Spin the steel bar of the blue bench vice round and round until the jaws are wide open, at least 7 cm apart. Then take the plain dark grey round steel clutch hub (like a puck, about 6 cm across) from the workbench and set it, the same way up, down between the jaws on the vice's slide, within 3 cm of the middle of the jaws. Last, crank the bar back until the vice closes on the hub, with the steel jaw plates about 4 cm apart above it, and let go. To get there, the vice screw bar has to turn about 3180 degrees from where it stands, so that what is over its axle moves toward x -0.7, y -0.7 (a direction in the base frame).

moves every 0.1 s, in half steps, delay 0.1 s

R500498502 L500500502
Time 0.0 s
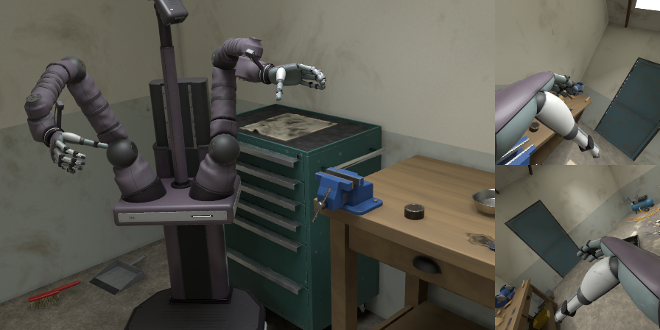C520 R380616627593527476477493403114t515476637i521609641m504609641r487610636l472611618e336579752 L528589666522535409406531489114t515524637i521391641m504391641r487390636l472389618e468586800

Rt508505502i500504499m500501500
Rt538528503i502518494m500509500r500505499l500501500
Rt566565490i503529487m500533495r498518496l497506496
R500500500t561597466i505540475m500541490r497534489l494513491
Rt518608447i504526482m500546478r496537483l489521483
Rt483580455i502513490m500526484r496527484l489521481
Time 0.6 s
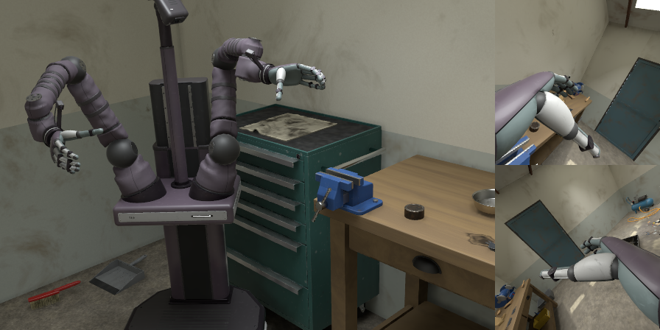C520 R380616627593527476477493403077t590555619i525647622m504647634r485637629l468618614e336579752 L528589666522535409406531489114t515524637i521391641m504391641r487390636l472389618e468586800

Ri501508492m500514489r498514489l494510490
Rt484512496i499501500r499508493l497504495
Rt494493507i491472521m499475516r500490508l500499501
Rt492474514i488428534m500408521r503433525l502472514
Rt480457512i492402523m502375479r507384495l510422507
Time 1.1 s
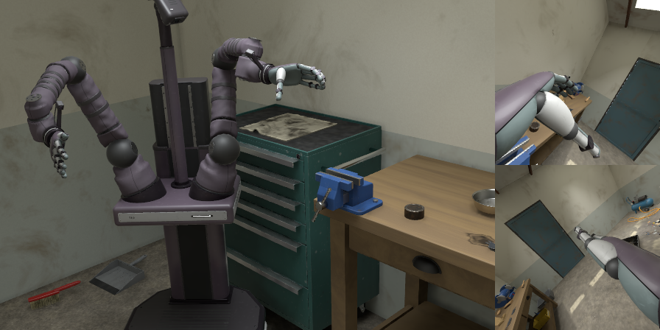C520 R380616627593527475477493403020t563611591i521640629m503652631r482651621l460628606e336579752 L528589666522535409406531489114t515524637i521391641m504391641r487390636l472389618e468586800

Rt466447499i497424507m503402442r508394446l516406469
Rt467456491i500464497m503459442r507444434l514436445
Rt479475493i500490497l507480453
Rt491491495i500495498l502500481
Rt496496498i500495498m500500498r500500496l501501494
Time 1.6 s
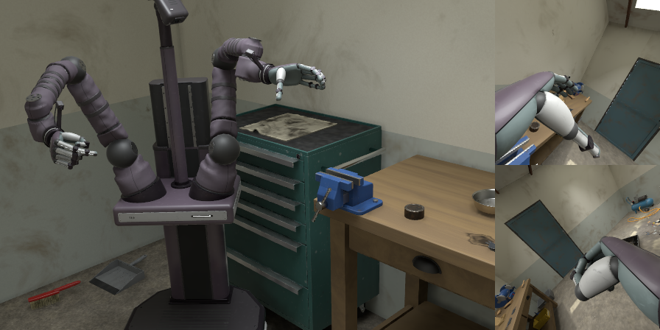C520 R380616627593527475477493403000t524550591i515550643m506535581r491532573l477531566e336579752 L528589666522535409406531489114t515524637i521391641m504391641r487390636l472389618e468586800

R518506506502498500500
R544520515508494500500i500496499
R575534527513490501500i500497499
R596544534516488501500i500497499
R609550538520488500500
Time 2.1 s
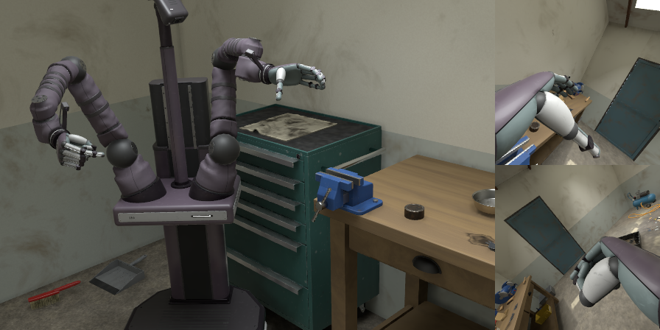C520 R388620630594528480480498402000t521547589i515544641m506535580r491532570l478531562e337579751 L528589666522535409406531488114t515524637i521391641m504391641r487390636l472389618e468586800

R613554539520486500500
R615554538521486502500
R615554540521486502500
R613554541521486502500
R613554541520486500500
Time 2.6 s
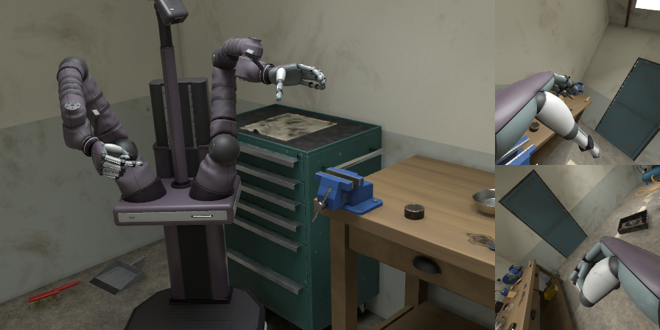C520 R413632639595530495490513401000t521547589i515543641m506535580r491532570l478531562e340579747 L528589666522535409406531488114t515524637i521391641m504391641r487390636l472389618e468586800

R613554539520486500500
R615556538521486502500
R615556538521486502500
R615554540520486500500
R613554541520488500500
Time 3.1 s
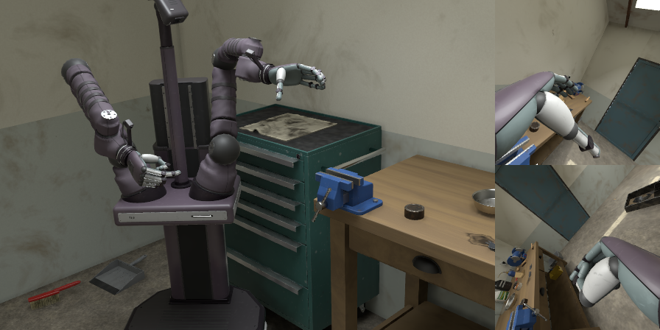C520 R438644648595530510501529404000t521547589i515543641m506535580r491532570l478531562e346580735 L528589666522535409406531488114t515524637i521391641m504391641r487390636l472389618e468586800

R613554541520488500500
R613556539521486502500
R613556539521486502500
R615556540521486502500
R615554540520488500500
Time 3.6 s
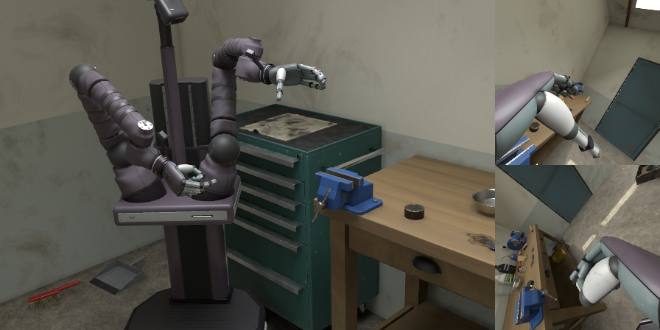C520 R463656657593527524510543410000t521547589i515543641m506535580r491532570l478531562e358583722 L528589666523535409406531488114t515524637i521391641m504391641r487390636l472389618e468586800

R613556541520488500500
R613556539520488500500
R613556539520486500500
R613554541520486500500
R613554541520486500500
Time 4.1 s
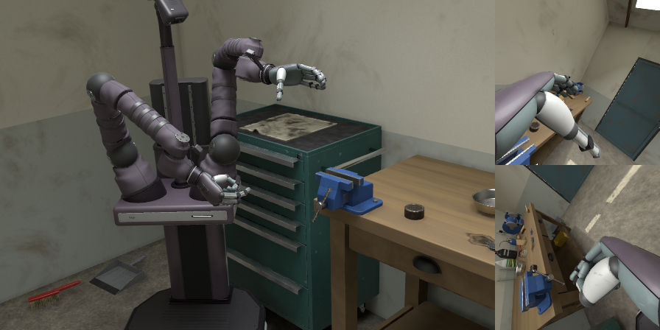C520 R489668666590522538519557420000t521547589i515543641m506535580r491532570l478531562e376591710 L528589666523535409406531488114t515524637i521391641m504391641r487390636l472389618e468586800

R611554541520488500500
R607550542518488500500
R601544541516490501500
R588536538513492501500
R574526537
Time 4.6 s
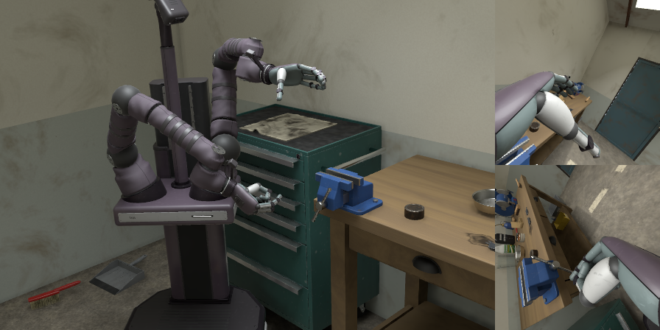C520 R512679675586516549527568431000t521547589i515543641m506535580r491532570l478531562e396601705 L528589666522535409406531488114t515524637i521391641m504391641r487390636l472389618e468586800

R551516528
hold
hold
hold
hold
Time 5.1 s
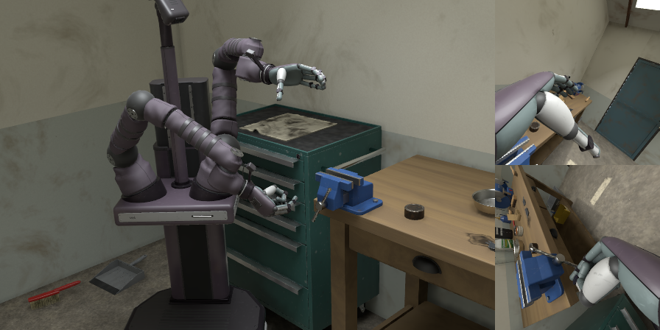C520 R521682679585516550527569433000t521547589i515543641m506535580r491532570l478531562e402604705 L528589666522535409406531489114t515524637i521391641m504391641r487390636l472389618e468586800

hold
R498498502
R497496503
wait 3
R521510512
R542520524
R557534537
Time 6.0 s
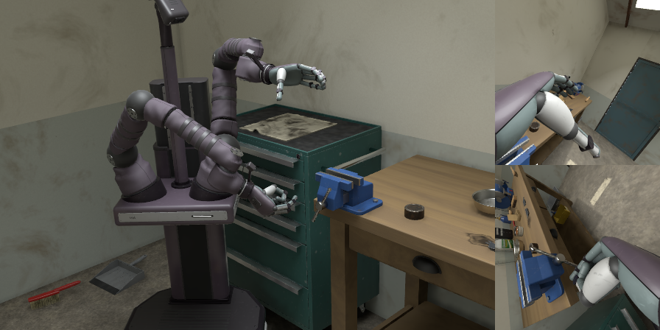C520 R523683680585516550527569433000t521547589i515543641m506535580r491532570l478531562e404605706 L528589666522535409406531489114t515524637i521391641m504391641r487390636l472389618e468586800

R554540540
R545550529
R537558512
R538564486e544562484
R541566462e553570490
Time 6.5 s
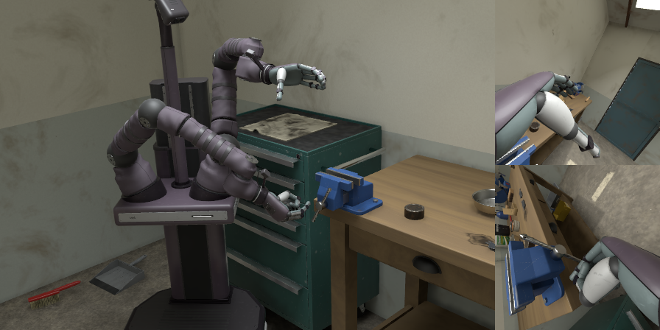C520 R534693686585516550527569433000t521547589i515543641m506535580r491532570l478531562e413615703 L528589666522535409406531489114t515524637i521391641m504391641r487390636l472389618e468586800

R555552433
R568528409
R576488398i499506503
R569446405i499507503
R548400430i499507503
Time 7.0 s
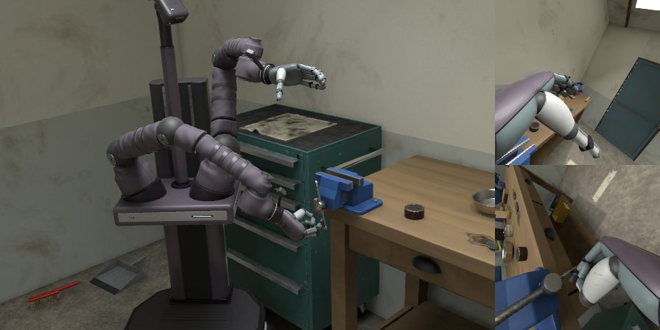C520 R546701669585516551527569433000t521547589i516537639m506535580r491532570l478531562e429632707 L528589666522535409406531488114t515524637i521391641m504391641r487390636l472389618e468586800

R522370458i499507503
R489360498i499505502
R462368531500502498500i500501500
R436398565i500498499
R420440591i501492498
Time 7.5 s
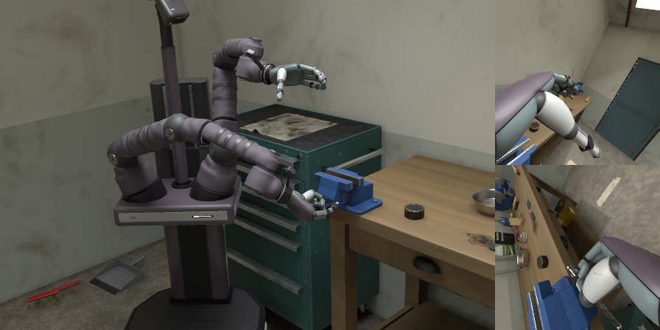C520 R548677666585515550527569433000t521547589i514556645m506535580r491532570l478531562e425617713 L528589665522535409406531489114t515524637i521391641m504391641r487390636l472389618e468586800

R414496603i501488497
R418548602i501486496
R440594581i501487496
R464622553i501490496e479540441
R498632511i501494496e515578439
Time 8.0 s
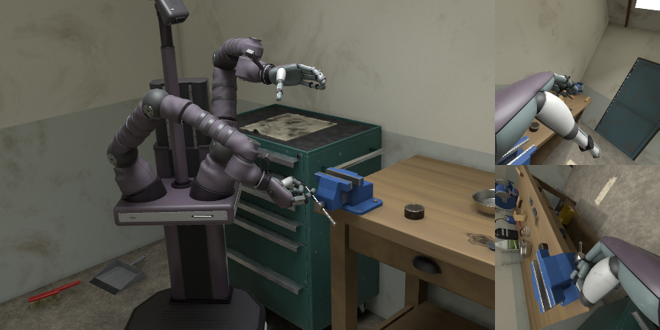C520 R533681683586515549527568432000t521547589i516541641m506535580r491532570l478531562e411607709 L528589666522535409406531489114t515524637i521391641m504391641r487390636l472389618e468586800

R527626474i501497497 L500498500
R556596437i499504501
R572560415i499507502
R577504403i497514507
R574456406i496517509
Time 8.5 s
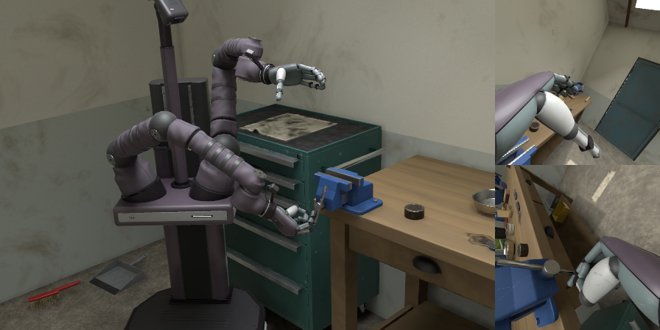C520 R541701673585515550527569433000t521547589i519527631m506535580r491532570l478531562e424628705 L528589666523535409406531488114t515524637i521391641m504391641r487390636l472389618e468586800

R554408427i496518509
R529376455i497512506
R494364493i499505502 L495496503
R467368526i499502501
R440396562i500499499
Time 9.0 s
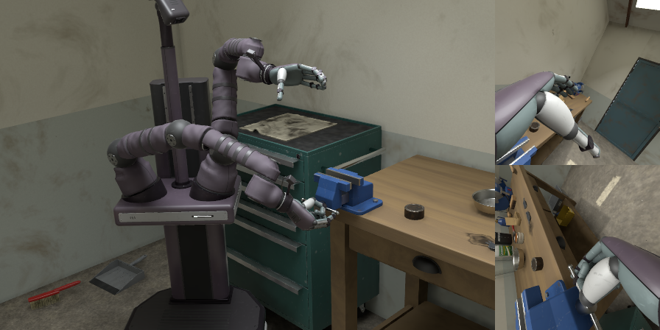C520 R549682663585515550527569433000t521547589i514552644m506535580r491532570l478531562e428624711 L528589665522535409406531488114t515524637i521391641m504391641r487390636l472389618e468586800

R423434586i500496499
R422482593i501491497 L497498503
R430520585i501488496
R454530559i501487496
Ri501488496
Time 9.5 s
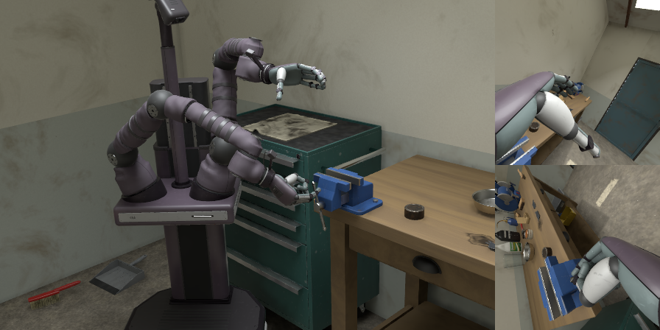C520 R536673678586515549527569432000t521547589i514551643m506535580r491532570l478531562e414604714 L528589666522535409406531489114t515524637i521391641m504391641r487390636l472389618e468586800

Ri501491497
L498498500
R497500503i500498499
Ri500501501
Ri500502501
R492512510i500503501
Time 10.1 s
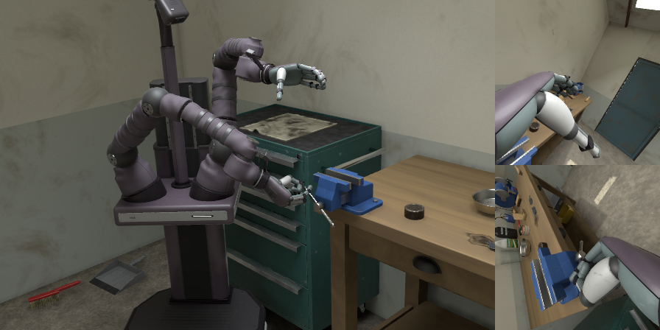C520 R534675681585515550527569433000t521547589i516541640m506535580r491532570l478531562e413604714 L528589665522535409406531489114t515524637i521391641m504391641r487390636l472389618e468586800

R481538525i499502501
R478574529i499503501e488524464
R484612522e498554443
R507626496
R535622464i498506503
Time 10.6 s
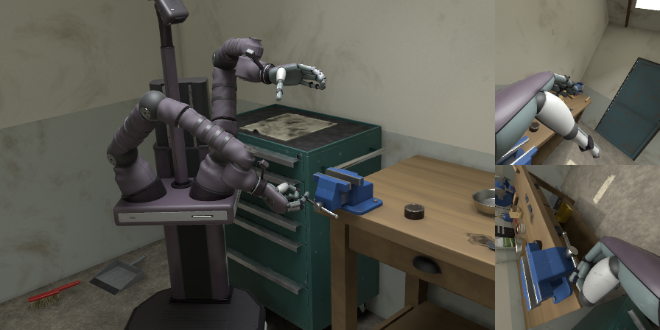C520 R531687684585515550527569433000t521547589i517538638m506535580r491532570l478531562e412610706 L528589665522535409406531489114t515524637i521391641m504391641r487390636l472389618e468586800

R559592432i498508503
R575552410i498509504
R577500403
R572448409i497512505
R550402430i497512504
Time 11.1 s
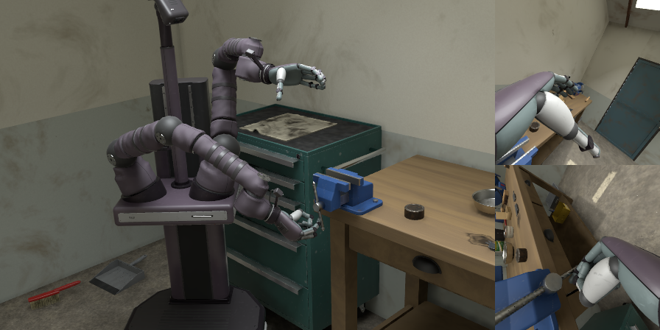C520 R544700668585515551528569433000t521547589i516539639m506535580r491532570l478531562e427631706 L528589666523535409406531488114t515524637i521391641m504391641r487390636l472389618e468586800

R524370458i498511504
R491364498 L497498503
R461372535i499503501
R437402567i500499499
R420444591i501494498
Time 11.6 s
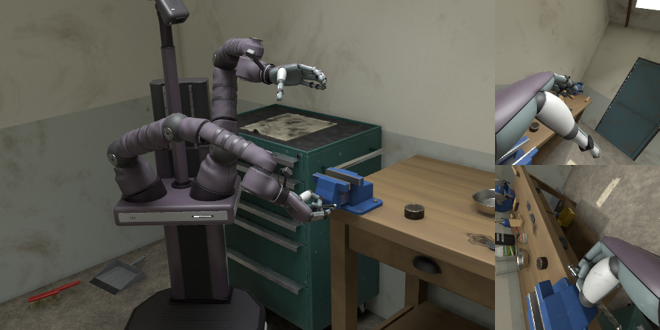C520 R545676664585515550527569433000t521547589i513561646m506535580r491532570l478531562e424616712 L528589665522535409406531489114t515524637i521391641m504391641r487390636l472389618e468586800

R416498602i501488497
R420550601i501486496e434442496
R438598581i501485495e456492467
R466628552i501487495 L498498502
R498634511i501491496
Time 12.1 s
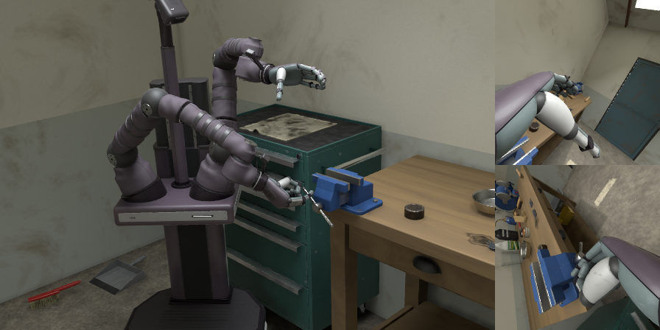C520 R531681682586515549527568432000t521547589i515545641m506535580r491532570l478531562e411606709 L528589666522535409406531489114t515524637i521391641m504391641r487390636l472389618e468586800

R531626471i501493497
R556598437
R573558412i500501501
R577506403i498506504
R573454404i497510506
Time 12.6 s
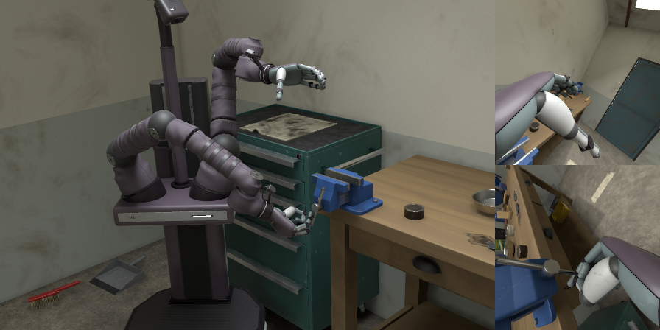C520 R539701671585515551527569433000t521547589i519526631m506535580r491532570l478531562e423627704 L528589666523535409406531488114t515524637i521391641m504391641r487390636l472389618e468586800

R556410426i497512507
R531376452i497513507
R496364491i497510505
R465368528i498508503
R440396562
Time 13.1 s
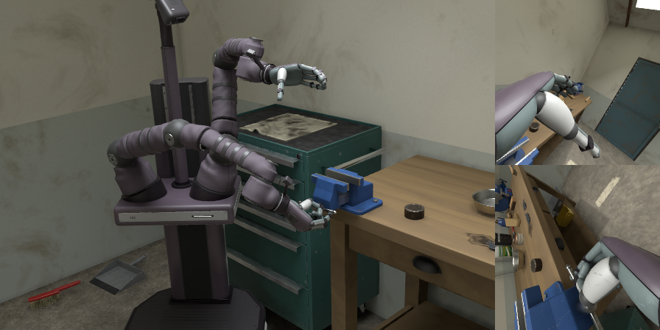C520 R546682661585515550527569433000t521547589i514549644m506535580r491532570l478531562e427623710 L528589665522535409406531488114t515524637i521391641m504391641r487390636l472389618e468586800

R423436590e429372540
R416490602i501488496e426398526
R418544602i502485495
R436590583i502485495
R463622555i501489496
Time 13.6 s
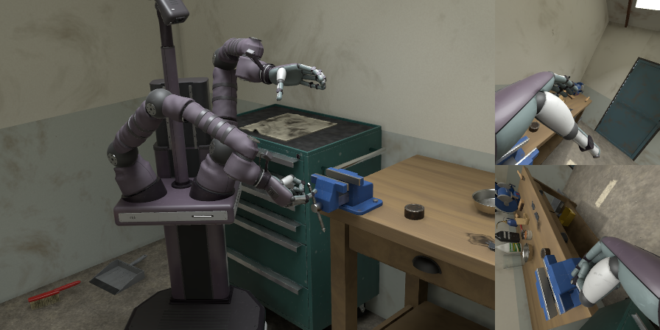C520 R532675678586515549527568432000t521547589i514549643m506535580r491532570l478531562e412603713 L528589665522535409406531489114t515524637i521391641m504391641r487390636l472389618e468586800

R495634515i500494498
R525630476
R553604441i499502501
R572566415
R579516403i498509504
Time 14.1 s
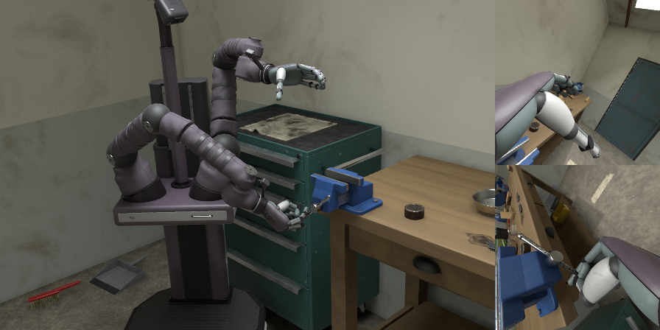C520 R534699675585515550527569433000t521547589i518529634m506535580r491532570l478531562e419622703 L528589666522535409406531489114t515524637i521391641m504391641r487390636l472389618e468586800

R575464402i497512505
R559418422i497513506
R534382448i497511505
R501368487i497511504
R469370525
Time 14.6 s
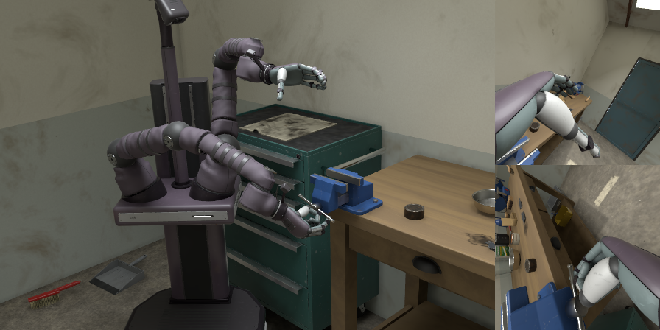C520 R546688659585515551527569433000t521547589i515546642m506535580r491532570l478531562e428628708 L528589665522535409406531488114t515524637i521391641m504391641r487390636l472389618e468586800

R443394557e448372542
R425432586i499498499
R415486600i500492498
R416538602i501490497
R433588586i501488496
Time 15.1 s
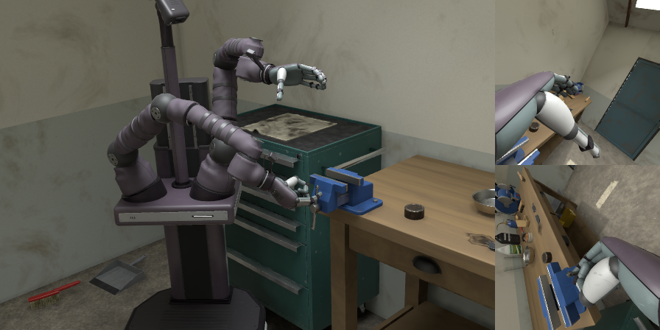C520 R534672672586514549527568432000t521547589i513557645m506535580r491532570l478531562e414604714 L528589665522535409406531489114t515524637i521391641m504391641r487390636l472389618e468586800

R458622560i501490497
R491636523i501492497
R523632483i501494497
R550608446i500498499
R570574417
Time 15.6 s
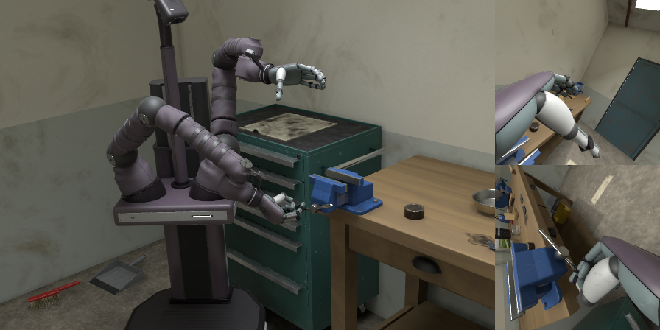C520 R530695678585515550527569432000t521547589i517533635m506535580r491532570l478531562e415616703 L528589666522535409406531489114t515524637i521391641m504391641r487390636l472389618e468586800

R575530410i498505504
R568486416i498508505
R550468438i497510506
Ri497510505
R511486485i498509504
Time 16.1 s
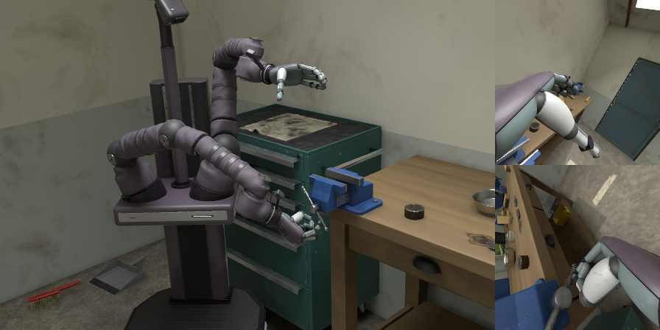C520 R543698662585515551527569433000t521547589i517536638m506535580r491532570l478531562e427631705 L528589666523535409406531488114t515524637i521391641m504391641r487390636l472389618e468586800

Ri498508503
Ri499503501
hold
R500496500i500499499
R506472489
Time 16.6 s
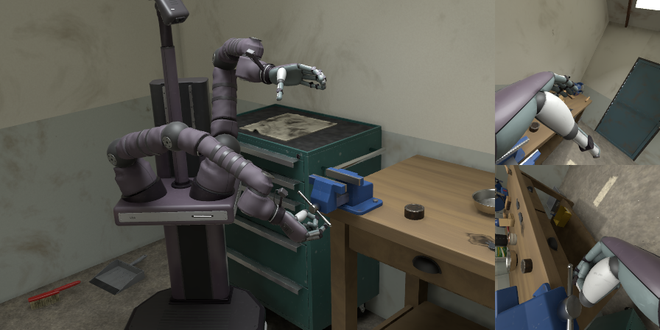C520 R544697660585515550527569433000t521547589i515543641m506535580r491532570l478531562e428632706 L528589665522535409406531489114t515524637i521391641m504391641r487390636l472389618e468586800

R513442477
R506404480
R491376496i500498499
R465376528e467394538
R441394558
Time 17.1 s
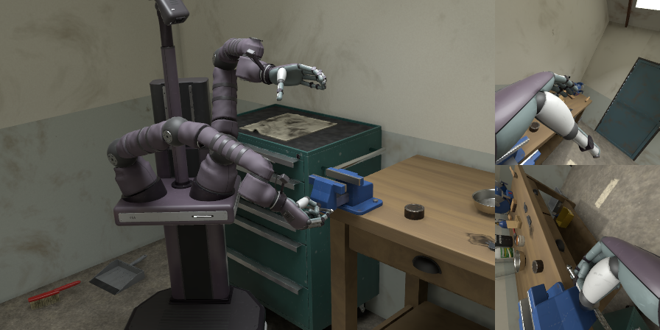C520 R544680659585515550527569433000t521547589i514550643m506535580r491532570l478531562e426623709 L528589665522535409406531489114t515524637i521391641m504391641r487390636l472389618e468586800

R424434584
R415478600i502491497
R419532599i502490496
R431576587i502489496
R457610558i501488495
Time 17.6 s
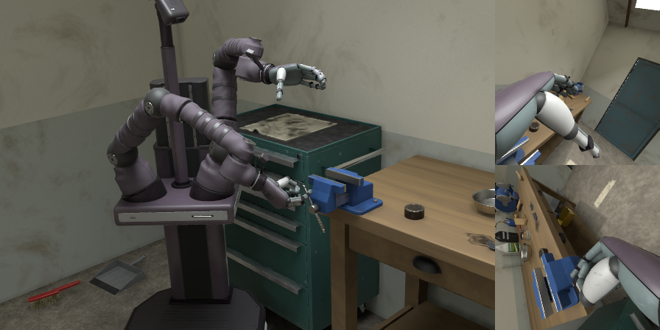C520 R529677677586515549527569432000t521547589i516545641m506535580r491532570l478531562e412603713 L528589665522535409406531489114t515524637i521391641m504391641r487390636l472389618e468586800

R484628528i501490496e502558442
R518626488
R544612456i500498499
R565574424i499503502
R576532408i498508505
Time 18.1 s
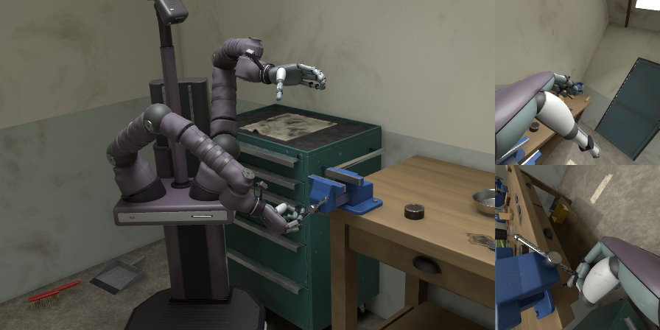C520 R532700673585515550527569433000t521547589i519524631m506535580r491532570l478531562e418620704 L528589666522535409406531489114t515524637i521391641m504391641r487390636l472389618e468586800

R575478404i497513507
R567432414i497514508
R544394439i497515508 L496498501
R519370467i498511505
R485368507i498510503
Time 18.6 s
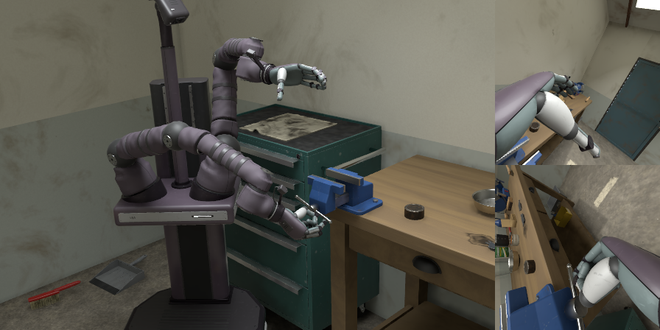C520 R544688657585515551527569433000t521547589i515545642m506535580r491532570l478531562e428630707 L528589665522535409406531488114t515524637i521391641m504391641r487390636l472389618e468586800

R458378540
R434410572i499501500e440368544 L497498503
R420450591i501493498e429378542
R417504600i501488497e430408525
R423552599i501487496e436444499
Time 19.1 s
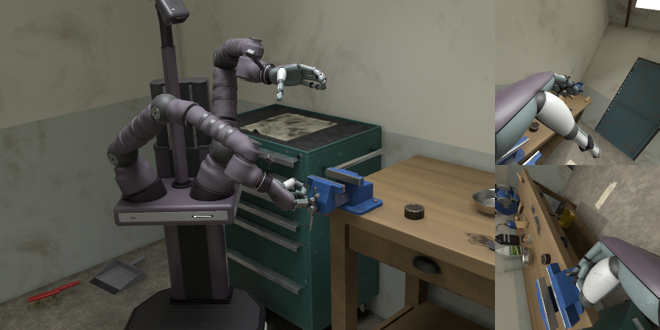C520 R532672670586515549527569432000t521547589i514556645m506535580r491532570l478531562e416605715 L528589665522535409406531489114t515524637i521391641m504391641r487390636l472389618e468586800

R443596578i501487496e459492470
R466622550i501489496e485534448
R498632509i501493497
R527626474
R554598439i499502501
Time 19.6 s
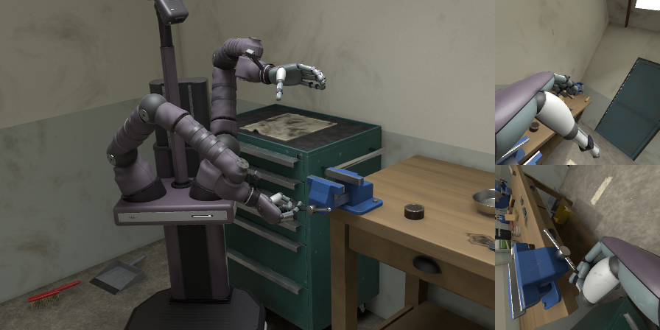C520 R527694677585515550527569433000t521547589i518532635m506535580r491532570l478531562e413612706 L528589666522535409406531489114t515524637i521391641m504391641r487390636l472389618e468586800

R570562417i499504502 L498498500
R578512405i498508504
R574466406i498511506
R557420424i497513506
R534386448i497513506 L497498503
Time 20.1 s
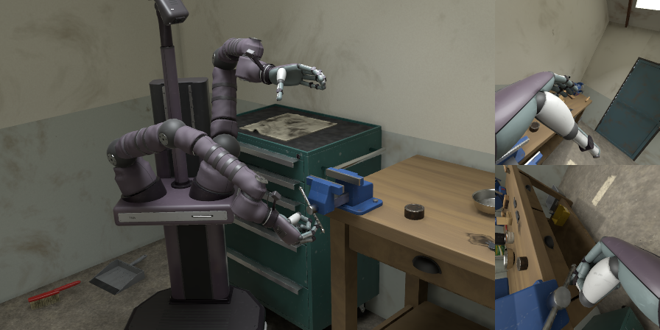C520 R541696659585515551528569433000t521547589i516538639m506535580r491532570l478531562e427631706 L528589665523535409406531488114t515524637i521391641m504391641r487390636l472389618e468586800

R503368485i498511504
R475368518i498507502
R448390552e452376543
R429424579i500495499e437372549 L497496503
R416474596i501490497e430388538
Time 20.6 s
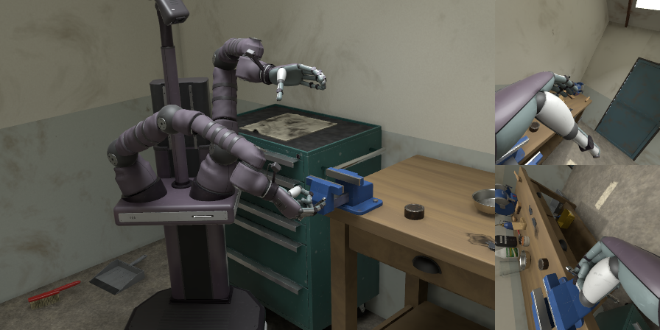C520 R537673663586515549527569433000t521547589i513559646m506535580r491532570l478531562e421612713 L528589665522535409406531489114t515524637i521391641m504391641r487390636l472389618e468586800

R416524602i502487497
R430574591i502487496
R452608570i501487496 L498500502
R482628532
R509632496i500495498
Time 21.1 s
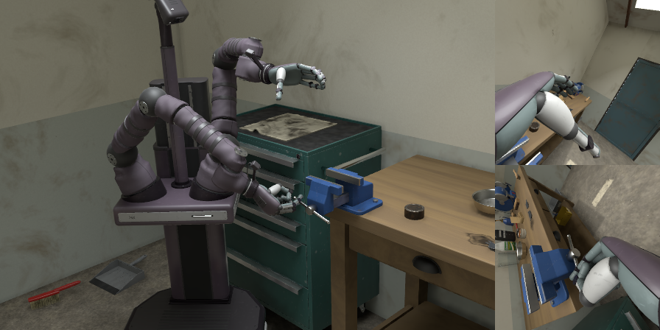C520 R524685678586515549527569432000t521547589i516538639m506535580r491532570l478531562e411605710 L528589666522535409406531489114t515524637i521391641m504391641r487390636l472389618e468586800

R538616459i500500499
R561588432i499505501 L498498500
R573542411i498510504
R577496401i497511505
R567446412i497513506 L498498502
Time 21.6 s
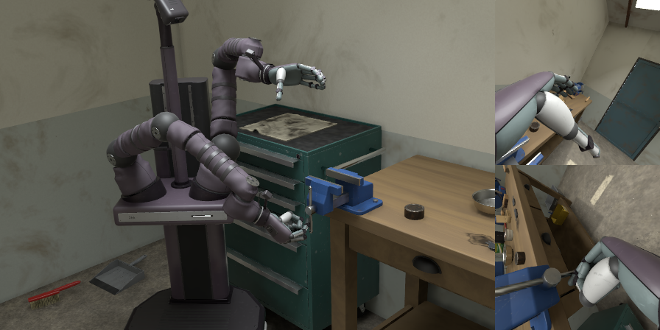C520 R535701663585515551528569433000t521547589i518532635m506535580r491532570l478531562e423626704 L528589666523535409406531488114t515524637i521391641m504391641r487390636l472389618e468586800

R551406432i497512505
R523376464i498510504
R493366495i498505503e493436532
R463378535i499504502e468392542
R440402562i500497500e449374548
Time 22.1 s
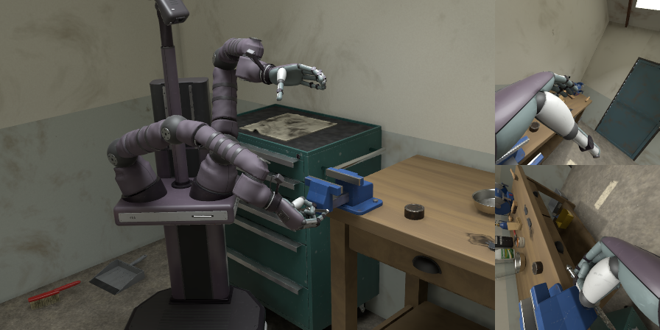C520 R540679657585515550527569433000t521547589i514554645m506535580r491532570l478531562e426622710 L528589665522535409406531489114t515524637i521391641m504391641r487390636l472389618e468586801

R431442578
R435480580i501489497
R453502557i501488497 L498498502
R474506532i501488497
Ri501491497
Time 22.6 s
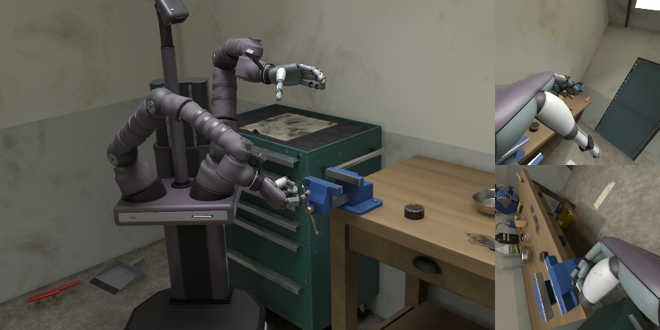C520 R529672670586515549527569433000t521547589i515547643m506535580r491532570l478531562e415604716 L528589666522535409406531489114t515524637i521391641m504391641r487390636l472389618e468586800

Ri501495498
hold
Ri500497498
L497498503
Li501500500r500510501l500502501
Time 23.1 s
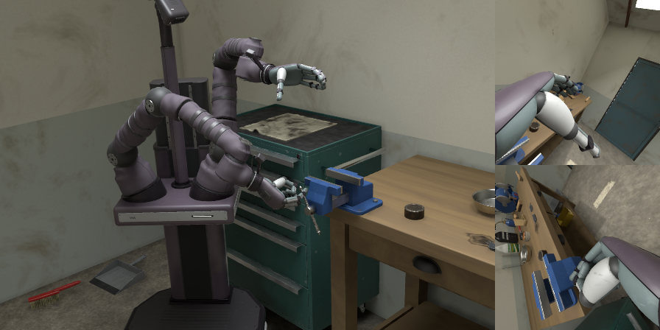C520 R529672670585515550527569433000t521547589i516542641m506535580r491532570l478531562e415604716 L528589665522535409406531489114t515524637i521391641m504391641r487390636l472389618e468586800

Ri500498498 Li502500500m501500500r501545493l499525508
Li502500500m502500500r502569468l501564497
Ri500499499 Li502500500r503563442l505577462
Lr502532445l506550438
Lr502508468l505514450
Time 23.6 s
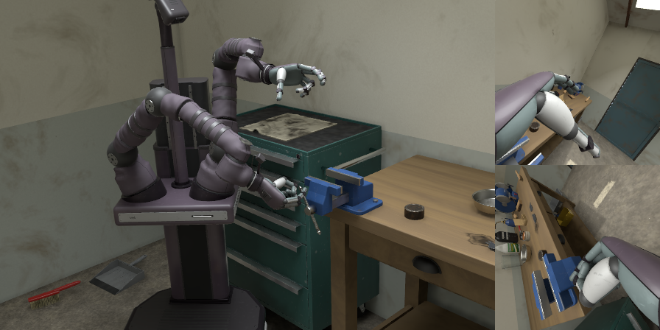C520 R529672670585515550527569433000t521547589i516541639m506535580r491532570l478531562e415604716 L528589666522535409406531489114t515525637i524391641m506391641r490468583l476471585e468586800

hold
Lr500500496l501499495
Ri499500500 L508508500506498499500t500490502i500512500m500512500l500500498
L528528498516496499500t500489502r500500498
Ri500501501 L551550497526494496500t500485502i500511500m500512500
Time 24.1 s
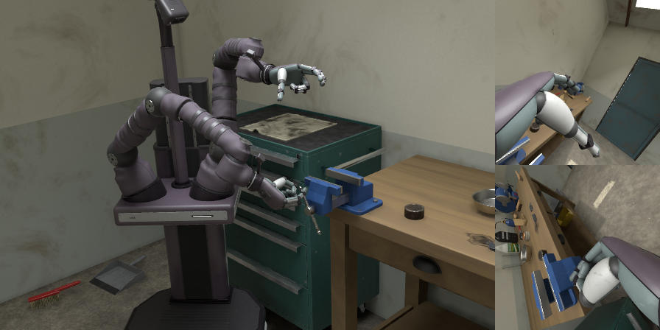C520 R529672670585515550527569433000t521547589i516541640m506535580r491532570l478531562e415604716 L530591665523538410406532489103t515518639i524401641m506400641r491468570l478469563e469586800

L569566495536492496500t500489501
Ri499501501 L578576493540490493500i500505500m500505500
L582580492544490495500i500505500m500505500
Ri499501501 L582582492544490495500t500503498
L582582492544490495500t500501500
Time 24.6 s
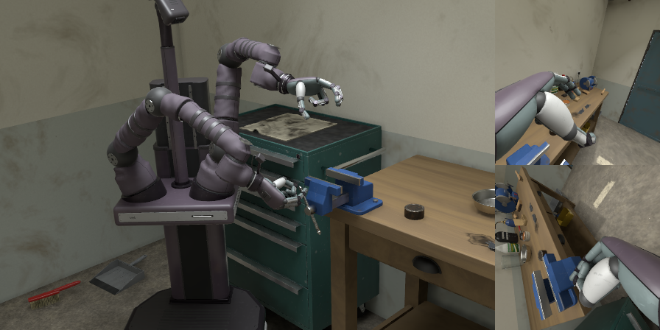C520 R529672670585515550527569433000t521547589i516542641m506535580r491532570l478531562e415604716 L547609664531561427408538493084t515507640i524408641m506409641r491468570l478469562e476581789

L582582492544490495500t500494501i500504500m500504500r500499498l500499498
Ri500501500 L584582492543490493500t500498500i500501500m500501500r500499500l500499500
L584582492541490493500t500495501i500503500m500503500r500500498l500500499
L582584490541490493500t500503499i500498500m501498500r500501501l500500501
L582584490544488495500
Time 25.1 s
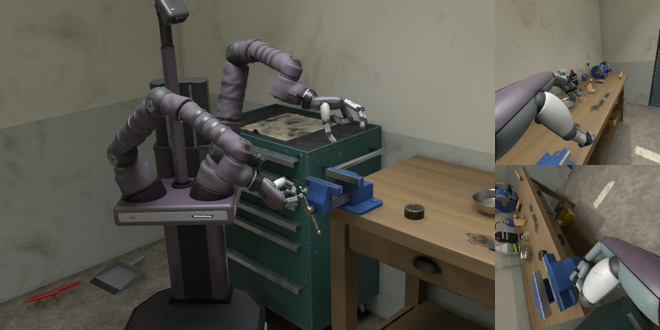C520 R529672670585515550527569433000t521547589i516543641m506535580r491532570l478531562e415604716 L566628663538579452410543500078t515504641i524411641m506412641r491468569l478468562e484577772

L582584490544488495500i500498500l500500501
Ri499500500 L584586490544490495500m500499500
L584586492543490493500
Ri500500499 L582588492541490493500
L580588493541490493500
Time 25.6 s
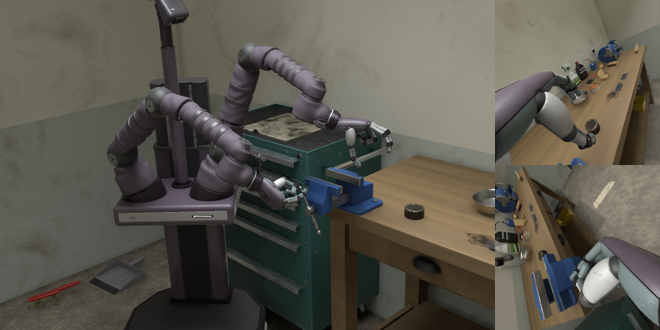C520 R529672670585515550527569433000t521547589i516542641m506535580r491532570l478531562e415604716 L585648662544588484411546508083t515507640i524409641m507409641r491468570l478468562e496579749

L576588494540490493500
L569584495538490494500
L559574497532492495500
L548564504523494495500
L534548505514498497500
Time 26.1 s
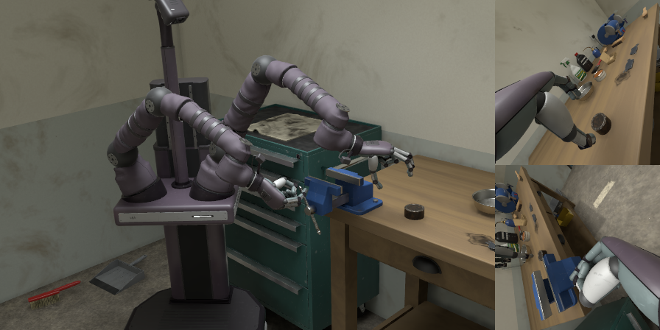C520 R529672670585515550527569433000t521547589i516542640m506535580r491532570l478531562e415604716 L600666662547587511412546514083t515507640i524409641m507409641r491468570l478468562e506588730

hold
L505508503
hold
Ri499500501
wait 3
L497496503
L497494503
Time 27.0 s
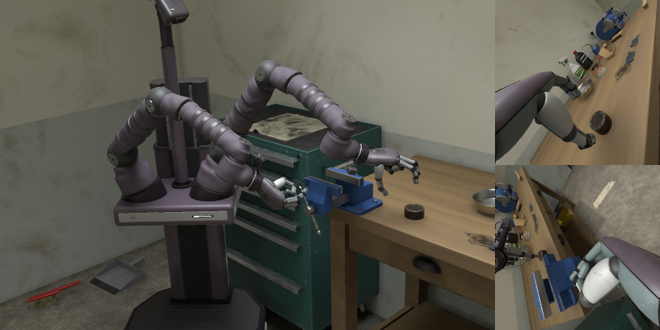C520 R528672670585515550527569433000t521547589i515543641m506535580r491532570l478531562e415604716 L603670663548587513413546515083t515507640i524409641m507409641r491468570l478468562e508589727

hold
hold
hold
L518512508501496514500
L538528514502494528500
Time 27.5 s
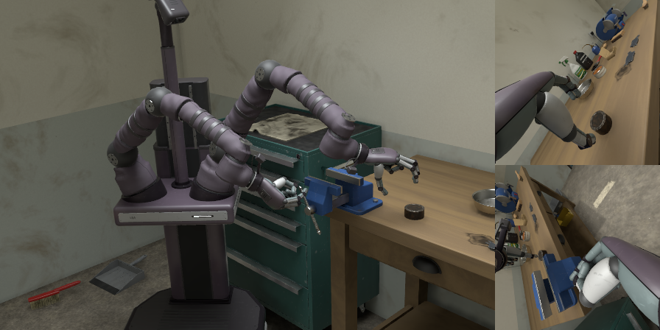C520 R528672670585515550527569433000t521547589i515543641m506535580r491532570l478531562e415604716 L603670663546588514412544515083t515507640i524409641m507409641r491468570l478468562e508589727

Ri500499499 L555540519502492538500
L559544516503492540500
L556548514500492539500
L550554514499494535500
L533560511499496523500
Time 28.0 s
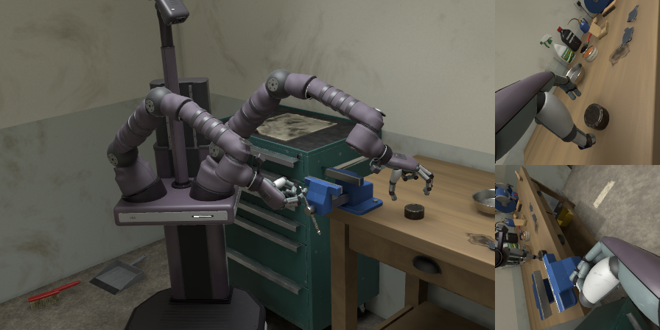C520 R529672670585515550527569433000t521547589i516542640m506535580r491532570l478531562e415604716 L614681666518597518402517510083t515507640i524409641m507409641r491468570l478468562e519599723

L516562507
L503554503
R497498503 L498544502
Ri499500500 L499526504500500500500
hold
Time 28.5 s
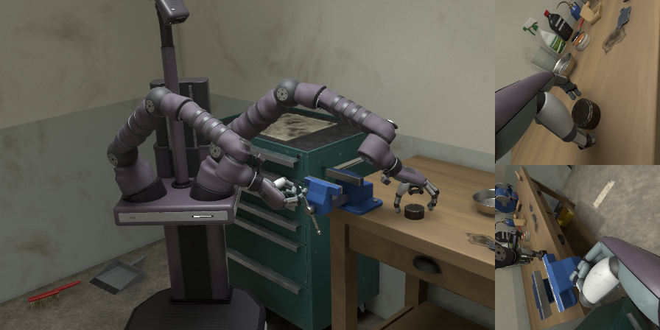C520 R529672670585515550527569433000t521547589i516542640m506535580r491532570l478531562e415604716 L616692667513597518401512509083t515507640i524409641m507409641r491468570l478468562e523605721

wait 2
Lt500495500i500505500m500505500
hold
Lt500495500i500505500m500505500
Ri500500501 Lt500495500i500505500m500505500
Li500505500m500505500
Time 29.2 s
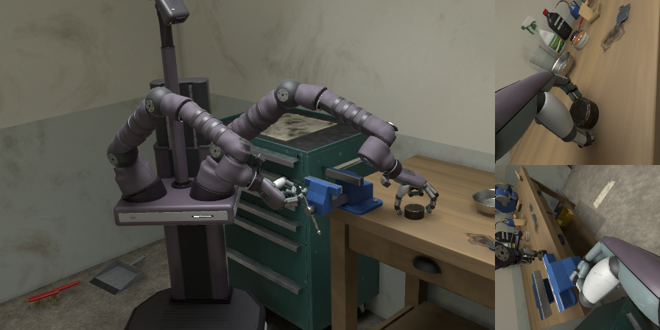C520 R528672670585515550527569433000t521547589i516542641m506535580r491532570l478531562e415604716 L616693667513597518401512509073t515502640i524414641m507415641r491468570l478468562e523605721

Lt500496500i500505500m500505500
Ri499501500 Lt500497500i500505500m500505500
Lt500497500i500505500m500505500
Lt500497500i500505500m500505500
Ri500500499 Lt500497500i500500499m500505500
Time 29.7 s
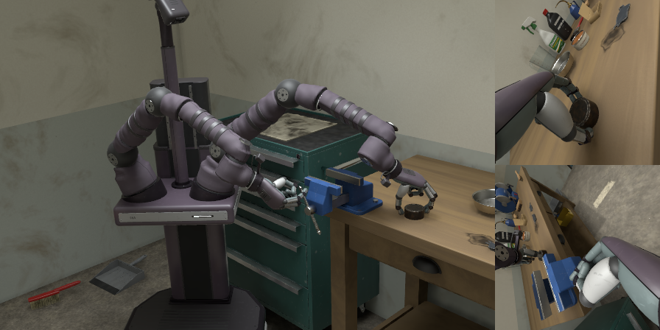C520 R528672670585515550527569433000t521547589i515543641m506535580r491532570l478531562e415604716 L616693667513597518401512509059t515496640i524422641m506423641r491468570l478468562e523605721

Lt500501500i500499500m500505500
Lt500490500i499506499m500505499r500499499l500500499
Lt501478498i499512498m500509496r500499497l500500497
Lt501468496i498516497m499514495r500500496
Lr500500496l500500497
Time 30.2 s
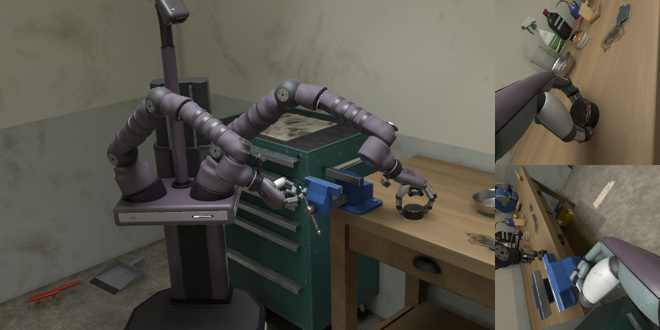C520 R529672670585515550527569433000t521547589i516543640m506535580r491532570l478531562e415604716 L616693667513597518401512509054t515494640i524424640m506425640r491467567l478468560e523605721

L498490500t502469495i498517496m499516495r500499496l500499497
L498482500m500516495r500499496l500499497
L498466500r500499497l500499497
Ri499500501 L495450503500502498500r500499497l500499497
L479430509500512500500
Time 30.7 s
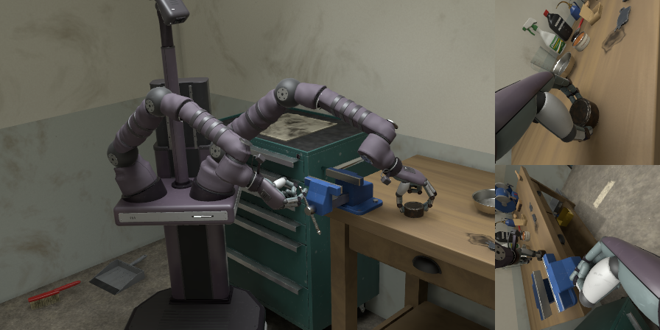C520 R529672670585515550527569433000t521547589i516543640m506535580r491532570l478531562e415604716 L616689667513597518401512509053t516493640i523425640m506426640r491466561l478467555e522603722

L462414512500524500500r500499497l500499497
L445400518500532500500
L434392518500538500500t501469494r500499498l499499498
L425394522500540500500
L415400525500542500500r500498499l499499499
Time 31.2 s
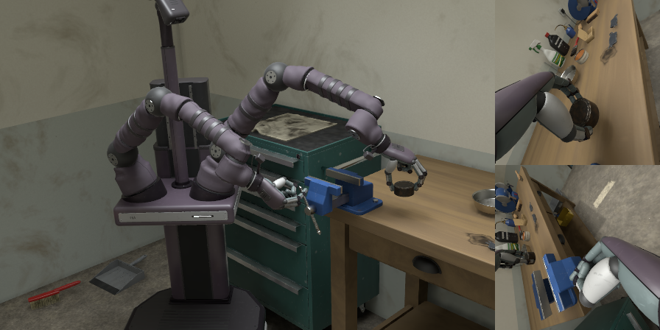C520 R528672670585515550527569433000t521547589i515543641m506535580r491532570l478531562e415604716 L605669670518597515406512532053t516493640i524424640m506425640r491465558l477465552e512589736

L402412528498542500500
Ri500500499 L392426530498542502500
L382448534500540502500
L381466534500540500500e415466582
L386482533500536500500e440482591
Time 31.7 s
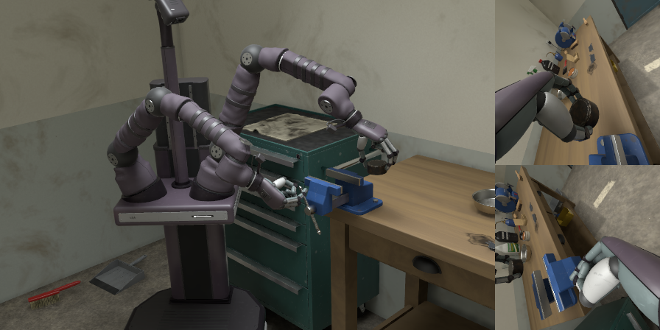C520 R528672670585515550527569433000t521547589i516543640m506535580r491532570l478531562e415604716 L582655676522597509420512559053t516493640i524424640m506425640r491463557l477465551e492577753

L398492528498532502500e468496597
L407500526498528502500e488508597
L411506525500526502500e496514593
L413510525500520502500e497516582
L423510521500512502500e496516566
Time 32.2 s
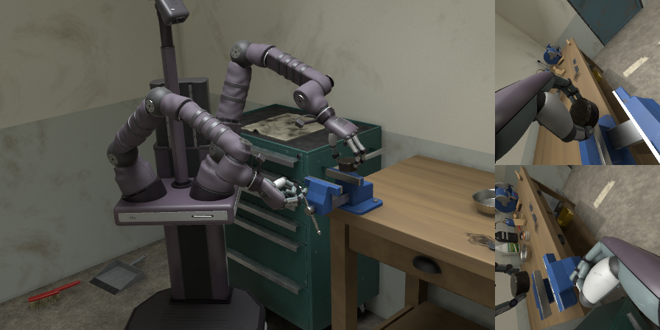C520 R529672670585515550527569433000t521547589i516543640m506535580r491532570l478531562e415604716 L562655681523597503435513575053t516493640i524424640m506425640r491463557l477465551e486578774

L438510518e496512546
L461506510500502502500
hold
Lt500470494
hold
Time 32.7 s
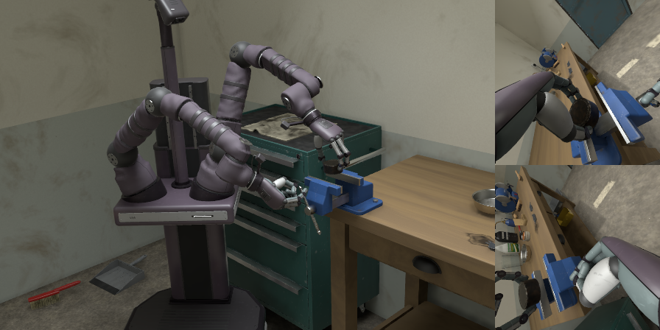C520 R529672670585515550527569433000t521547589i516543640m506535580r491532570l478531562e415604716 L554657683522597503437512576053t516493640i524424640m506425640r491463557l477465551e486580780

hold
Ri500500501 L498520500
L500544500e517500486
L500566500e521498475
L500572500
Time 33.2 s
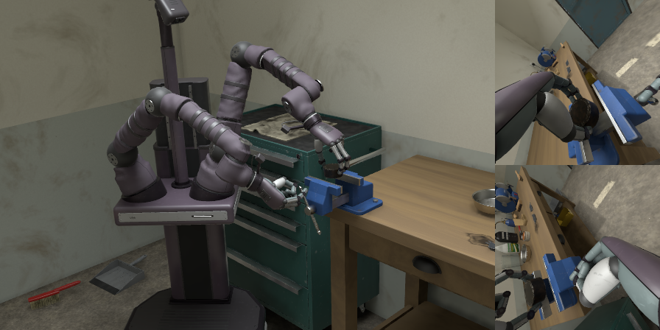C520 R528672670585515550527569433000t521547589i516543641m506535580r491532570l478531562e415604716 L554663683522598503436512576053t515493640i524424640m506425640r491463557l477465551e488580778

L498570500
L497562503
L497550503
Ri499500499 L496536501
L498520500
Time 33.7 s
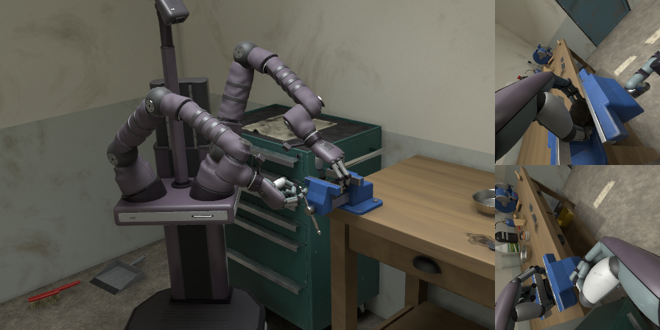C520 R528672670585515550527569433000t521547589i515543641m506535580r491532570l478531562e415604716 L554676683522598503437512576053t515493640i524424640m506425640r491463557l477465551e489578771

hold
hold
hold
L497500505t500485498i499509498m500508498
Ri500499500 Lt501500500i500501500m500501500
Lt500502500i500498500m500498500
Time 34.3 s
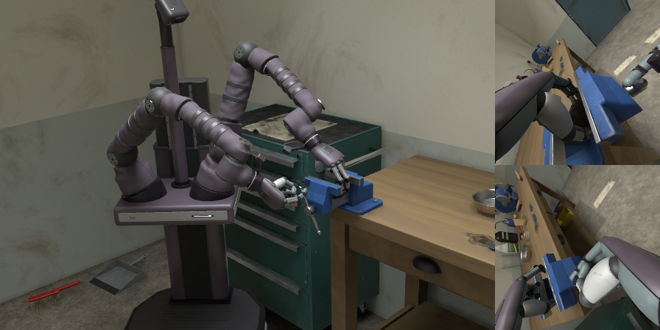C520 R528672670585515550527569433000t521547589i516543641m506535580r491532570l478531562e415604716 L554677683522598503437512576055t514493640i524423640m506424641r491463557l477465551e490578770

L498500502t500505500i500496500m500497500
Lt500510500i500490500m500490500r500502503l500501503
Lt501510500i500490500m500489500r500502506l501503506
Lt501505500i500494500m500493500r500502506l501503508
Li500499500r500501507l501502507
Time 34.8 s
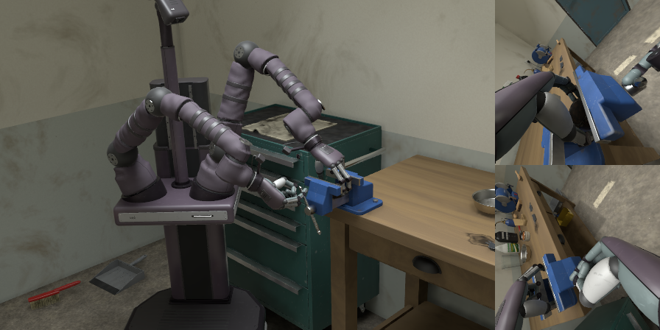C520 R528672670585515550527569433000t521547589i516542641m506535580r491532570l478531562e415604716 L554678683522598503437512576077t515505640i524412641m506413641r491465563l477468557e490578769

L498490500t500498500r500502506
L498478500i500501500r500502505l500500503
L498458502
L498438502r500501502
L497420503498500498500r500500501
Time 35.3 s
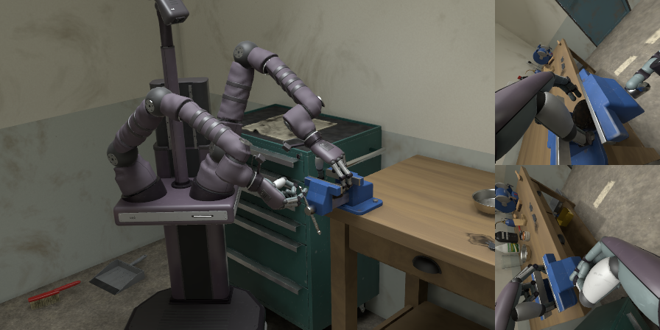C520 R528672670585515550527569433000t521547589i516542641m506535580r491532570l478531562e415604716 L554672683522597503436512576075t515503640i524413641m506413641r491468570l478468562e489579774

Ri499500500 L497408503495502495500e484510549
L492404510490504490500e472512557
L483408518482506483500
L472416533475506479500
Ri500500499 L461426545472506475500
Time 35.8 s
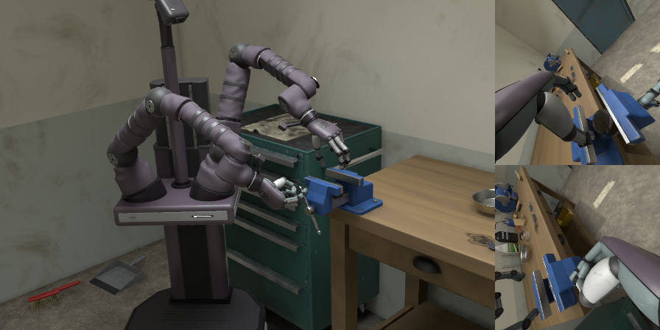C520 R528672670585515550527569433000t521547589i515543641m506535580r491532570l478531562e415604716 L553653685530595493440525576075t515503640i524413641m506413641r491468570l478468562e482582788

L453440557472506475500
L448452561472506475500e427554606
L450464560475506479500e431560599
L454470553480506482500e439562585
L466478540485504487500
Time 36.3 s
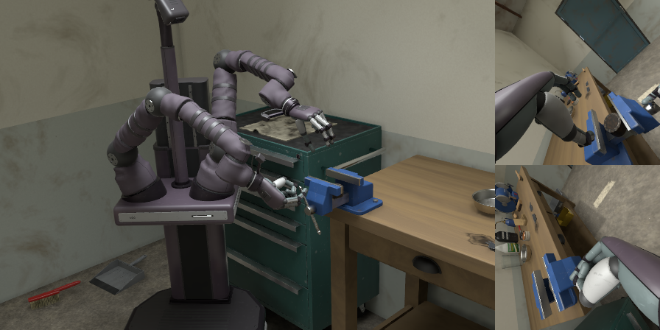C520 R528672670585515550527569433000t521547589i516543640m506535580r491532570l478531562e415604716 L544642696545585473450549571075t515503640i524413641m506413641r491468570l478468562e465593810

hold
Ri500499500
hold
hold
hold
R524492480i499500500
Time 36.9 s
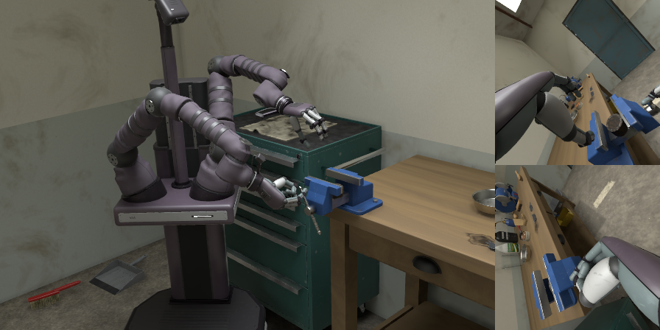C520 R528672670585515550527569433000t521547589i516542640m506535580r491532570l478531562e415604716 L541640698548582470452553570075t515503640i524413641m506413641r491468570l478468562e462596814

R550490456
R569514432i500500501
R569548424
R551588436
R528614457
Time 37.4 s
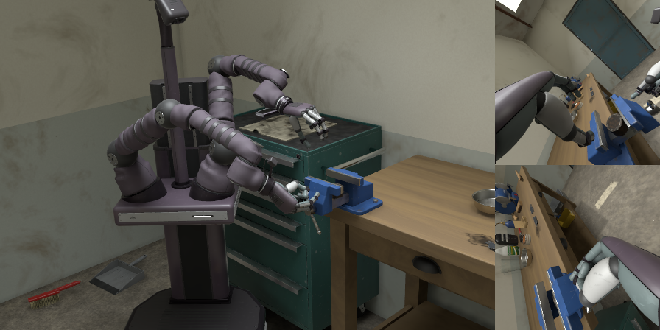C520 R540676659585516551527569433000t521547589i516543641m506535580r491532570l478531562e427623710 L542640698548582470452553570075t515503640i524413641m506413641r491468570l478468562e462596814

R495624495i500501500
R465618528
R437590561e461464480
R420554585i500500499e441432484
R411506599e430406497
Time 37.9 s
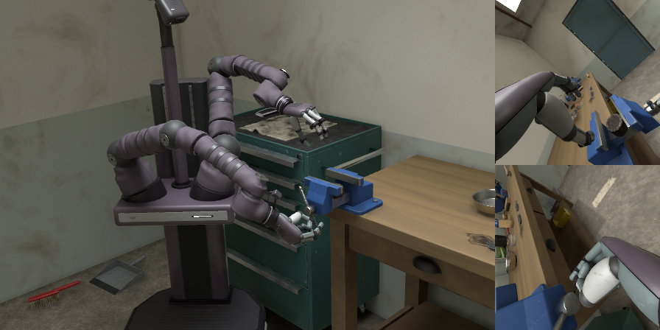C520 R536699661586514550527569433000t521547589i516546642m506535580r491532570l478531562e423625704 L542640698548583470452553570075t515503640i524413641m506413641r491468570l478468562e462596814

R413464599i500496498
R433414578i500495498
R458384552i500494498
R495368513i501492497
R528370480i502487495
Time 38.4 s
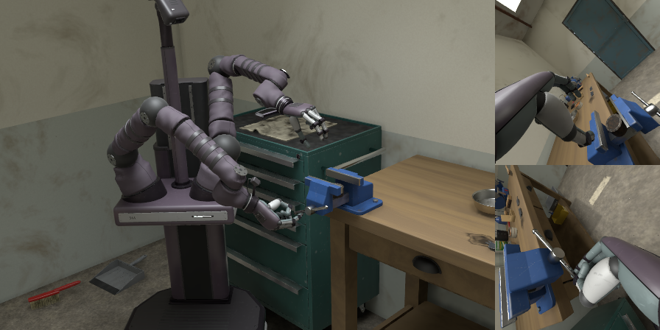C520 R523688677586515549526569433000t521547589i514552644m506535580r491532570l478531562e410604711 L541640698548583470452553570075t515503640i524413641m506413641r491468570l478468562e462596814

R561394442i502486495
R583428419
R590482407i502491496
R586532408
R567582430i500498499
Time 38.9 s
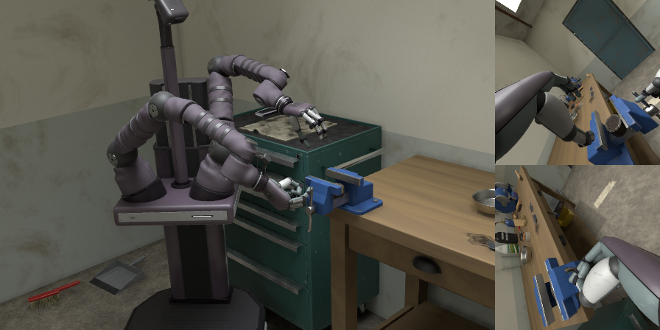C520 R536673663585516550527569433000t521547589i517533636m506535580r491532570l478531562e423616712 L541640698548582470452553570075t515503640i524413641m506413641r491468570l478468562e462596814

R544612458i500501500 L498498500
R509628494i499505503
R476630530i498509505e495530477
R445608565i497512507
R423576590i497513507
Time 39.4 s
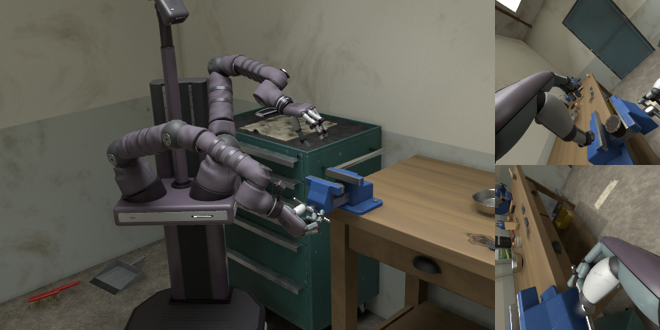C520 R541694658585515550527569433000t521547589i518529634m506535580r491532570l478531562e426629705 L542640698548583470452553570075t515503640i524413641m506413641r491468570l478468562e462596814

R412524603i497513506
R411474601i497510504 L497498503
R430422583i498506502
R454390559i499501500
R491372523i499500500
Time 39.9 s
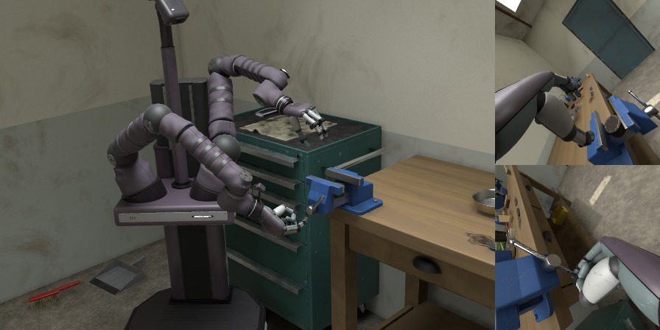C520 R525693677586515549526569433000t521547589i513555645m506535580r491532570l478531562e411609707 L541640698548583470452553570075t515503640i524413641m506413641r491468570l478468562e462597814

R523370485i500494498
R558392446i501491497
R581422419i501490497
R592476406i501490497
R590524407i501492497
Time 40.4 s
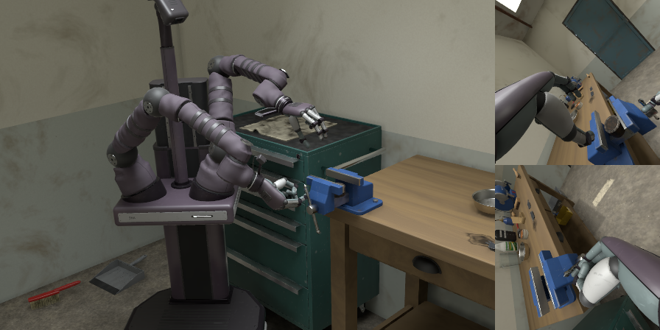C520 R533672670585516550527570433000t521547589i515547642m506535580r491532570l478531562e419609714 L541640698548582470452553570075t515503640i524413641m506413641r491468570l478468562e462596814

R570578427i501492497 L498498500
R547610453
R514628489
R482632522i498507503e498540474
R447614559i498510504e470486476
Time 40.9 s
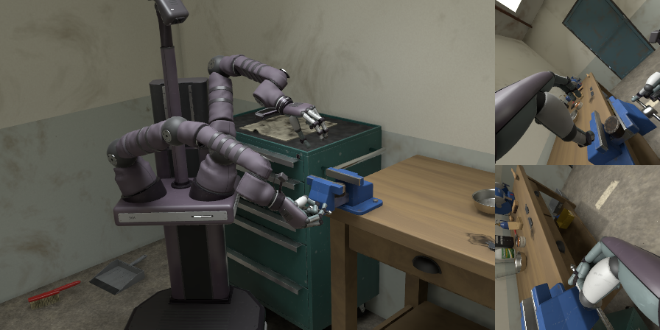C520 R544689657585515550527569433000t521547589i518531636m506535580r491532570l478531562e428630706 L542640698548583470452553570075t515503640i524413641m506413641r491468570l478468562e462597814

R423584586i498511505e445448475
R411530599i498510504e424416482
R410484602i498507503e417402494
R428430585e427394520
R450398562i500498499e449398546 L498498502
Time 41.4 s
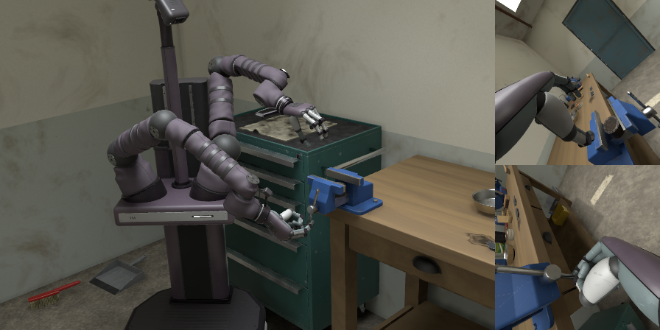C520 R529698674586515549527569433000t521547589i514551644m506535580r491532570l478531562e413614704 L541640698548583470452553570075t515503640i524413641m506413641r491468570l478468562e462596814

R485376526i500496498e481418565
R519370492
R551388452i501490497
R578418424i502489496 L498498500
R591470409i502488496
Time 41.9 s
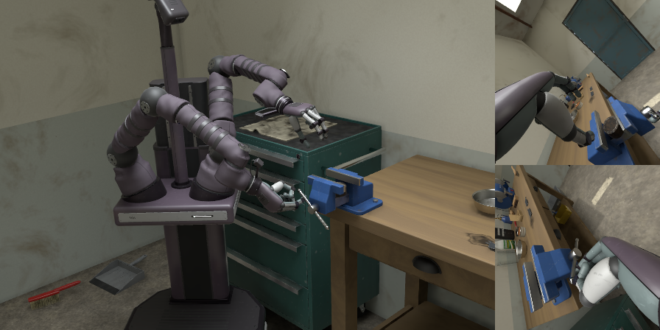C520 R530675675585515550527570433000t521547589i514551643m506535580r491532570l478531562e416605715 L541640698548582470452553570075t515503640i524413641m506413641r491468570l478468562e462596814

R590516405i501490496
R570558427i501494498
R549574452
R525562476i500499500
Ri499502501
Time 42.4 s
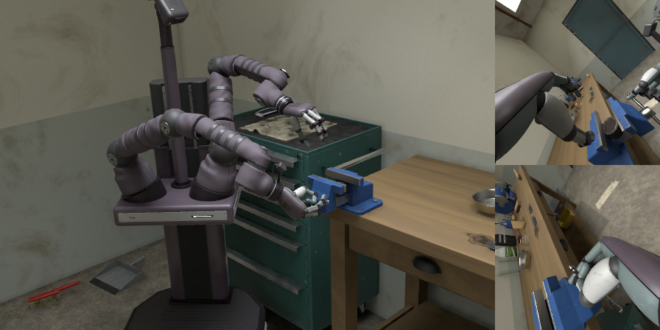C520 R545680658585516550527569433000t521547589i518532636m506535580r491532570l478531562e428627709 L541640698548583470452553570075t515503640i524413641m506413641r491468570l478468562e462596814

Ri499504502
Ri499505503
R500504502i498506503
Ri498507503
R500502502i498508503
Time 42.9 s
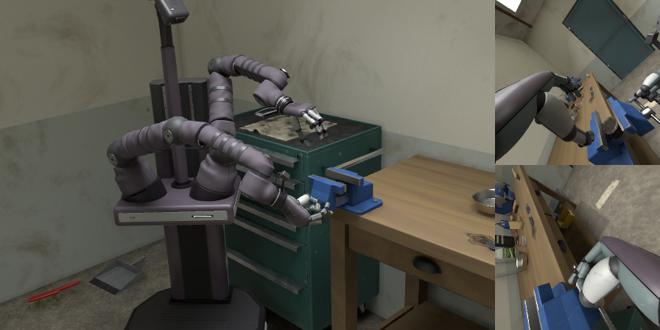C520 R546683658585515550527569433000t521547589i517535638m506535580r491532570l478531562e429628709 L541640698548582470452553570075t515503640i524413641m506413641r491468570l478468562e462596814

Ri498508503
Ri498510504
Ri498510503
Ri498508503
hold
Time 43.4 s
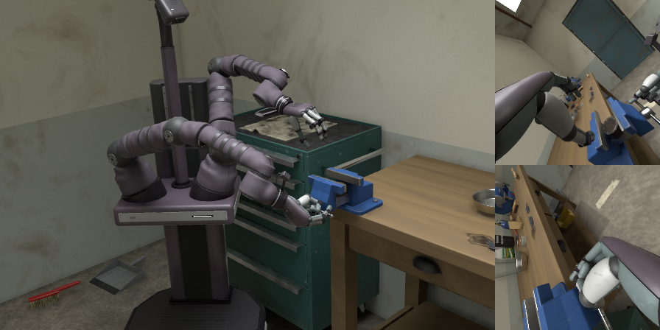C520 R546683658585515550527569433000t521547589i515545641m506535580r491532570l478531562e429628709 L541640698548583470452553570075t515503640i524413641m506413641r491468570l478468562e462596814

Ri499503501
Ri499501500
R498518500i499500500
R498550498
R484584512i499500500
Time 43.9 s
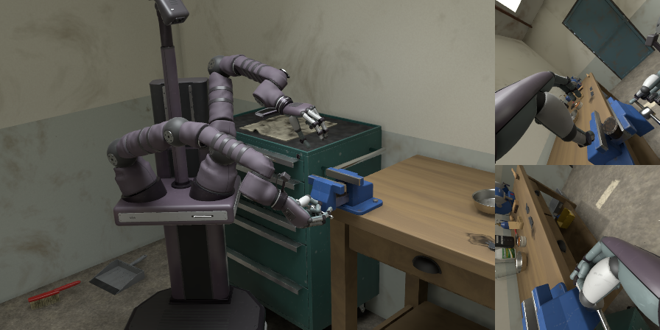C520 R546686658585515550527569433000t521547589i515544641m506535580r491532570l478531562e429630708 L541640698548583470452553570075t515503640i524413641m506413641r491468570l478468562e462596814

R463602535i499502500
R438590565e458464476
R417560588e435434475
R411512597i499503501e423412484
R413464597e416398498
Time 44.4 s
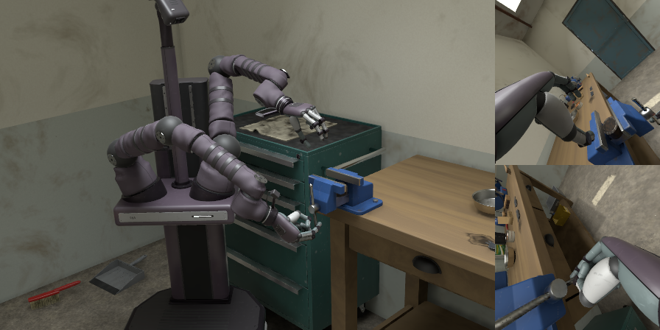C520 R535701670586515549527569433000t521547589i515548642m506535580r491532570l478531562e419622703 L542640698548583470452553570075t515503640i524413641m506413641r491468570l478468562e462597814

R433418580e432394525
R457386554i500496499e454398553
R492370518i501490497e489420570
R527368482i502488496e519452570
R558392446i502486496e549498549
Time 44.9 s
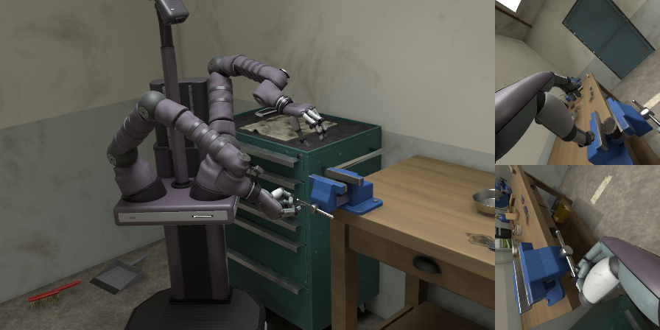C520 R528680679585516550526569433000t521547589i514551644m506535580r491532570l478531562e411604713 L541640698548583470452553570075t515503640i524413641m506413641r491468570l478468562e462597814

R581424419i501490496
R588478407i502489495
R586528406
R570578427
R545610453i500501500
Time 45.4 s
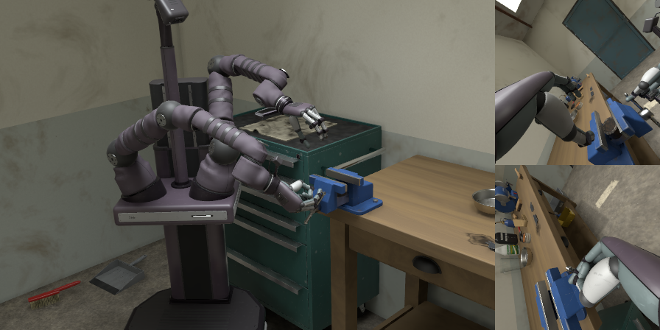C520 R544677661585516550527569433000t521547589i518531635m506535580r491532570l478531562e427621711 L541640698548582470452553570075t515503640i524413641m506413641r491468570l478468562e462596814

R512628489i498509504
R479632525i497512506
R448612561i497514508
R423580588i497514507
R413528601i497513506e424418480
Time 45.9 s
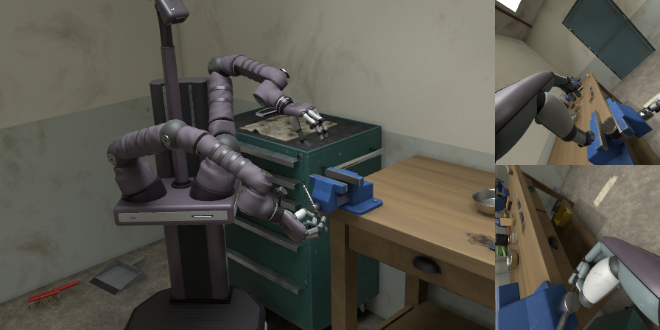C520 R540699666585515550527569433000t521547589i516541640m506535580r491532570l478531562e424627704 L542640698548583470452553570075t515503640i524413641m506413641r491468570l478468562e462596814

R411478601i498506502e417402494
R428428585e429396520
R450394562i500498499e449396548
R485374526i500497499 L498498502
R518370490i501493498
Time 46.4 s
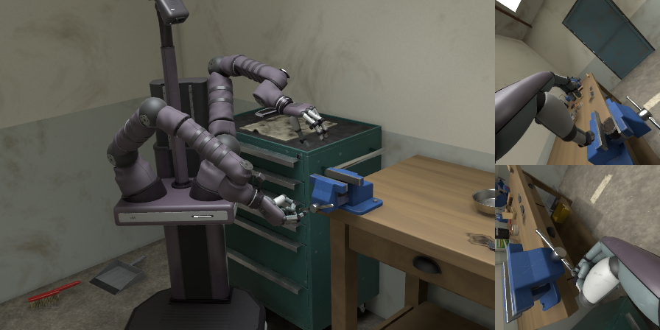C520 R527687681585515550527569433000t521547589i513557645m506536580r491532570l478531562e410606709 L541640698548583470452553570075t515503640i524413641m506413641r491468570l478468562e462596814

R553388452i501489496
R577416422i502488496
R591466409i501489496
R590516405i501491496 L498500500
R573570423i501494497
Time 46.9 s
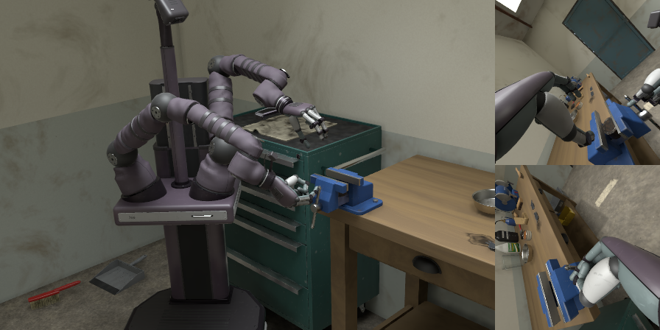C520 R541673666585516550527569433000t521547589i516538638m506535580r491532570l478531562e423614714 L541640698548582470452553570075t515503640i524413641m506413641r491468570l478468562e462596814

R552606446i500498499
R519628482i499500500 L498498500
R485634518i499502501
R452618553i499506503
R428590583i498508505
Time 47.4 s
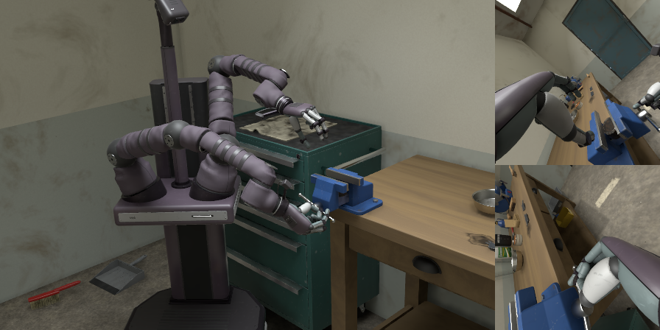C520 R545695662585515550527569433000t521547589i518530634m506535580r491532570l478531562e427630706 L542640698548583470452553570075t515503640i524413641m506413641r491468570l478468562e462596814

R413542601i498509505e427424475
R408494606i498508504
R423438590i498508503
R445400567i499504502 L498498502
R473386537
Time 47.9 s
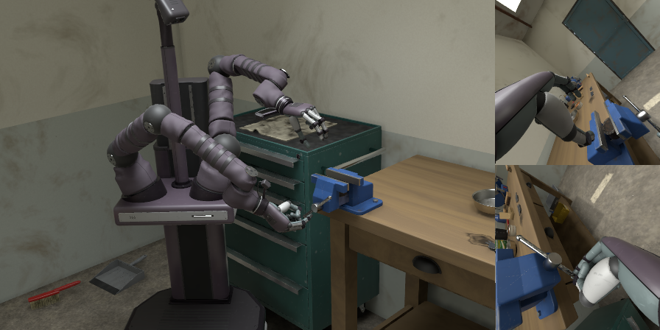C520 R530692681586515549526569433000t521547589i514554645m506535580r491532570l478531562e412611705 L541640698548583470452553570075t515503640i524413641m506413641r491468570l478468562e462596814

R500388510i501492497
R523404485i502487496 L498498502
R538424467i502486495
R542446460i502489496
R542466458i501492497
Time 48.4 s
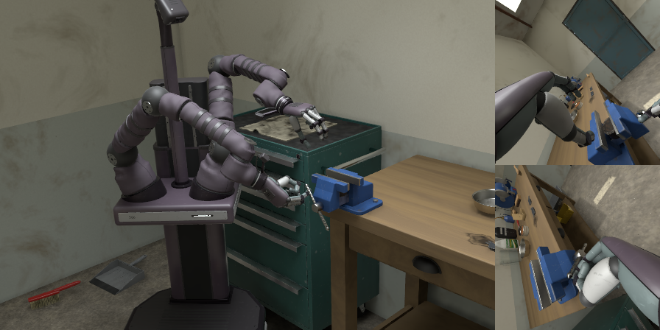C520 R534673678585515550527569433000t521547589i515544641m506535580r491532570l478531562e415604715 L541640698548582470452553570075t515503640i524413641m506413641r491468570l478468562e462596814

R537480461i501495498
R534490466
R526498478
R516500488i499502501 L498498500
hold
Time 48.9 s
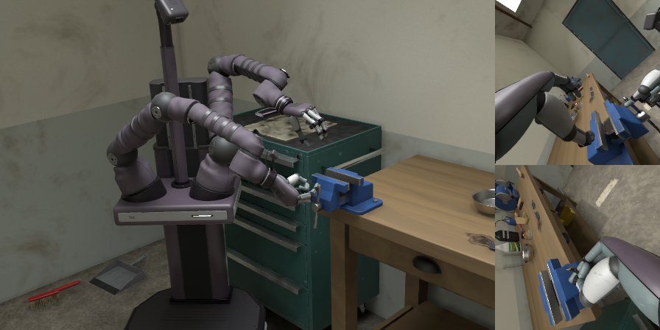C520 R539671671585516550527569433000t521547589i517535637m506535580r491532570l478531562e420609715 L541640698548582470452553570075t515503640i524413641m506413641r491468570l478468562e462596814

Ri499504502
Ri499505502
Ri499506503
R508500500i498510504
R518504490i498508504
R526508480i498509504
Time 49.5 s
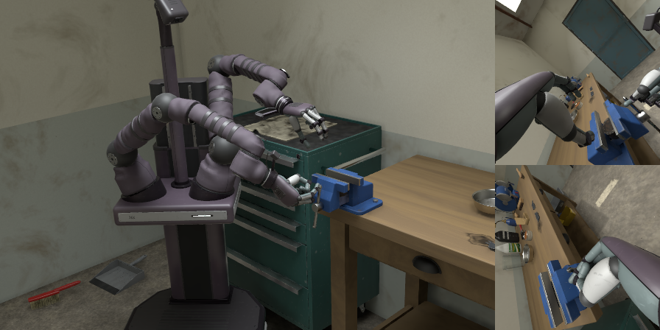C520 R540671671585516550527569433000t521547589i517535638m506535580r491532570l478531562e421610715 L541640698548582470452553570075t515503640i524413641m506413641r491468570l478468562e462596814

R530510477i498510504
R528508480i497513506
R523506485i496518508
R520504489i495522510
Ri495526512
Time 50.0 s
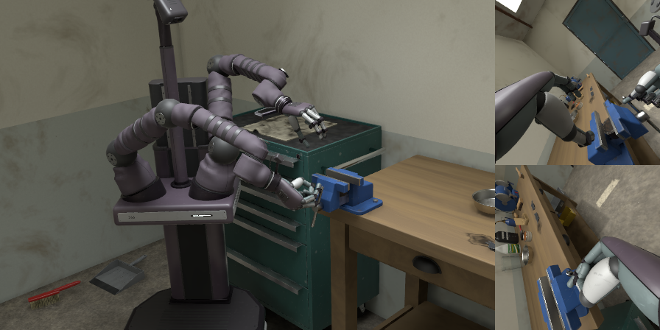C520 R542673668585515550527569433000t521547589i519524631m506535580r491532570l478531562e423614714 L541640699548582470452554570075t515503640i524413641m506413641r491468570l478468562e462596814

Ri494529513
Ri494530513
Ri493534514
R517502494i493535514
R520506489i493537514
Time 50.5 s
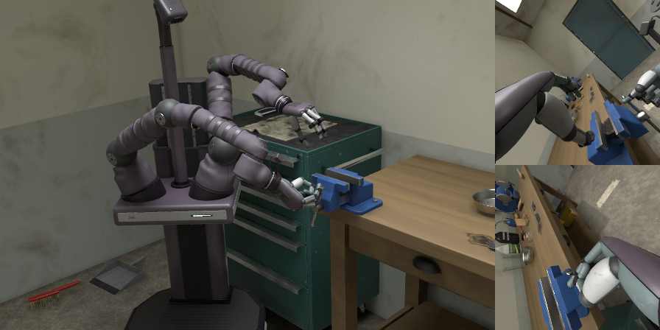C520 R542672668585515550527569433000t521547589i519526633m506535580r491532570l478531562e423614713 L541640699548582470452554570075t515503640i524413641m506413641r491468570l478468562e462596814

R526512486i492539514
R527514484i492541514
hold
R524512487i492543515
R524512487
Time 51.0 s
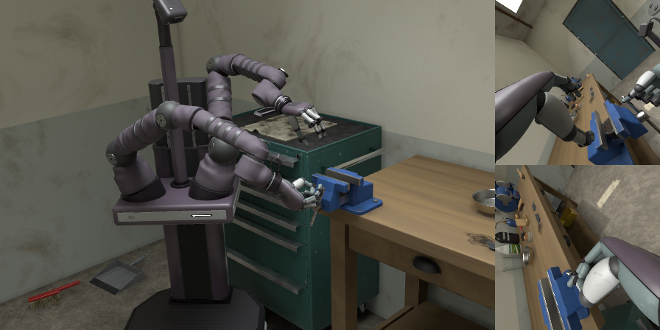C520 R543673667585515550527569433000t521547589i519525632m506535580r491532570l478531562e424616713 L540640699548582469452554570075t515503640i524413641m506413641r491468570l478468562e462596814

hold
hold
R522510489
R522512489
R522512489
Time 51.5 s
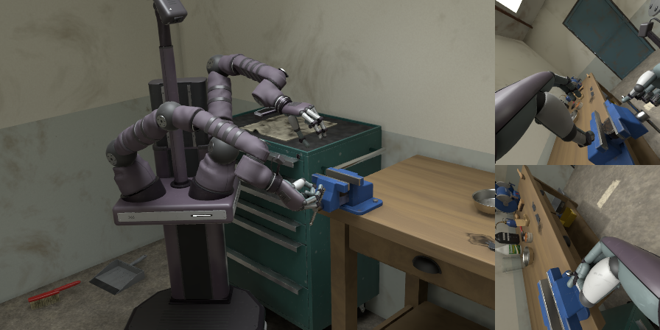C520 R543673666585515550527569433000t521547589i519525632m506535580r491532570l478531562e425616713 L541640699548582469452554570075t515503640i524413641m506413641r491468570l478468562e462596814

R522512489
hold
hold
Ri492544515
Ri492544515
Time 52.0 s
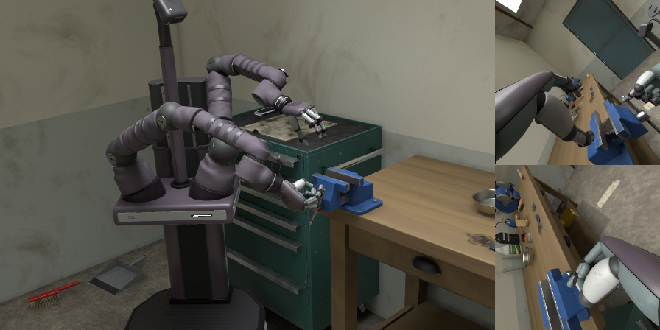C520 R543673666585515550527569433000t521547589i519525633m506535580r491532570l478531562e425617713 L541640699548582469452554570075t515503640i524413641m506413641r491468570l478468562e462596814

hold
Ri492544515
hold
R521512491i492544514
R525516491
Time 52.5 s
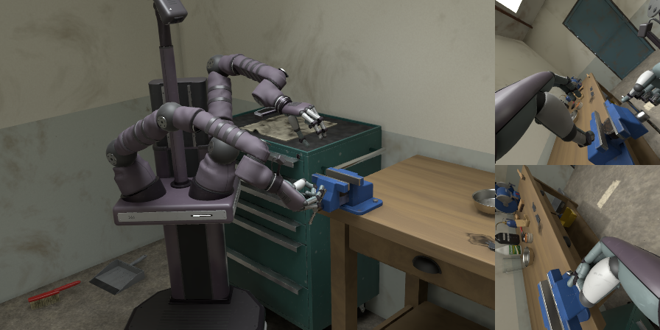C520 R544673666585515550527569433000t521547589i518527634m506535580r491532570l478531562e425617713 L541640699548582469452554570075t515503640i524413641m506413641r491468570l478468562e462596814

R524518489
R524518489
R523518491
R523518491
hold
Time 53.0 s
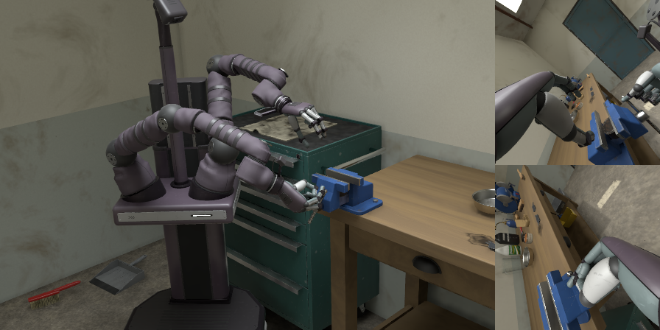C520 R544674665585515550527568432000t521547589i519525633m506535580r491532570l478531562e426618712 L541640699548582469452554570075t515503640i524413641m506413641r491468570l478468562e462596814

hold
R521518491
hold
R521518493
R521518493
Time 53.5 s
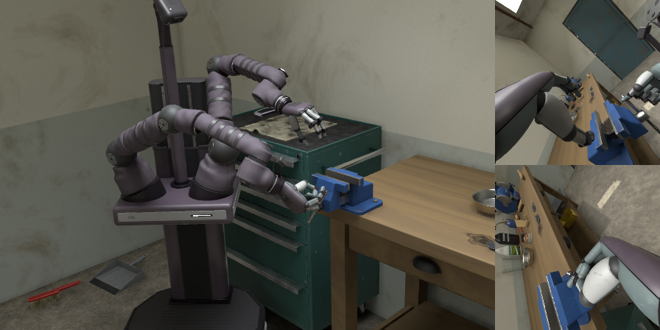C520 R545674664585515550527568432000t521547589i519525633m506535580r491532570l478531562e426619712 L541640699548582469452554570075t515503640i524413641m506413641r491468570l478468562e462596814

R521518493
hold
R519520494
hold
R520520496
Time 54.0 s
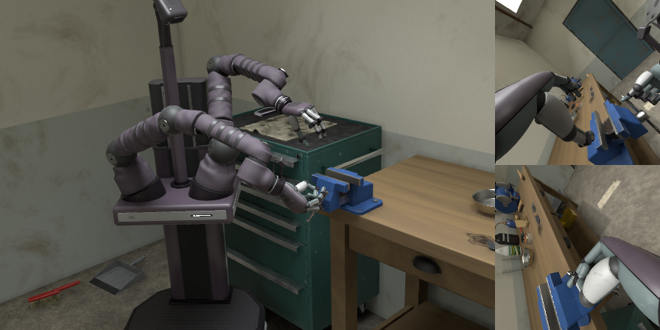C520 R545674664585515550527568432000t521547589i519525633m506535580r491532570l478531562e426620712 L541640699548582469452554570075t515503640i524413641m506413641r491468570l478468562e462596814

R520520496
R520520496
R520520496
hold
R518520496
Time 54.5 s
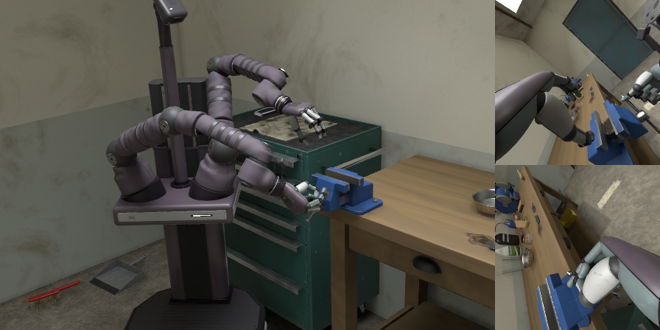C520 R545675663585515550527568432000t521547589i519525633m506535580r491532570l478531562e427621712 L541640699548582469452554570075t515503640i524413641m506413641r491468570l478468562e462596814

R518522496
hold
R518522498
R518522498
hold
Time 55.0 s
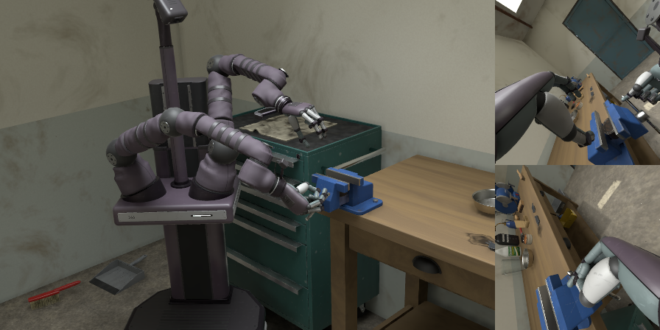C520 R546675663585515550527568432000t521547589i519525633m506535580r491532570l478531562e427621711 L541640699548582470452554570075t515503640i524413641m506413641r491468570l478468562e462596814

R516522499
R516522499
R516522499
R516522499
R516522501
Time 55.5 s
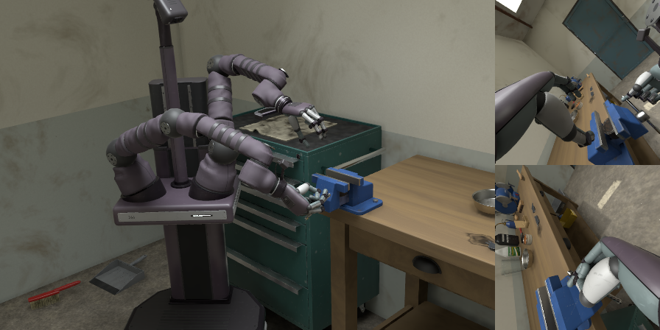C520 R546675663585515550527568432000t521547589i519526633m506535580r491532570l478531562e427622711 L541640699548582470452554570075t515503640i524413641m506413641r491468570l478468562e462596814

R516522501
hold
hold
hold
R515522503
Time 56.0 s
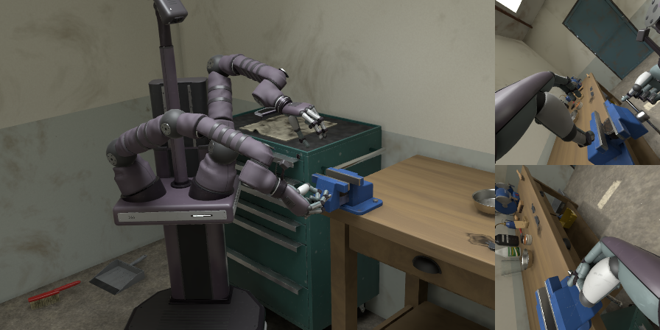C520 R546676662586515550527568432000t521547589i518528634m506535580r491532570l478531562e427622711 L541640698548582470452553570075t515503640i524413641m506413641r491468570l478468562e462596814

R515526501
R516528501
R516530501
R516530501
hold
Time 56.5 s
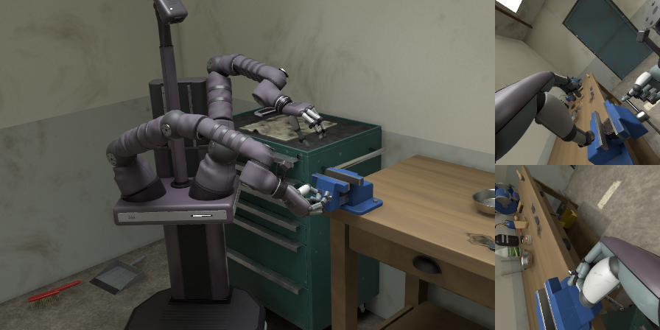C520 R547676662586515550527568432000t521547589i518529635m506535580r491532570l478531562e428624711 L541640699548582470452554570075t515503640i524413641m506413641r491468570l478468562e462596814

R515528503
R515528503
R515530503
hold
R513530503
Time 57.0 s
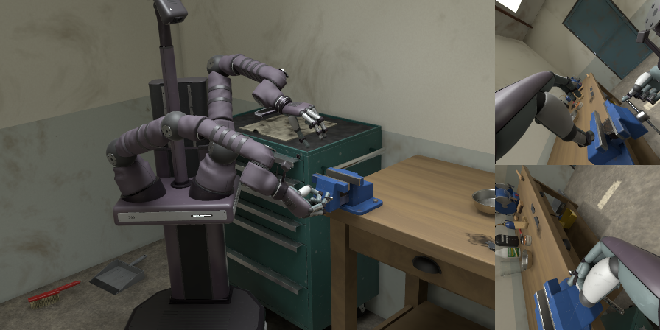C520 R547677661586515549527568432000t521547589i518529635m506535580r491532570l478531562e428624711 L541640698548582470452553570075t515503640i524413641m506413641r491468570l478468562e462596814

hold
R513530505
hold
R513530505
hold
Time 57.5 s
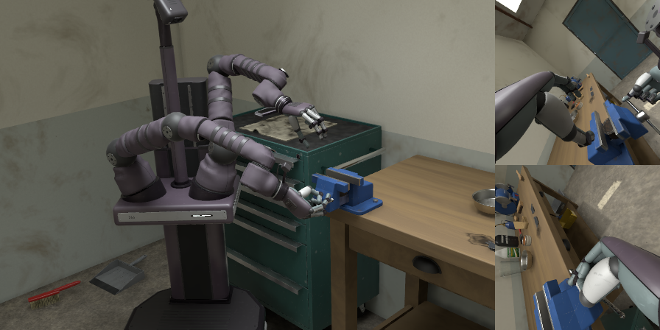C520 R547677661586515549527568432000t521547589i518530636m506535580r491532570l478531562e429625710 L541640698548582470452553570075t515503640i524413641m506413641r491468570l478468562e462596814

R511530506
R511530506
R511530506
R511530506
R511530506
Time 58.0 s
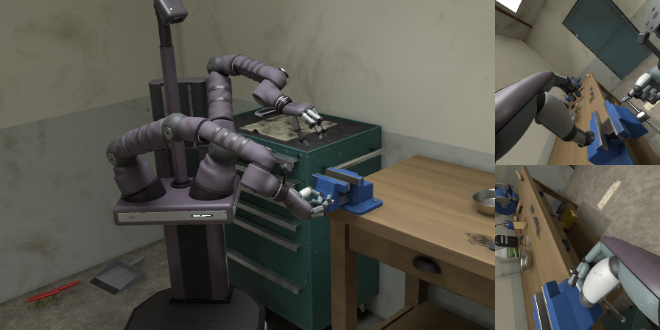C520 R548678660586515549527568432000t521547589i517532636m506535580r491532570l478531562e429626710 L541640698548582470452553570075t515503640i524413641m506413641r491468570l478468562e462596814

R512530508
R512530508
R510530508
R510530508
R510532508
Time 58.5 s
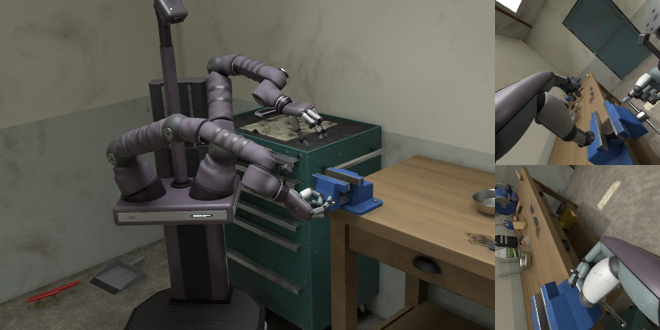C520 R548679660586515549527568432000t521547589i517534637m506535580r491532570l478531562e429626710 L541640698548582470452553570075t515503640i524413641m506413641r491468570l478468562e462596814

hold
R510532508i494536510
Ri494536510
R510532508
hold
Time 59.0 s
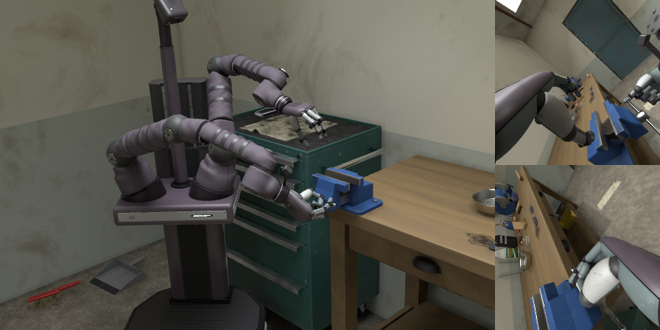C520 R548679660586515549527568432000t521547589i517536639m506535580r491532570l478531562e429627710 L541640698548582470452553570075t515503640i524413641m506413641r491468570l478468562e462596814

R510532508
hold
hold
hold
hold
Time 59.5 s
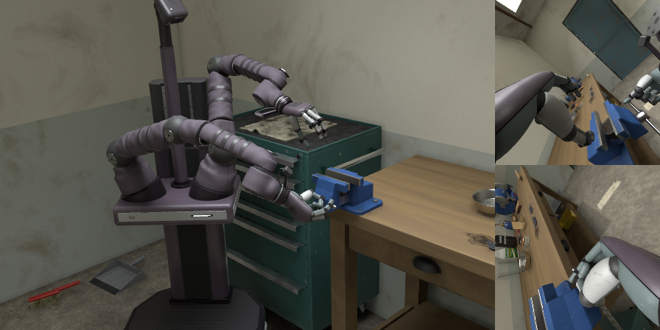C520 R548680660586515549527568432000t521547589i516538640m506535580r491532570l478531562e429628710 L541640698548582470452553570075t515503640i524413641m506413641r491468570l478468562e462596814

Ri495533508
hold
Ri495532507
Ri495532507
R508536508
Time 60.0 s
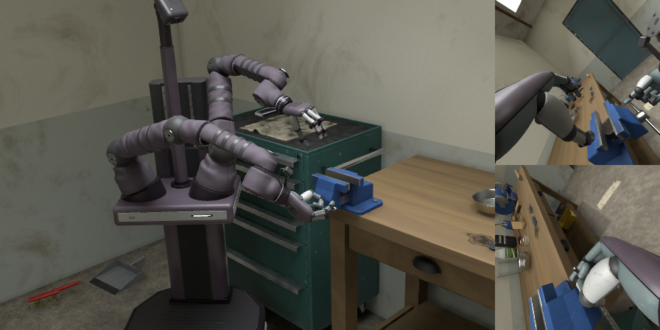C520 R549680660586515549527568432000t521547589i515543642m506535580r491532570l478531562e429628710 L541640698548582470452553570075t515503640i524413641m506413641r491468570l478468562e462596814

R506556507i495529506
R506562507
R504560509i495528506
R503554512i495530506
R501552512
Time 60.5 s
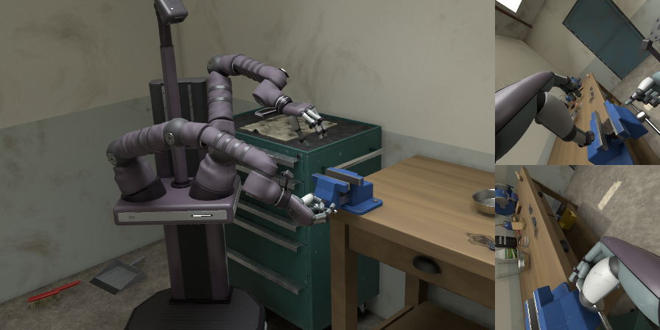C520 R549683659586515549528567431000t521547589i516539640m506535580r491532570l478531562e430630709 L541640698548582470452553570075t515503640i524413641m506413641r491468570l478468562e462596814

R501550512
R499550515i494532508
R499548515i493532508
R499548515
R499548515i493532508
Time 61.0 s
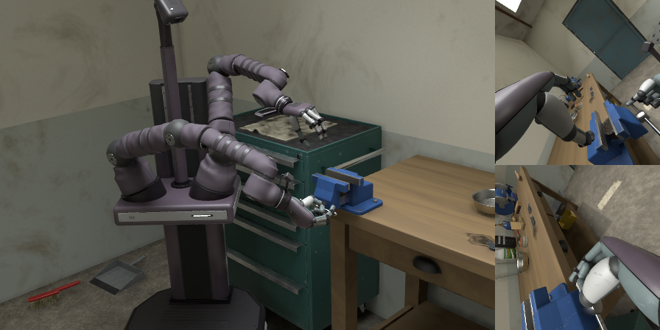C520 R549685659586515549527567431000t521547589i516539639m506535580r491532570l478531562e430631708 L541640698548582470452553570075t515503640i524413641m506413641r491468570l478468562e462596814

R497546515
R497546515
R497544515i493532508
R497544515
R497544515i493532507
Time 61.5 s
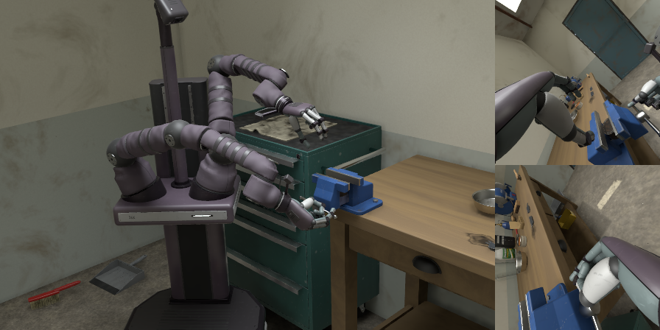C520 R549687660586515549528568432000t521547589i516542641m506535580r491532570l478531562e430631708 L541640698548582470452553570075t515503640i524413641m506413641r491468570l478468562e462596814

R497544515
R497544515
R497542515i493530506
R497542515i493529506
R497542515
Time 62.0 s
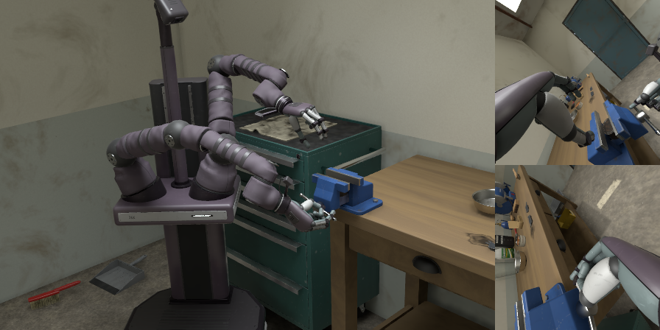C520 R549688660586515549527568432000t521547589i515544641m506535580r491532570l478531562e429631708 L541640698548582470452553570075t515503640i524413641m506413641r491468570l478468562e462596814

R497540515i494528506
R497540515i494527506
R497538515
R497538515i494525505
R495536513
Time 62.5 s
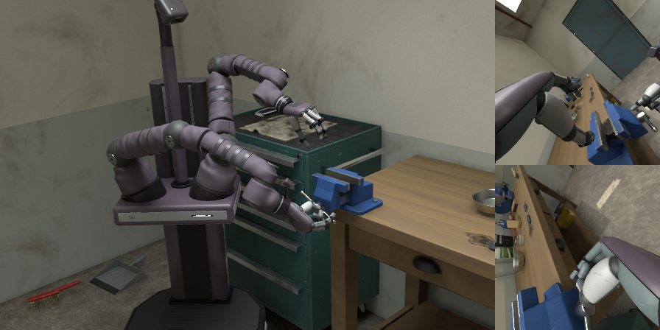C520 R548690661586515549527568432000t521547589i515547643m506535580r491532570l478531562e429631708 L541640698548582470452553570075t515503640i524413641m506413641r491468570l478468562e462596814

R495536513
Ri495521504
R492534512
R492532512i496517503
R492530512i496515502
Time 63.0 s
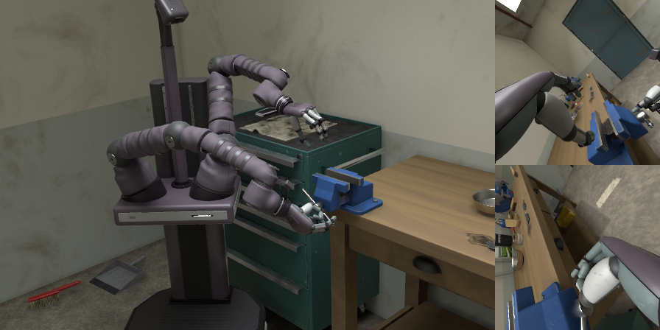C520 R548692662586515550528568432000t521547589i514552645m506535580r491532570l478531562e429632707 L541640698548583470452553570075t515503640i524413641m506413641r491468570l478468562e462596814

R492528510i496513502
R492526510
R493524508i497512501
Ri497510501
hold
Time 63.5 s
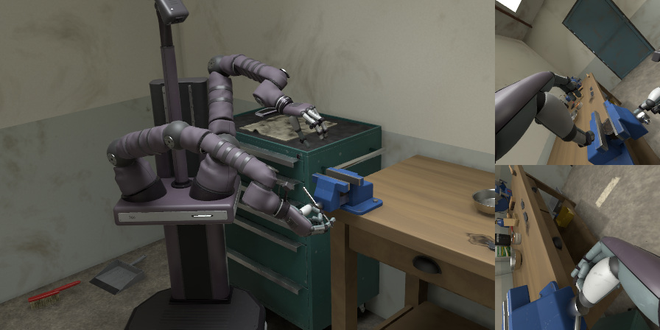C520 R548693662585515550527568432000t521547589i514552643m506536580r491532570l478531562e429631707 L541640698548583470452553570075t515503640i524413641m506413641r491468570l478468562e462596814

Ri497508502
Ri497507502
Ri498506501
Ri498504501
Ri498503501
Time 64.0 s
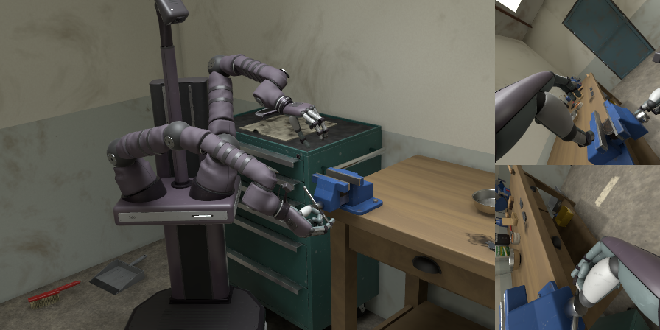C520 R548694663585515550527569433000t521547589i514551643m506535580r491532570l478531562e429632707 L541640698548583470452553570075t515503640i524413641m506413641r491468570l478468562e462596814

Ri498502501
R493514508i499501500
R483526518i499499499
R473538528i499498499e486488493
R465540536i500495498
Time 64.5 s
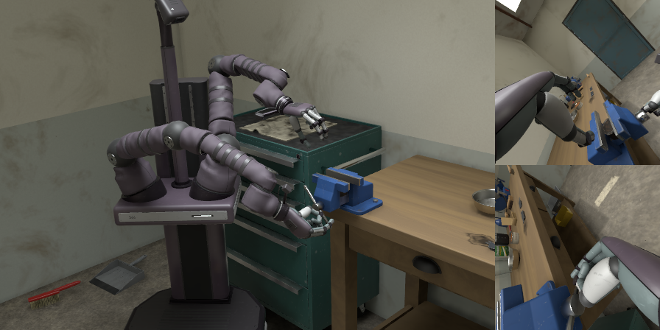C520 R546697664585515550527569433000t521547589i514550643m506535580r491532570l478531562e428630706 L542640698548583470452553570075t515503640i524413641m506413641r491468570l478468562e462596814

R463536537i500494498
R473520526i500496499
Ri500496499
Ri500494498
Ri501493497
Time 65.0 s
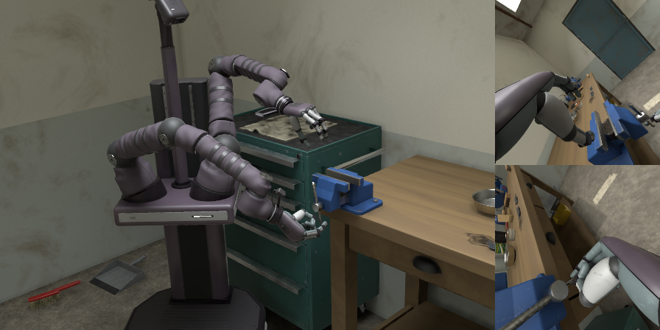C520 R543700669585515550527569433000t521547589i515548642m506535580r491532570l478531562e425628705 L542640698548583470452553570075t515503640i524413641m506413641r491468570l478468562e462597814

Ri501492497
Ri501491496
R481508514i501490496
R468510530i501490496
R464510534i502489496
R469510529i502487495
R475512524i502486495
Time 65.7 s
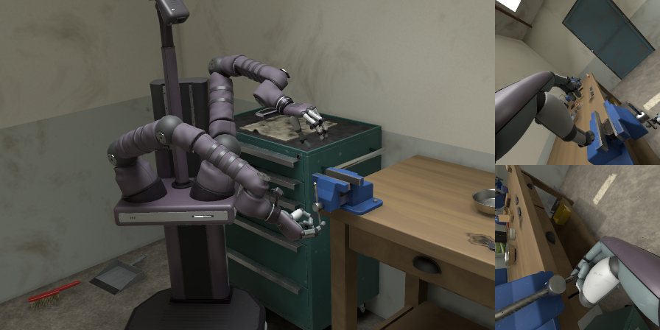C520 R541700671586514549527568432000t521547589i515553645m506535580r491532570l478531562e421624704 L542640698548583470452553570075t515503640i524413641m506413641r491468570l478468562e462597814

hold
Ri501481493
Ri501478492
Ri501476491
Ri502475490
R486516511i503473489
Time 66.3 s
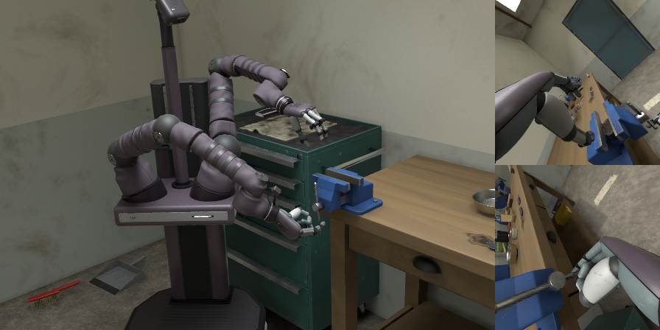C520 R540699671586514549528567432000t521547589i514557646m506535580r491532570l478531562e421624703 L542640698548583470452553570075t515503640i524413641m506413641r491468570l478468562e462597814

R502514491i504472488
R508510472i505471487
R490506461i506472486
R463496453i506476486 L498498502
R439492448
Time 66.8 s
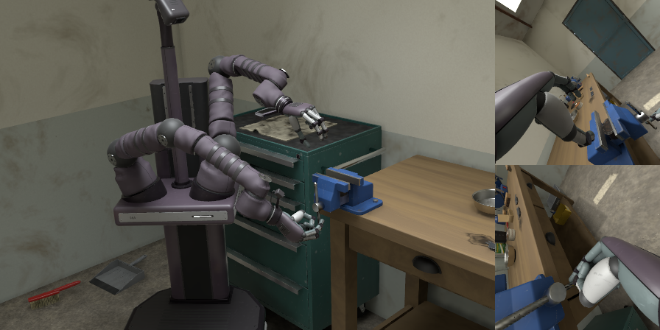C520 R540700665585515550527569433000t521547589i518531635m506535580r491532570l478531562e423628703 L541640698548583470452553570075t515503640i524413641m506413641r491468570l478468562e462597814

R429486448i502492495
R435476447i497515509
R443470455i496519511
R451468462i497516509
R459472470i499506503
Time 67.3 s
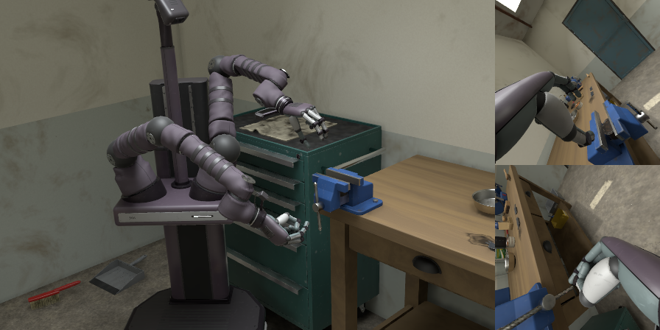C520 R527695654585515550527569433000t521547589i516539639m506535580r491532570l478531562e415624699 L542640698548583470452553570075t515503640i524413641m506413641r491468570l478468562e462597814

R473484481i499503502
hold
hold
hold
hold
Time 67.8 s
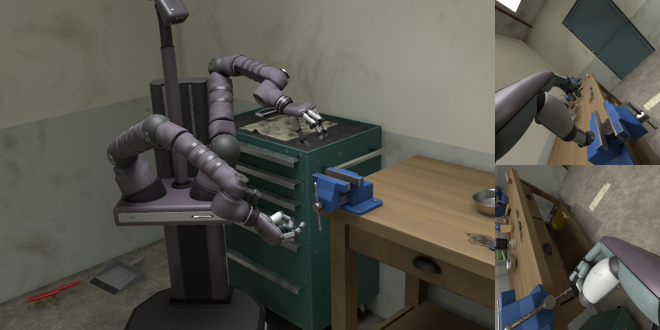C520 R524693652585515550527569433000t521547589i516542641m506535580r491532570l478531562e413622698 L541640698548583470452553570075t515503640i524413641m506413641r491468570l478468562e462597814

hold
hold
hold
hold
hold
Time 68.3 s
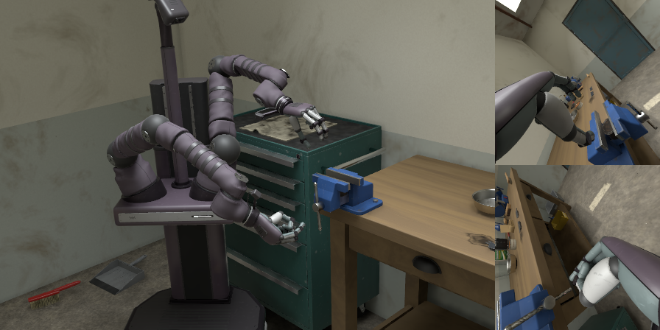C520 R524693652585515550527569433000t521547589i516542641m506535580r491532570l478531562e413622698 L541640698548583470452553570075t515503640i524413641m506413641r491468570l478468562e462597814

done
